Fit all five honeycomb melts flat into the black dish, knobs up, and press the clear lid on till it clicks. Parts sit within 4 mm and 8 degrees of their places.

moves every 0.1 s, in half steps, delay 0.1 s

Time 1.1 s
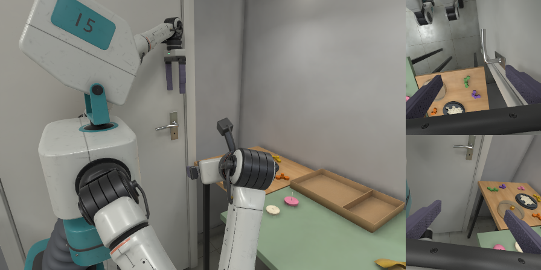C518 R509569391481542589597494523128e504608303 L471531504500600500449500586128e434497447

hold
R500496500 L500496500
R500484500e500484500 L500484500e500484500
R500470500e498470500 L500470500e500466498
R500458500e500458500 L500458500e500458500
R500450500e506450497 L500448500e501458506
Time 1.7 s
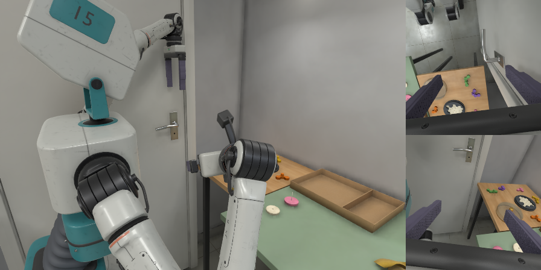C518 R509565391481542589597494523128e504604303 L471527504500600500449500586128e434494448

R500450500e506450497 L500450500e499458506
R500458500e502458500 L500460500e500460502
R500462500e498464500 L500464500e500462498
R500462500e500462500 L500462500e500460500
R500460500e500462500 L500460500e500460500
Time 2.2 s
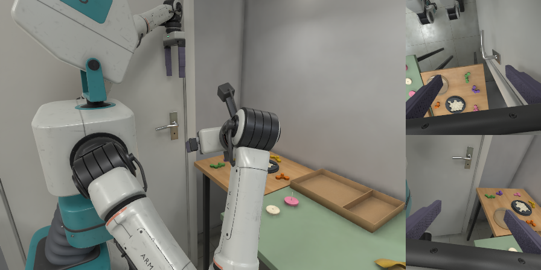C518 R509552391481542589597494523128e505591302 L471515504500600500449500586128e434482448

R500460500e500462500 L500460500e500460500
R500462500e498462500 L500462500e502460498
R500470500e494470503 L500470500e501460494
R500484500e493484505 L500484500e501472492
hold
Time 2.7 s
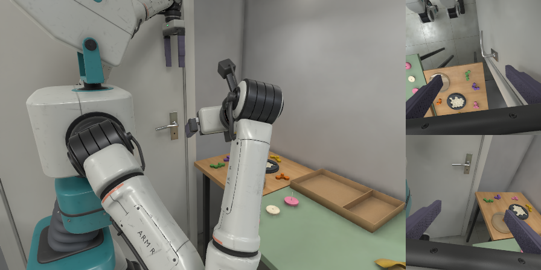C518 R509542391481542589597494523128e504581303 L471504504500600500449500586128e434471448

R500500500
hold
hold
hold
hold
Le485490506
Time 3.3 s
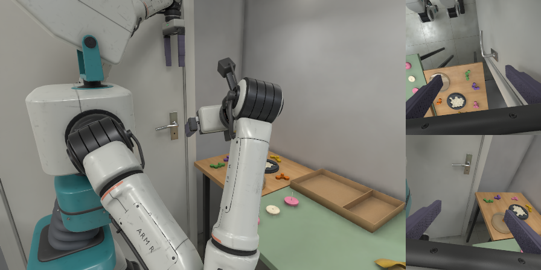C518 R509541391481542589597494523128e504580303 L471504504500600500449500586128e434470447

Le473484510
Le473484512
hold
hold
hold
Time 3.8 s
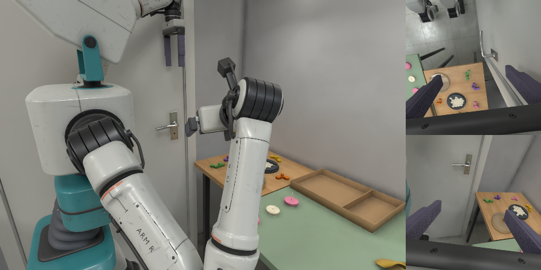C518 R509541391481542589597494523128e504580303 L471504504500600500449500586128e430467449

B500500499
B501500493
B502500485
B504500477
B505500470
L502500500 B506500462
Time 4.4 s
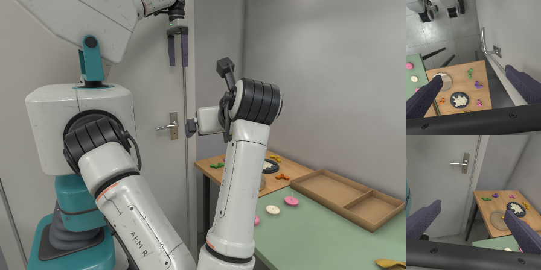C518 R509541388484542589598494520128e501580300 L475504502500600500452500588128e433467449

R500500498 B507500455
L502498498 B508499449
B509499443
B509499437
B510500432
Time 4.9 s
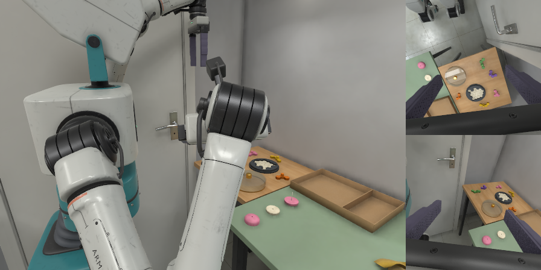C518 R511541371502542591600494501128e486580287 L500504490500600500470500595128e447467446

L500500500 B511500428
B512499425
B512499423
R500500498 B512499421
B512499419
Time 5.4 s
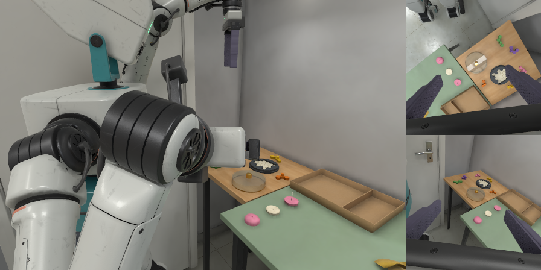C518 R508541348527542587596494473128e460580274 L530504465500600500498500600128e467467437

L500500498 B512499419
L500500498 B512499419
B512499421
B512499423
B511499426
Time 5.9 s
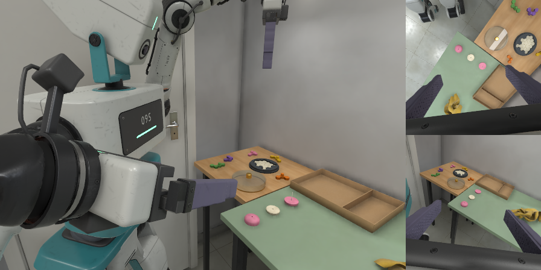C518 R497541325550542576585494447128e428580267 L552504431500600500526500597128e485467421

B511499430
B510500434
B509500439
L500500502 B508500445
B508499451
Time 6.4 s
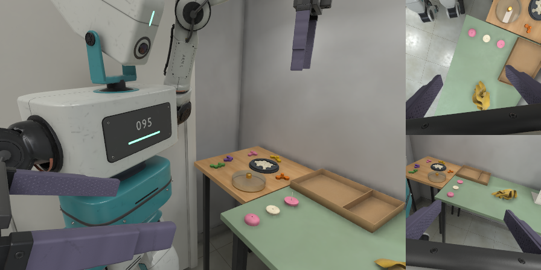C518 R482541307569542559567494426128e401580270 L563504395500600500551500586128e496467403

B507499458
R502500500 B505500465
L500500502 B504500473
B503500480
B502500488
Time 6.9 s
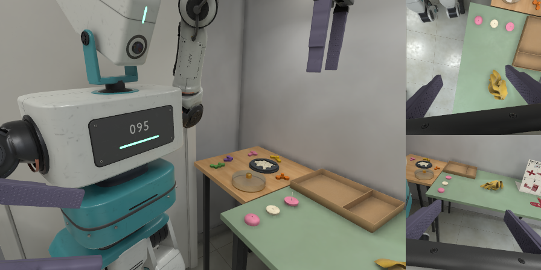C518 R470541298578542546553494416128e385580275 L565504370500600500565500576128e500467392

L500500502
R500500502
hold
hold
L500502502
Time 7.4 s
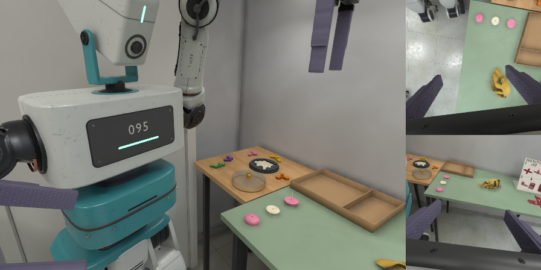C518 R469541298579542545552494415128e383580276 L565504368500600500567500574128e500467390

L502514514502506502500e495502495
L504530530504512503492e492506485
L508550547507518505500e491510479
L510562561509524507486e494506487
L511570571509528509500
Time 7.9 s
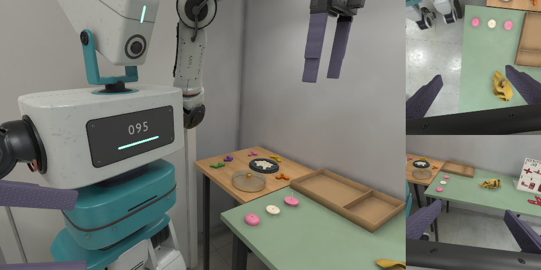C518 R469541298579542545552494415128e383580276 L566508372498600502571500570128e499468388

L514572575511530509481
L514574575511530507500
L514574575513530506494
L514574577513530504500
L516574575513528504494
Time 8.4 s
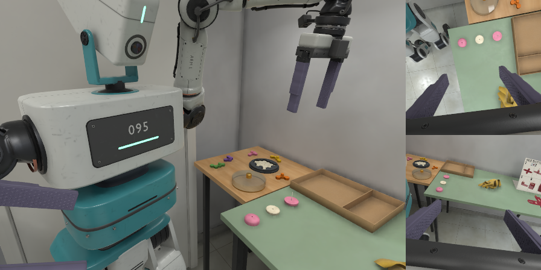C518 R469541298579542545552494415128e383580276 L570531394492599514589501545103e500468388

L516574575515528504500
L516574575514530502495e517498508
L516572577514530502500e520496514
L516572577512530502494
L518574574512530500500e525512493
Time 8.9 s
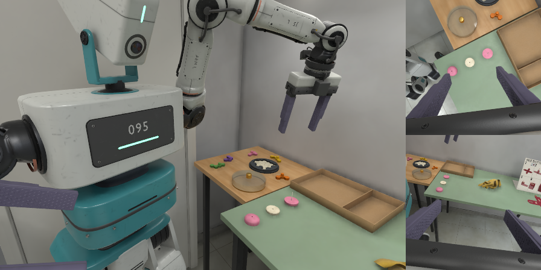C518 R468541298579542545552494415128e383580276 L574551416494596528598500519092e505468390

L518572574514528498494e528518482
L518570574516528498500e533516492
L520572574514530498494
L520574574514530498500
L520572574514528496494
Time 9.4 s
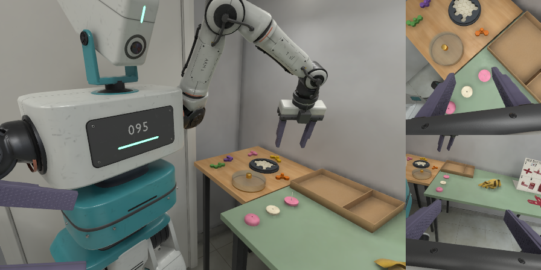C518 R468541297579542545552494415128e383580276 L578570434502592539600500493074e515472390

L520572572513528494500
L520572574513530494495
L522572574513530494500
L524574572511530494494
L524572572511528492500
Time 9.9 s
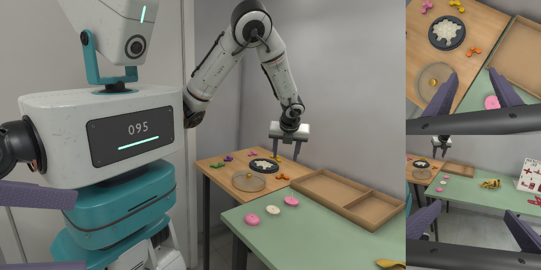C518 R468541298579542545552494415128e383580276 L584592457519586548593501462063e532479393

L522572572513528490495
L521568568511528491500
L518562562509526493500e566576530
L514546549507518493500e549566520
L510528531505512495500
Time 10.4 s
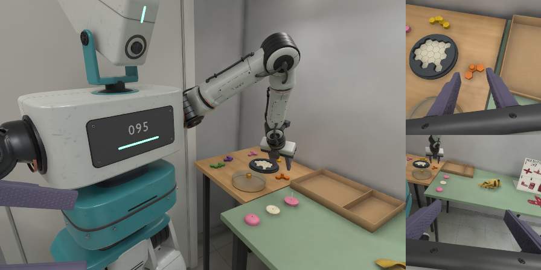C518 R469541298579542545552494415128e383580276 L589612476537579549579500439052e552497402

L506512513
L503504504500502498497
L500500500500500498497
hold
L500500500500500500497
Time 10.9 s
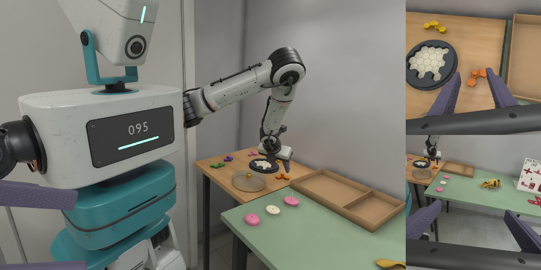C518 R469541298579542545552494415128e383580276 L591616480542577548576500435052e556503404

L500500500
hold
hold
L511508509500500500491
L521518519500500500481
L523528521
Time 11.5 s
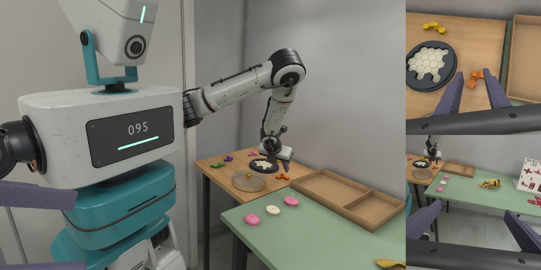C518 R468541297579542545552494415128e383580276 L592617481542577548576500435031e557504405

L518532518500500500497
L509528511
L503522504
L498514500
hold
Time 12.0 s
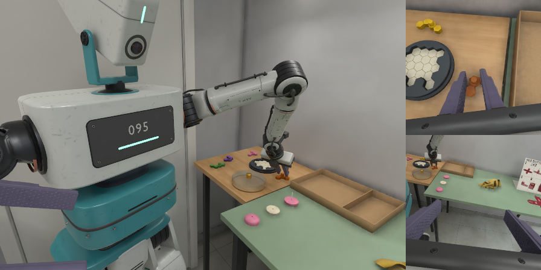C518 R469541298579542545552494415128e383580276 L596624485542577548576500435027e561511409

hold
L500500500500500500482
hold
hold
hold
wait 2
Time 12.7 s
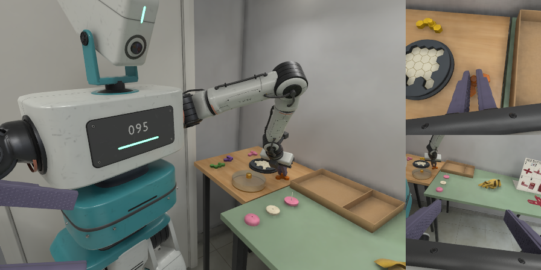C518 R469541298579542545552494415128e383580276 L595624485542577548576500435013e561512408

L502500500500500500496
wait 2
L500500500
hold
L500498500
L500482500
L500462502
L497440506500494500500
L494430515500488500500
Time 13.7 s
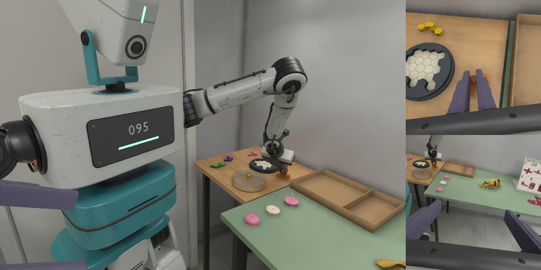C518 R469541298579542545552494415128e383580276 L596622485542577548576500434012e560508409

L491450527500478500500
L489480540500470502500
L488496546500466502500
L488500546500464500500
L488500544502464500500
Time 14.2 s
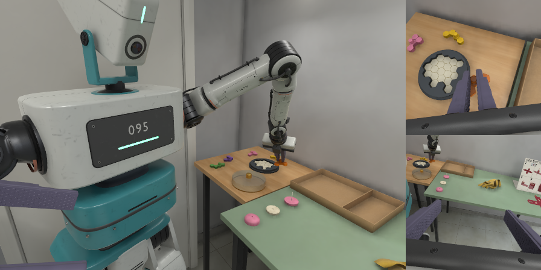C518 R469541298579542545552494415128e383580276 L593610493530577556588500453012e556499412

L486500544502464500500
L486500544500466500500
L486500544500466500500
L487502542500466500500
L489506536502470500500
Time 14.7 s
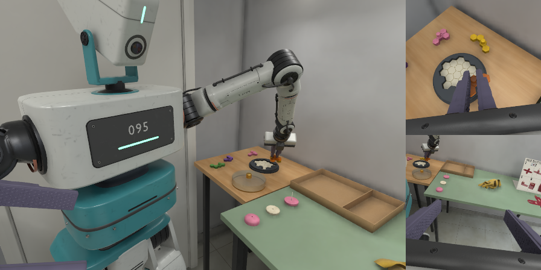C518 R468541298579542545552494415128e383580276 L589610506509577563599500485012e559505415

L491522525502478500500
L494538515500488500500
L499540506
L500530502500500498500
L500516500
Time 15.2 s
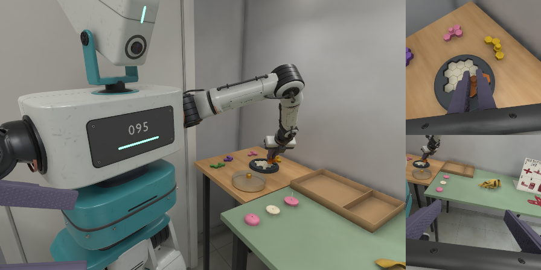C518 R469541298579542545552494415128e383580276 L587617512498577564600501503012e563514419

L500506500500500500500
hold
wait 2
L500500498
L500502498
L500504498
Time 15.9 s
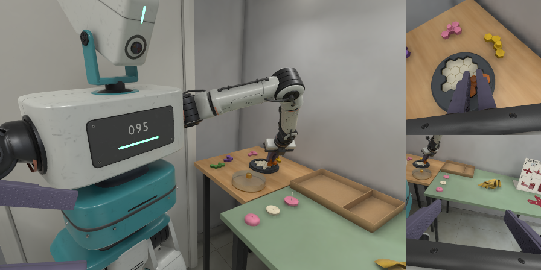C518 R469541298579542545552494415128e383580276 L587619512498577564600500503012e564516419

L500508500
L500510500
L500514500
L500514500
L500510498
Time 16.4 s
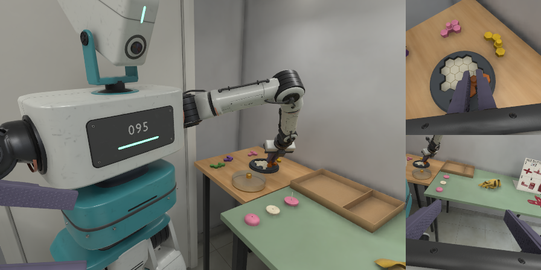C518 R468541298579542545552494415128e383580276 L587621512498577564600500503013e564518419

hold
hold
L500500498498500500510
L500500498498500500506
hold
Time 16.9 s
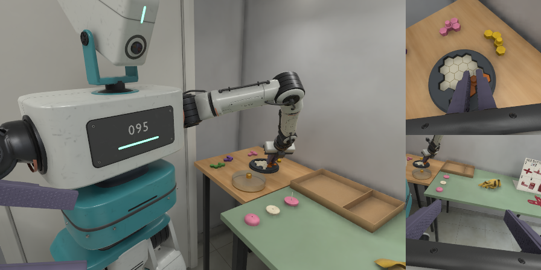C518 R469541298579542545552494415128e383580276 L587622512498577564600500503013e565519419

hold
hold
hold
L500490502
L500472502
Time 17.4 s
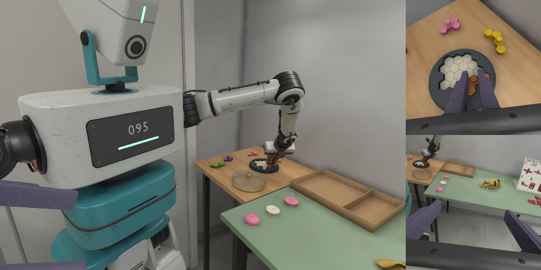C518 R469541298579542545552494415128e383580276 L587622511498577564600500503019e565519419

L488462500500492500503
L468466500500482500500
L452478502500472500507e496486499
L444490503500466500500e500498502
L438500504500464500503e503506506
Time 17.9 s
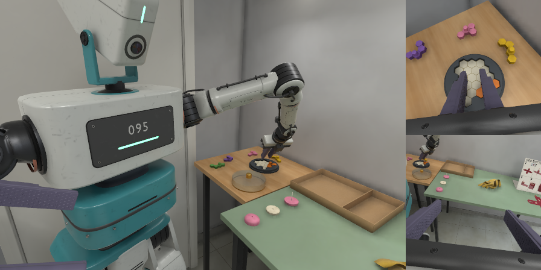C518 R469541297579542545552494415128e383580276 L581615512490577563599500516026e563513419

L436502502500464502500e503508508
L438502502500464502504
L438502502500464500500
L437502500500464500503
L439502500500464500500
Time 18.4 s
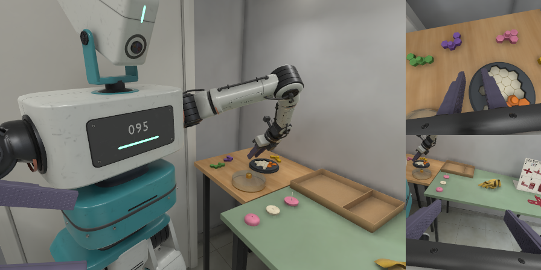C518 R469541298579542545552494415128e383580276 L562615512468577555586500551036e564514421

L439502500500464500503
L439502500498462500500
L439502498498464500504
L441502498500464500500e498500533
L441502498500464500503
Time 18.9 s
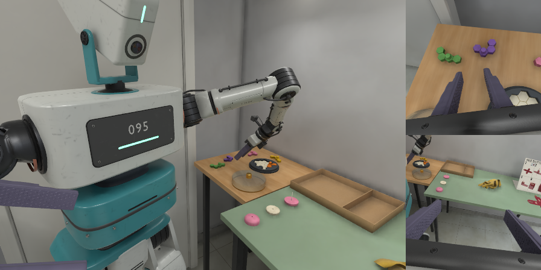C518 R469541298579542545552494415128e383580276 L545615512451578540563500578043e564516427

L441500500500464500500
L443500499500464500503
L447502497500468500500
L455502498500474500500
L469500498500480500500
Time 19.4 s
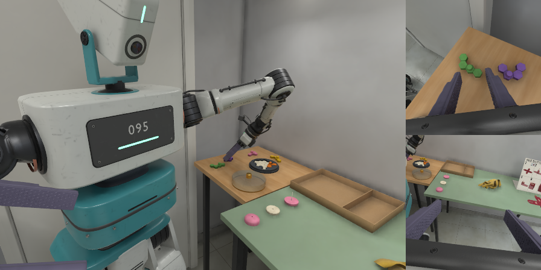C518 R469541298579542545552494415128e383580276 L530616511441578522534500594049e563517437

L484500500500488500500
L494500501
L498500500
hold
hold
L486510504500500500491
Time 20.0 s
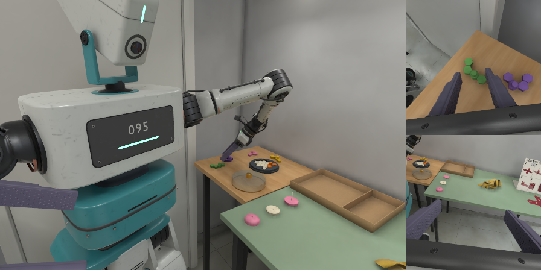C518 R469541298579542545552494415128e383580276 L526616511440578517527500596049e563518440

L475518507500500500481
L473526508
L476532505500500500479
L486530504
L496524503
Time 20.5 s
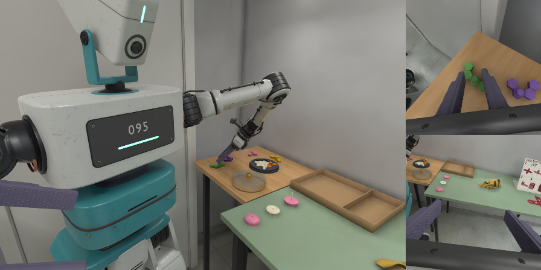C518 R469541298579542545552494415128e383580276 L521621513440578517527500596027e563521444

L500512500
hold
hold
L500500500500500500482
hold
hold
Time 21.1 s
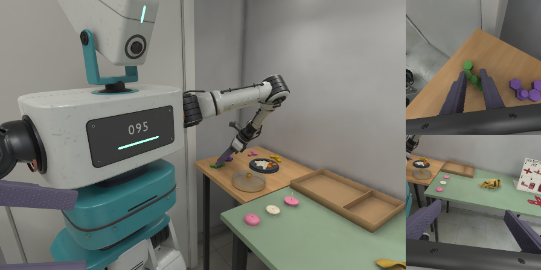C518 R469541298579542545552494415128e383580276 L520625513440578517527500596028e563523445

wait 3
L500500500500500500496
hold
hold
L500478500
L502456502500502500500
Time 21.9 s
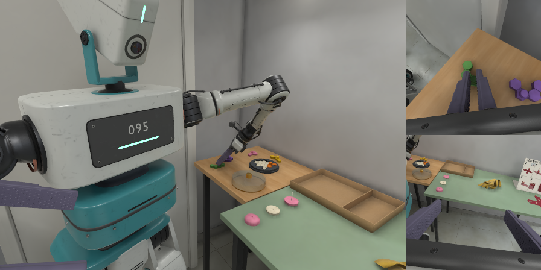C518 R469541298579542545552494415128e383580276 L520625513440578517527500596013e563523445

L504436501500508500500e495454476
L508430503500514500500
L515454506500526500500
L519484510500534502500
L522498511500538502500
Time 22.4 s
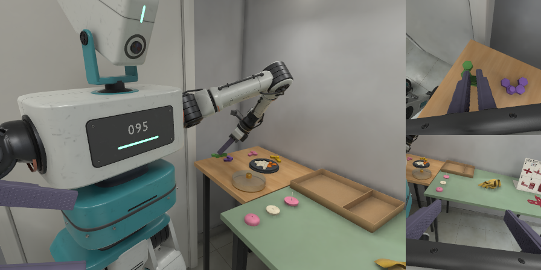C518 R468541297579542545552494415128e383580276 L523610514443578524539499592013e562512438

L524500511500538502500
L523500509500538500500
L523500507500538500500
L523500507500536500500
L525500509500536500500
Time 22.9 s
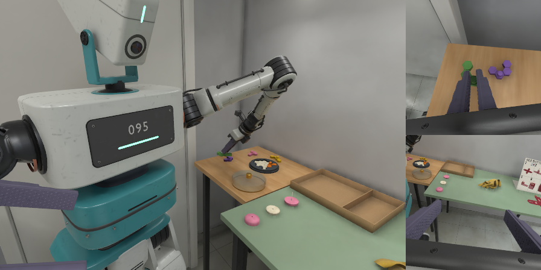C518 R469541298579542545552494415128e383580276 L529610517456578545572500570013e561508431

L525500507500538500500
L525500507500538500500
L525500507500538500500
L527500507500538500500
L527500507500538498500
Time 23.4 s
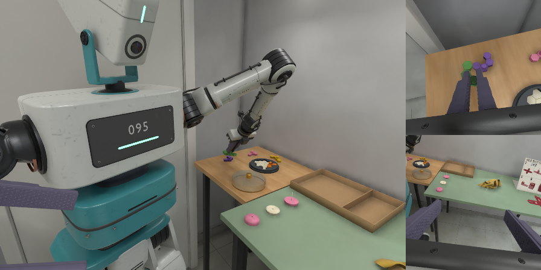C518 R469541298579542545552494415128e383580276 L537610519475578558592500539013e559503429

L525500507500538500500
L525500505500536500500
L525500505500536500500
L525500505500538500500
L527500503500538500500
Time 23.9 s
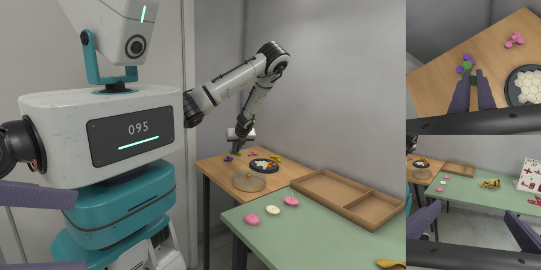C518 R469541297579542545552494415128e383580276 L544610520497578563600500504013e556497434

L527500503500538500500e489490526
L525500503500538500500e490494528
L527500503500538498500
L526500501500538500500
L524500501500538500500
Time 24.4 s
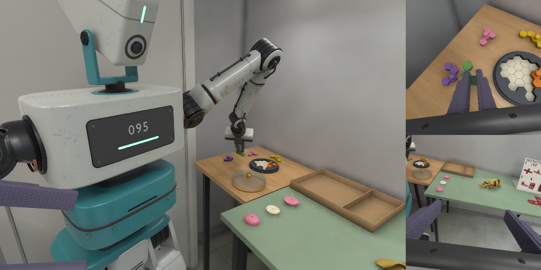C518 R469541298579542545552494415128e383580276 L551610521518578560596500471013e552494442

L526500501500536500500
L526500501500536500500
L524500499500538500500
L524500499500538498500
L526500501500538498500
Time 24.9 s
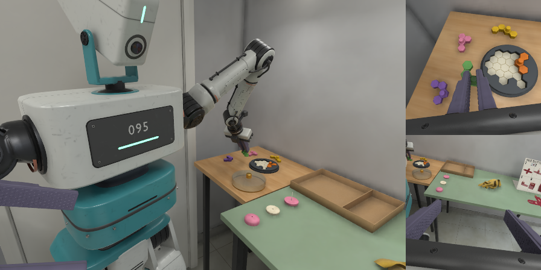C518 R469541298579542545552494415128e383580276 L558610521540578548577500436013e549494450

L524500499500538500500
L522500497500538500500
L524500497500538500500
L524500499500538500500
L522500499500536500500
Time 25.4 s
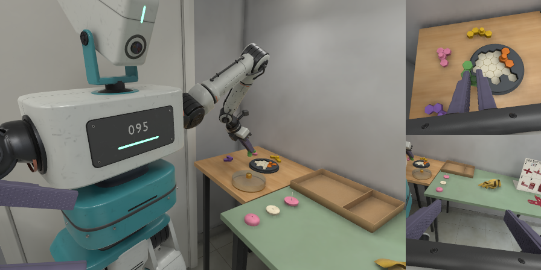C518 R468541298579542545552494415128e383580276 L565610520555578530548500412013e547497458

L522500497500536500500
L522500497500538500500e508528515
L522500497500538500500e515538510
L520500497502538500500e512536513
L520500495502538498500
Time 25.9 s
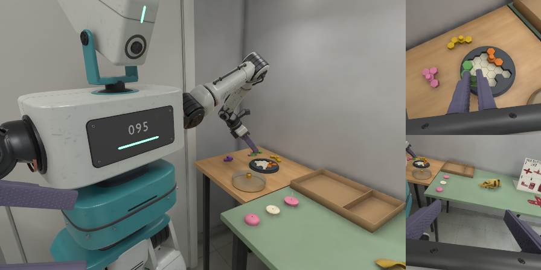C518 R469541298579542545552494415128e383580276 L571610520562578509514500401013e548504463

L520500495500536498500
L520500497500536500500
L518498498500538500500
L518498498500538500500
L518500498500536500500
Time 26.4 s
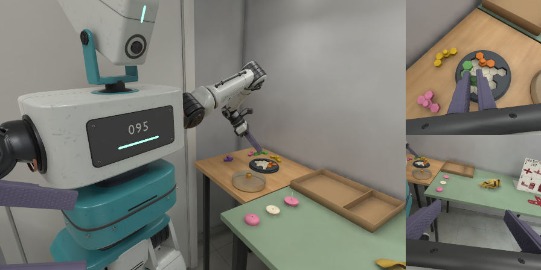C518 R469541297579542545552494415128e383580276 L576610518561578486477500403013e548512468

L518500498500536500500
L516500498500538498500
L516500498500538498500
L516502498502536500500
L514504498502534500500
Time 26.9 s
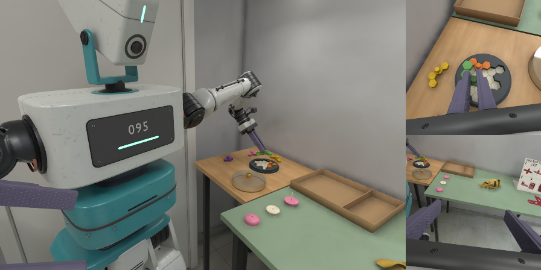C518 R469541298579542545552494415128e383580276 L581610518552578464444500417013e546521475

L510520499500524498500
L506538499500514498500
L504542499
L502534500500502500500
L502518500
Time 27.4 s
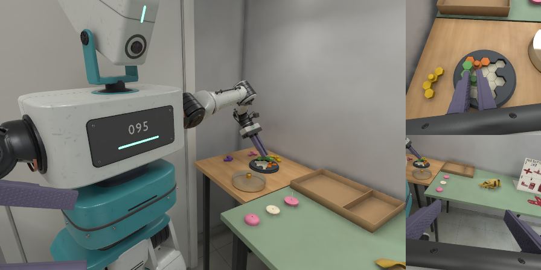C518 R469541298579542545552494415128e383580276 L583618517546578456431500428013e543530480

hold
hold
hold
hold
L498502502
L498504502
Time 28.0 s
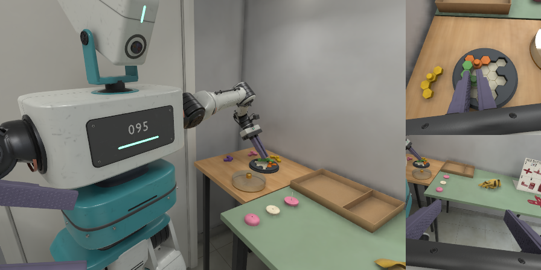C518 R469541298579542545552494415128e383580276 L583619517545578456431500428013e542532481

L500506500
L500508500
L500510500
L500512500
L500512500
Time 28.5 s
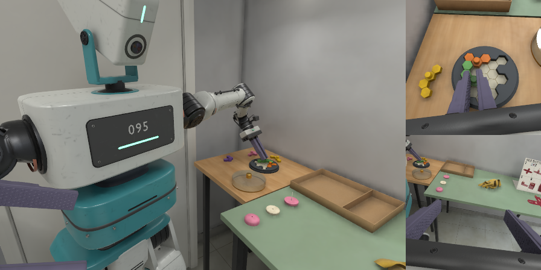C518 R469541298579542545552494415128e383580276 L583621518545578456430500428013e542533482

L500508500
hold
hold
L500500500500500500510
L500500500500500500506
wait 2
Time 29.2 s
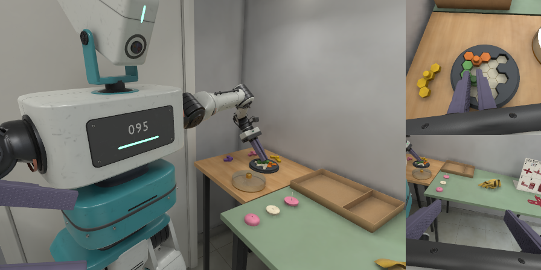C518 R469541298579542545552494415128e383580276 L583622518545578456431500428014e541534482

L502490500
L502472500
L504462503500494500503
L509466507500484500500
L515476510500474500507
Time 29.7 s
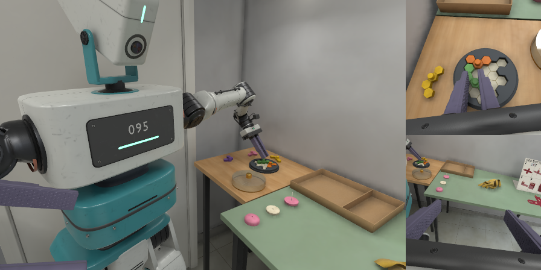C518 R469541298579542545552494415128e383580276 L583617518546578457432500427019e543531480

L520490512498468500500
L522500513498466498504
L522502515500464498500
L522502515500464498504
L520502516500466498500
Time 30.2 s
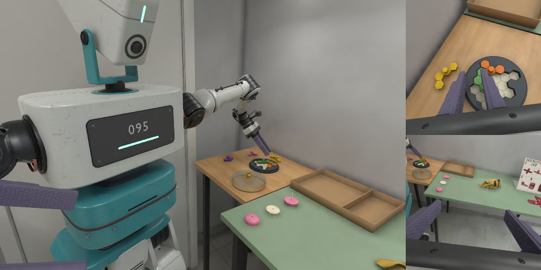C518 R469541298579542545552494415128e383580276 L588615521556577470454500411030e546523476

L520502516500466498504e502472488
L520500516500464500500
L518500516500464500504
L518502516500466498500
L518502516500466498504
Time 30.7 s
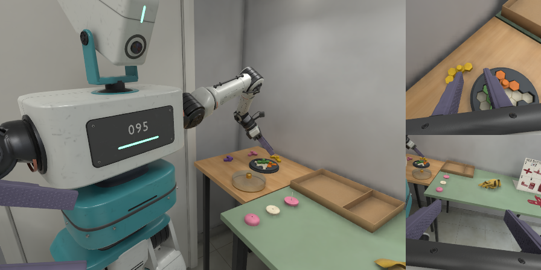C518 R469541297579542545552494415128e383580276 L594615526565576493490500401042e547516472

L518502516500466500500
L516502516500466500503
L516500516502468498500
L512500513502474498500
L507500507500482500500
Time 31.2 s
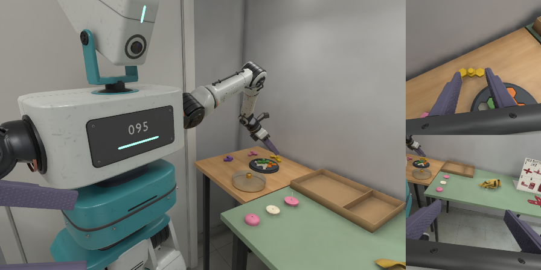C518 R469541298579542545552494415128e383580276 L599616530564575514522500402049e548511468

L504502503500490500500
L502500502500496500500
L500500500
hold
hold
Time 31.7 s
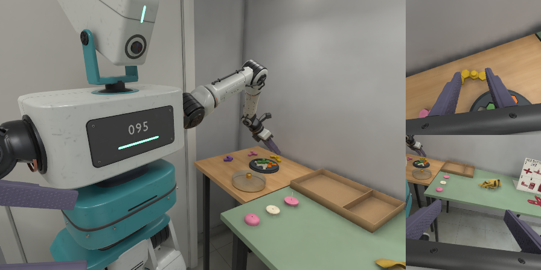C518 R469541298579542545552494415128e383580276 L600616531563575520531500405049e549510467

L515508506500500500491
L528518510500500500481
L528528510
L523532507500500500478
L513528504
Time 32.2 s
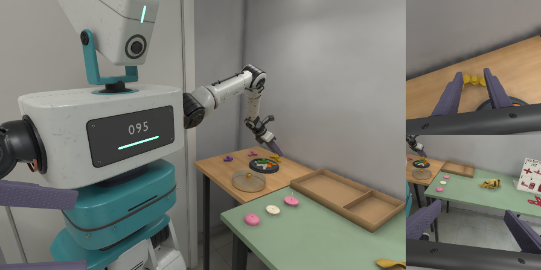C518 R469541298579542545552494415128e383580276 L605620533563575520531500405032e549514469

L504522501
L500512500
hold
L500500500
L500500500500500500483
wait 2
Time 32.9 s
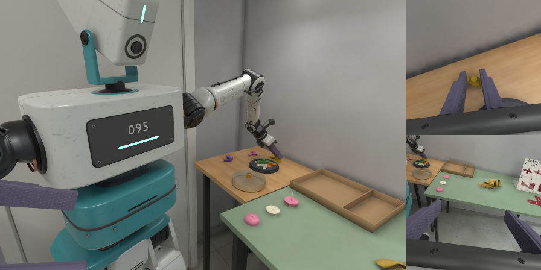C518 R469541298579542545552494415128e383580276 L606624533563575520531500405027e548518472

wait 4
L500500500500500500496
hold
hold
L500480500
L500456500500498500500
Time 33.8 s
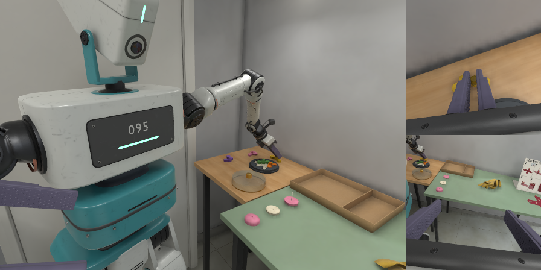C518 R469541298579542545552494415128e383580276 L606624533563575520531500405012e548518472

L496436499500492500500
L492430499500486500500e501442464
L488452498500476500500
L481482496500466500500
L479498497500464500500
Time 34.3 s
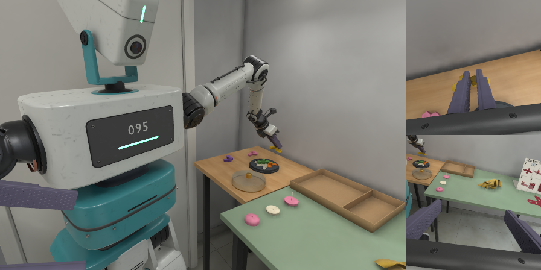C518 R468541297579542545552494415128e383580276 L604609533560575530545500411012e549506464

L479502497500464500500
L477502497500462502500
L477500495500462502500
L477500495500462500500
L475502495500462500500
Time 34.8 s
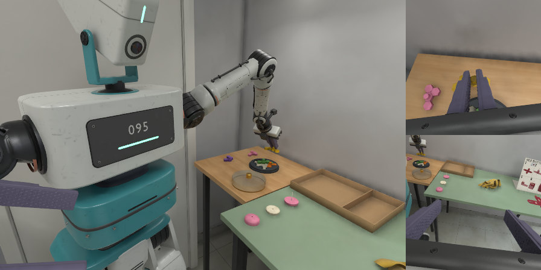C518 R469541298579542545552494415128e383580276 L599609532547575547571500430012e552502454

L475500495500464500500
L477500493500464500500
L477500493500462500500
L477500493500462502500
L477500493500464502500
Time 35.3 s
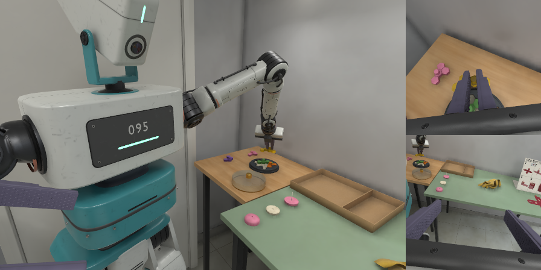C518 R469541298579542545552494415128e383580276 L592610530527575561591500460012e558504441

L475500493500464500500
L475500493500462500500
L475500491500462500500
L474500489500462500500
L477498491500464500500
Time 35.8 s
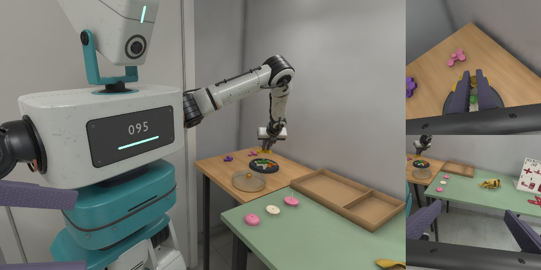C518 R469541298579542545552494415128e383580276 L584610528501575566600500498012e561507434

L477500491500464500500e502508502
L477506491500466500500e503510506
L483522494500474500500e509526505
L489538495500484500500
L494542499
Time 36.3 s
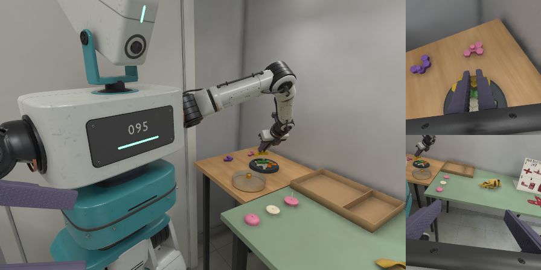C518 R468541297579542545552494415128e383580276 L578613526482575564596500528012e562512434

L500534500
L500518500
hold
hold
hold
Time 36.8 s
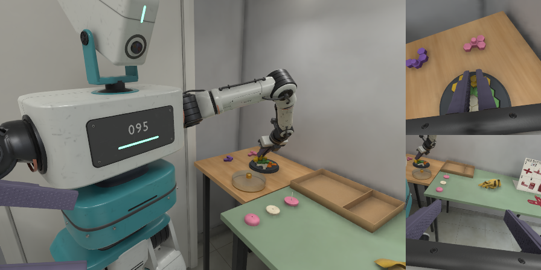C518 R469541298579542545552494415128e383580276 L578619526481575564596500529012e564518434

L500500500
hold
L500502498
L500506500
L500508500
L500512500
L500514500
L500514500
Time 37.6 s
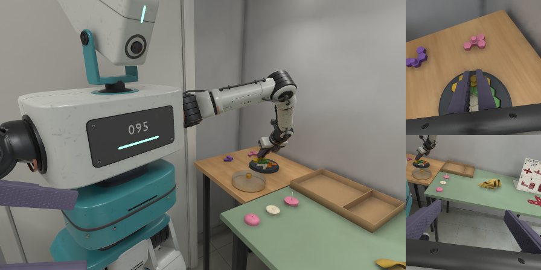C518 R469541298579542545552494415128e383580276 L578621525481575564596500529012e564519434

hold
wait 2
L500500500500500500510
L500500500500500500506
hold
hold
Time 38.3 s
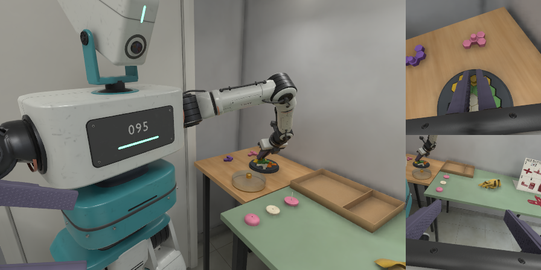C518 R469541298579542545552494415128e383580276 L578622525481575564596500529014e565521434

hold
hold
L500490500
L500472500
L496464517500504500512
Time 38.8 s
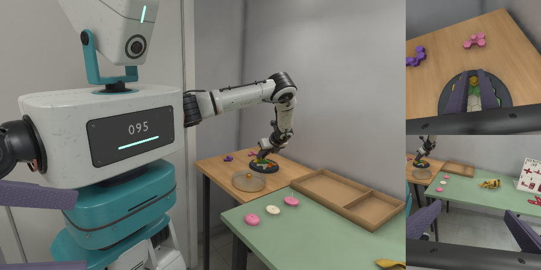C518 R469541298579542545552494415128e383580276 L578621525481575564596500529018e564520434

L490468548498510500500
L484482575498516500526
L483496585500520500500
L486504575500518500510
L489504554500514500500
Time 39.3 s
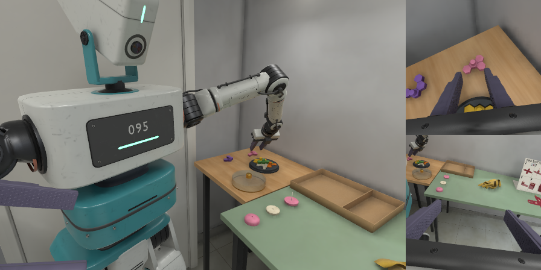C518 R469541298579542545552494415128e383580276 L574615542489575565599501516050e561514445

L492502531
hold
hold
hold
hold
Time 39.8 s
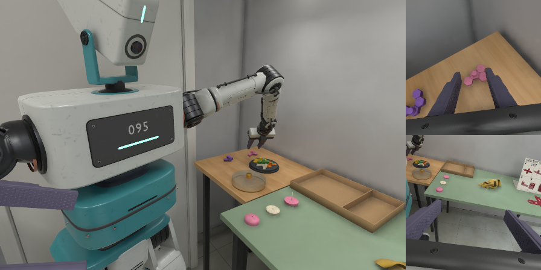C518 R469541297579542545552494415128e383580276 L573616547492575565599500512050e559515451

L500508514500502498490
L498518529500502498480
L496528531500500500500
L497532523500500500477
L500528512500500500500
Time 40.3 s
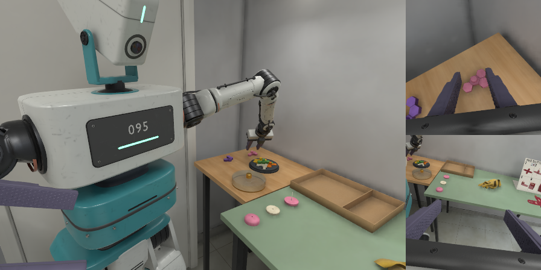C518 R468541298579542545552494415128e383580276 L573619552493576565599500511050e558518456

L501522504
L500512500
hold
hold
L500500500500500500483
hold
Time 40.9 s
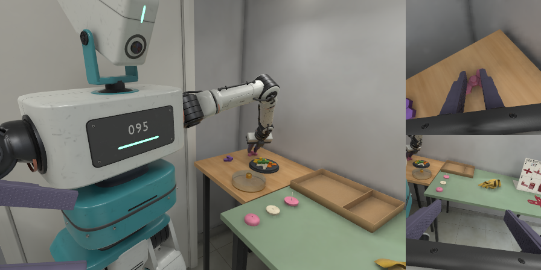C518 R469541298579542545552494415128e383580276 L573624554493576565599500511027e558523458

hold
hold
L500500500500500500496
hold
L500500500500500500496
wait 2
L500482500
L500460498
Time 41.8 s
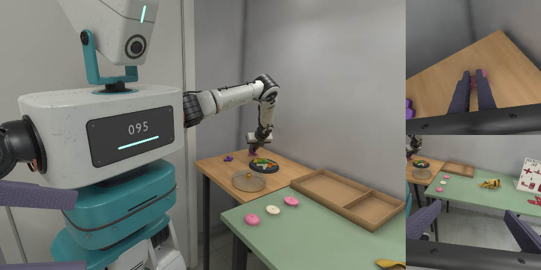C518 R469541298579542545552494415128e383580276 L573624554493575565599500511012e558523458

L503440490500504500500e489442491
L504430481500510500500e487430481
L505450465500522500500
L509478448500530502500
L512496440500534502500
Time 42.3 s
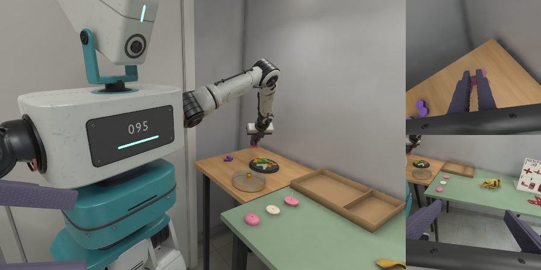C518 R468541298579542545552494415128e383580276 L574610549499576565600499502012e556508453

L514500438500536500500
L512500438500536500500
L512500438500536500500
L514502438498534500500
L514502438498534500500
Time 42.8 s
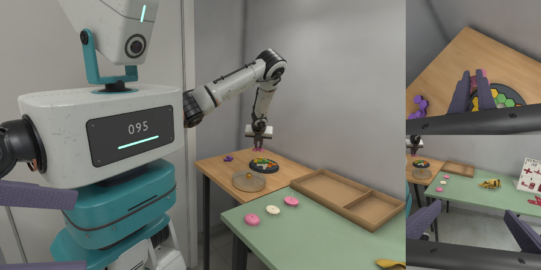C518 R469541298579542545552494415128e383580276 L577609532521575563595500468012e557502441

L512502440500534500500
L509508444500532500500
L507524459498522500500
L505540477498512500500e518536496
L501540492500506500500e518540498
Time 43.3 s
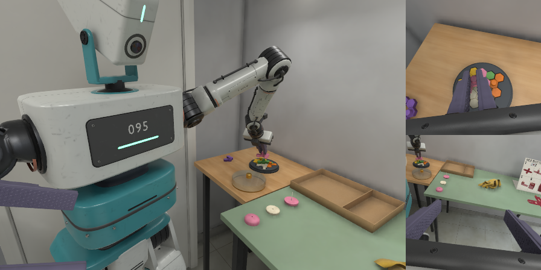C518 R468541297579542545552494415128e383580276 L580612517538575554582500442012e558501435

L500530498
L500516500
hold
hold
hold
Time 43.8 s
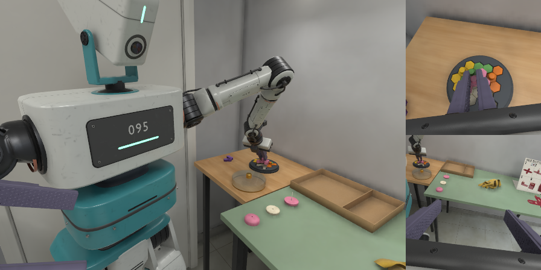C518 R469541298579542545552494415128e383580276 L580619516539575553580500440012e561508435

hold
L500502502
L500504502
L500506500
L500508500
L500510500
L500512500
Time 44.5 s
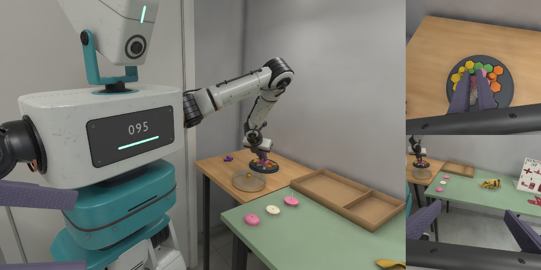C518 R469541298579542545552494415128e383580276 L580620516539575553580500440012e561509436

L500512500
L500508500
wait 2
L500502500500500500510
L500502500500500500507
hold
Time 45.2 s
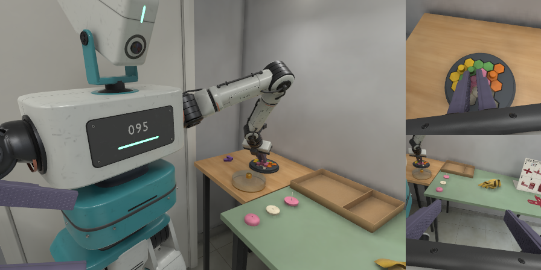C518 R468541297579542545552494415128e383580276 L580622516539575553580500440012e562511436

hold
L500500500
hold
L500490500
L500470500
L480462505500502500506
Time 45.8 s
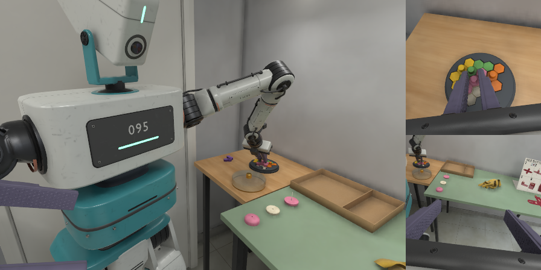C518 R469541298579542545552494415128e383580276 L580622516539575553580500440019e562511436

L449466513498508500500
L422480522498512500513
L407496526498514502500
L401504527500514502511
L399504527500514500500
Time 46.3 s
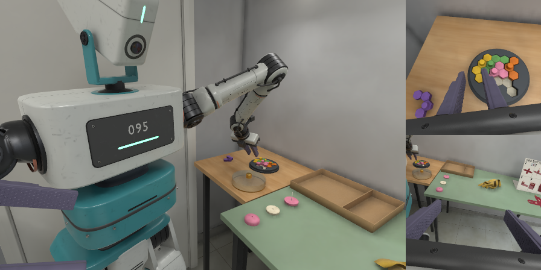C518 R468541298579542545552494415128e383580276 L565615520543576548575500434032e558506444

L401504527498514500506
L406504524498514502500
L422504520500512502503
L446502515500506500500
L469500510500504500500
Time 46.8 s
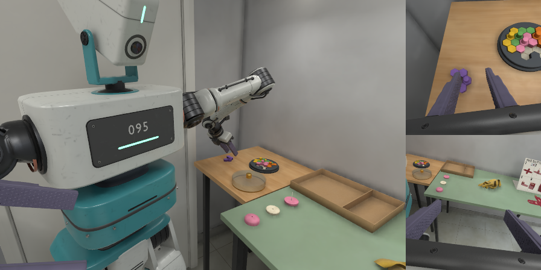C518 R468541298579542545552494415128e383580276 L540616526547577542567500425050e554518463

hold
L498500500
hold
hold
L511510511500500500490
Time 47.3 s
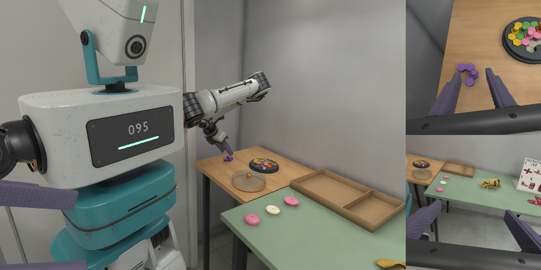C518 R469541298579542545552494415128e383580276 L534616528549577541564500423050e553521466

L523518519500500500480
L525528519
L518532516500498500481
L511528509
L502522502
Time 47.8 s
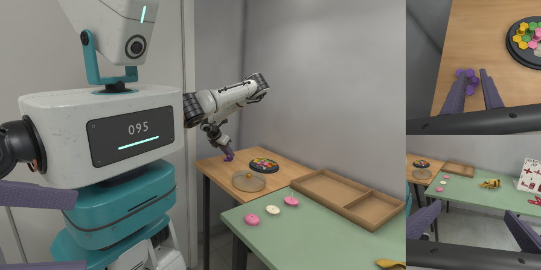C518 R469541298579542545552494415128e383580276 L539622532548577541565500424027e552522468

L500514498
L500504500
hold
L500498500500500500482
hold
hold
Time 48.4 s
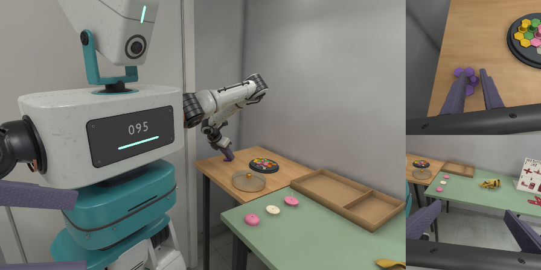C518 R469541298579542545552494415128e383580276 L540624532548577541565500424027e551523469

hold
hold
hold
L500482500500500500496
L502460500
L508438497500496500500
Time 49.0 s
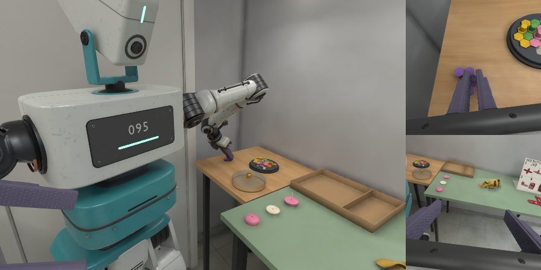C518 R469541298579542545552494415128e383580276 L539623532548577541565500424013e552522468

L515430492500490500500
L530452482500478500500e527456426
L543480476500468500500
L549496473500464500500
L549500471500464500500
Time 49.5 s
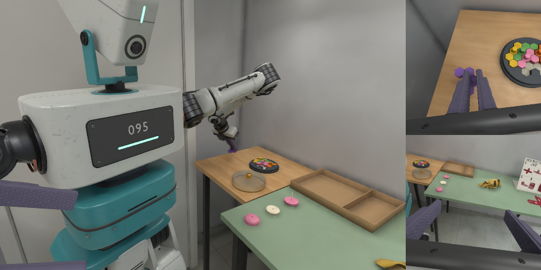C518 R468541298579542545552494415128e383580276 L544610529543577547574500433013e558512452

L546500470500466500500
L546500470500466500500
L546500470500464502500
L546500470498464502500
L546500470500464500500
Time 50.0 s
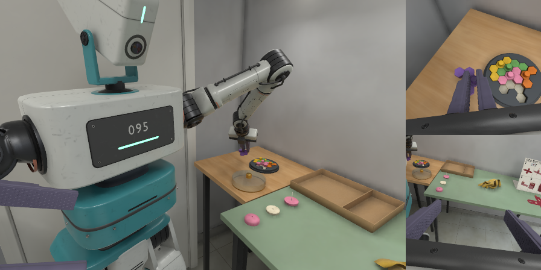C518 R469541298579542545552494415128e383580276 L559610520522577560594500465013e559502432

L546500470500464500500
L546500468500466500500
L544500468500466500500
L542502470500466500500
L540506470500468500500
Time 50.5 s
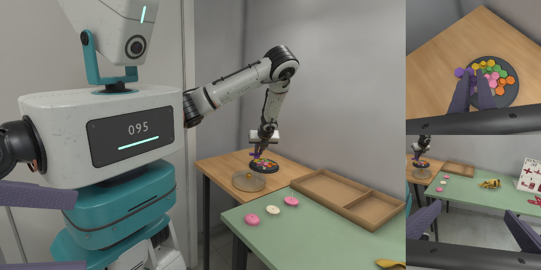C518 R469541297579542545552494415128e383580276 L572610512501577564600500498013e558501421

L527524478498476500500
L515540488498488500500
L506540497500496500500
L502530500
L500516500
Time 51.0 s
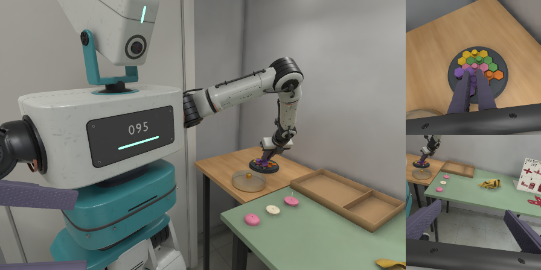C518 R469541298579542545552494415128e383580276 L579617507489577562599500517013e562510419

hold
hold
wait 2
L500502500
L500504500
L500504500
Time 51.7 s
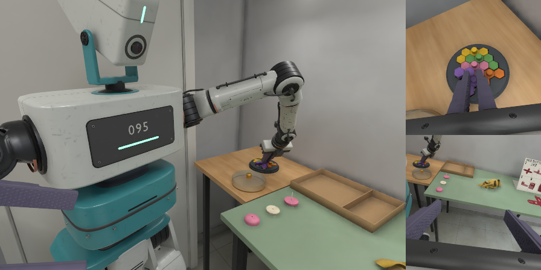C518 R469541298579542545552494415128e383580276 L579619507489577562599500517013e563512419

L500508500e501502506
L500510500500498500500
L500512500
L500514500500500500500
hold
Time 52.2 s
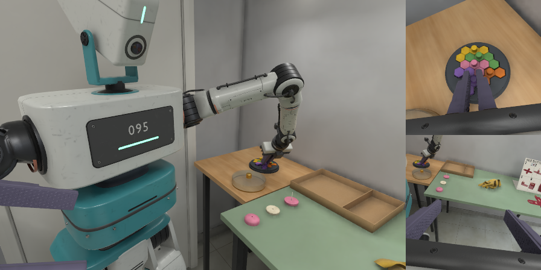C518 R469541298579542545552494415128e383580276 L579621507489577562598500518013e563513420

L500502500
hold
hold
L500500500500500500510
L500500500500500500506
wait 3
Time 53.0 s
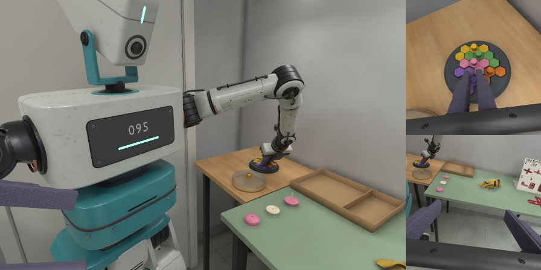C518 R469541298579542545552494415128e383580276 L579622507489577562598500517013e563514420

hold
L500490500
L500470500
L491454489500500500508
L478450469500498500500
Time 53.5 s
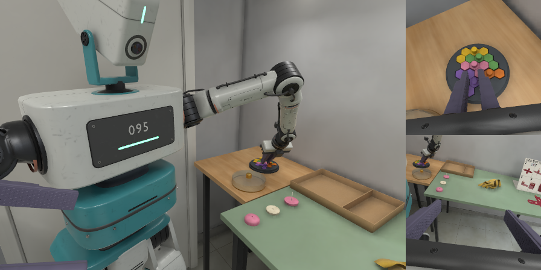C518 R469541298579542545552494415128e383580276 L579618506489577562599500517019e563512420

L463460446500494500521
L448480426498492500500
L440496415498492500534
L438500413498492500500e471480431
L438502413498492502507e468480438
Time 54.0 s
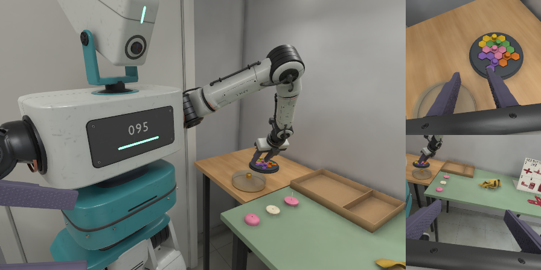C518 R469541298579542545552494415128e383580276 L566611488487578561597499522053e556502405

L441502417498492502500e466484442
L451502432498494500500
L465500452498496500500
L480500472498496500500
L492502489
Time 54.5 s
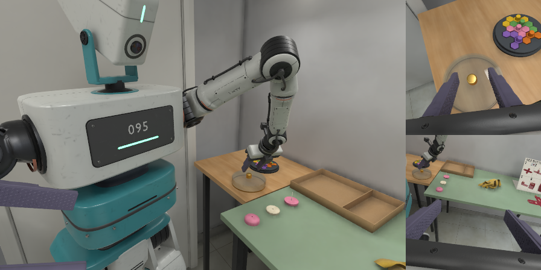C518 R468541297579542545552494415128e383580276 L553611470484579560596499527060e547498389

hold
hold
hold
L497508510500500500486
L494518519500500500481
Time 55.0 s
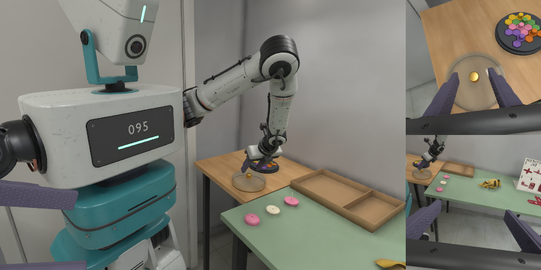C518 R468541297579542545552494415128e383580276 L553612470483579559596500528060e547497389

L496524515
L499526506500500500493
L500526502
L500522500
L498512500
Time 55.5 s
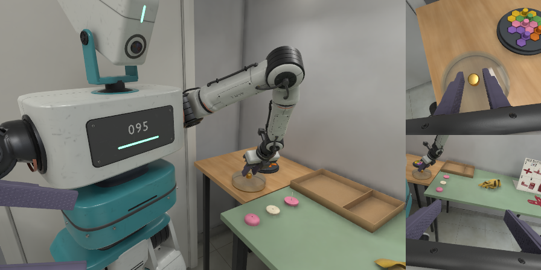C518 R469541297579542545552494415128e383580276 L552618472483579559596500528038e551503391

L500504500
hold
L500500500500500500476
hold
hold
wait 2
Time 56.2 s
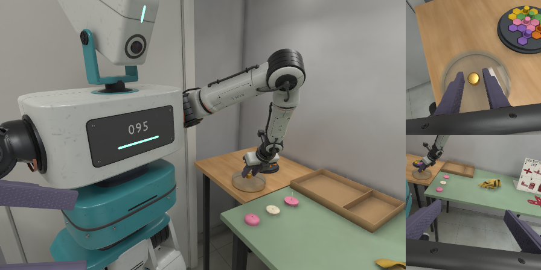C518 R469541298579542545552494415128e383580276 L552619472483579559596500528027e552505391

hold
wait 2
L500480500
L500458502
L505440507
L513436519
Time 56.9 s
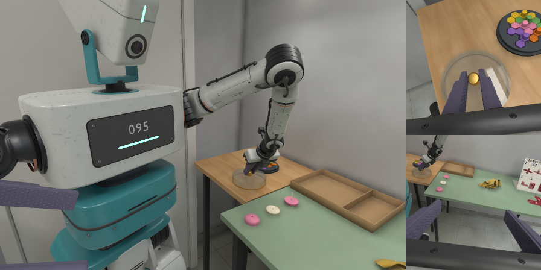C518 R469541298579542545552494415128e383580276 L552615473483579559596500528022e550501391

L528456543e499470540
L545482567e524496559
L553498578e535512566
L553500580
L553498580
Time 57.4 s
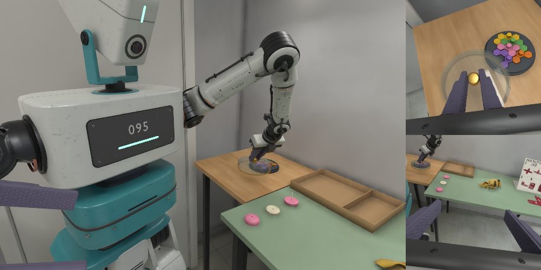C518 R469541298579542545552494415128e383580276 L561606486482579558596501528022e551494403

L553500578
L553500578
L550502576
L543512563e516528558
L530526546e514532547
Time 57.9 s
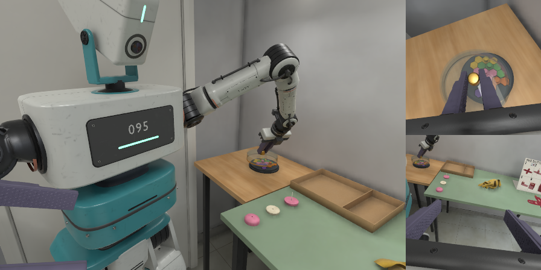C518 R469541298579542545552494415128e383580276 L575606508482579559596501529022e558501422

L517532524
L507530505
L502516498
hold
hold
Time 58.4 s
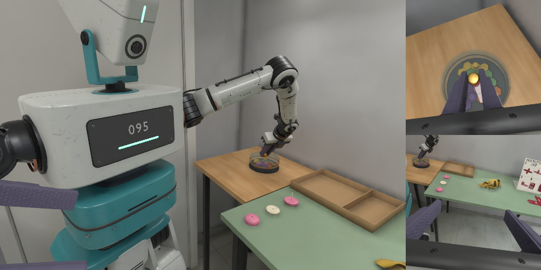C518 R469541298579542545552494415128e383580276 L580613514483579559596500528022e561508429

L500502500
L502506500
L500510500
L500512500
L500514500
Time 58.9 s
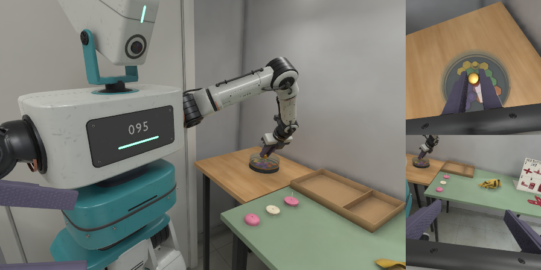C518 R469541298579542545552494415128e383580276 L580614514483579559596500528022e562509429

L500514500
L500514500
L500516500
L500522500
L500534500
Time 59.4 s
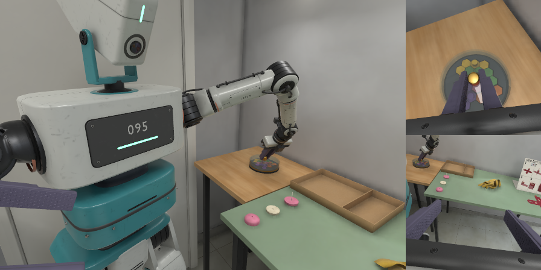C518 R468541297579542545552494415128e383580276 L580617514483578560596500528022e563512429

L500544500
L500552500
L500554500
hold
hold
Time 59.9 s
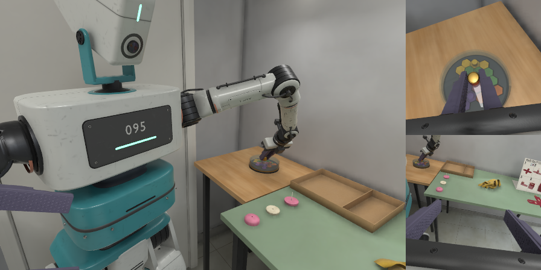C518 R467542297579542545552494415128e383580276 L580618514482576562596499528023e564515427

L500540500
L500528500
L500514500
L500502500
L500490500
L500482500
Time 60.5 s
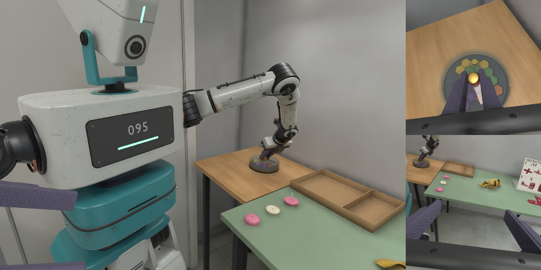C518 R469541298579542545552494415128e383580276 L580618514483578560596500528022e563513428

L500480500
hold
hold
hold
hold
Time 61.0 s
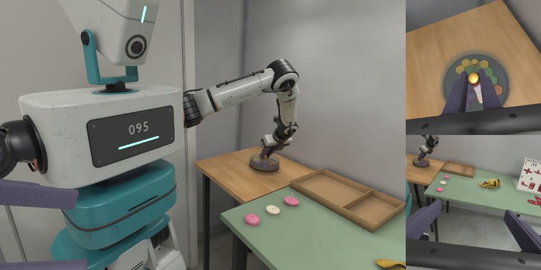C518 R469541298579542545552494415128e383580276 L580616514483579559596500528022e562510429

L500500500
L500506500e501504504
L500508498e501504504
L500506498500500500520
hold
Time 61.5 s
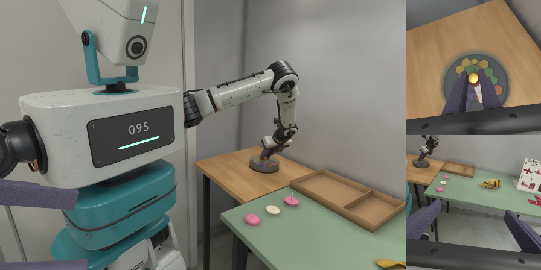C518 R469541298579542545552494415128e383580276 L580618514483579559596500528022e562511430

hold
hold
L500498498500500500505
L500482498
L499460496500500500512
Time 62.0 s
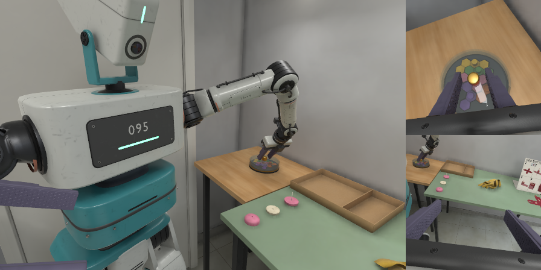C518 R469541298579542545552494415128e383580276 L580617514483579559596500528047e562511429

L502436486
L508422471500500500515
L513418458
L512424454500498502506e471448465
L509440462
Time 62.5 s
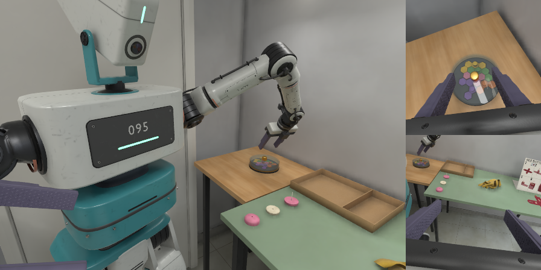C518 R469541298579542545552494415128e383580276 L582600508484579559596499527074e557499423

L507462475500500500500
L504482487
hold
hold
hold
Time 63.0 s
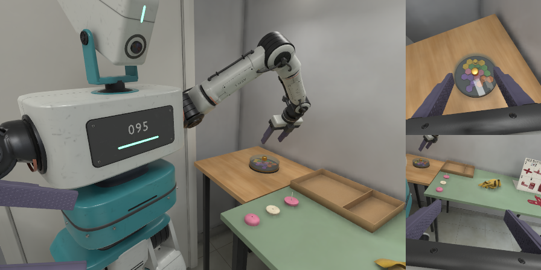C518 R469541298579542545552494415128e383580276 L583590502483579559596500528080e553492418

hold
hold
hold
hold
hold
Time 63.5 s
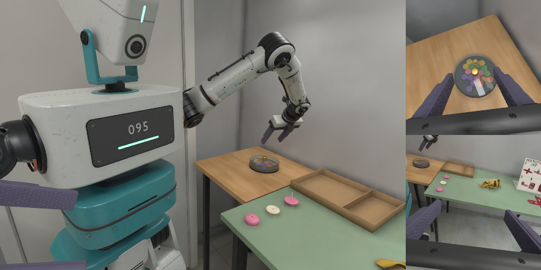C518 R469541298579542545552494415128e383580276 L583590502483579559596500528080e553492418

hold
hold
hold
hold
hold
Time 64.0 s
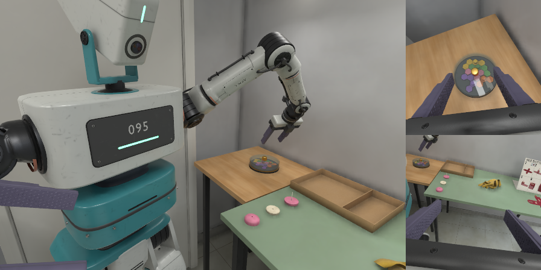C518 R469541298579542545552494415128e383580276 L583590502483579559596500528080e553492418

done
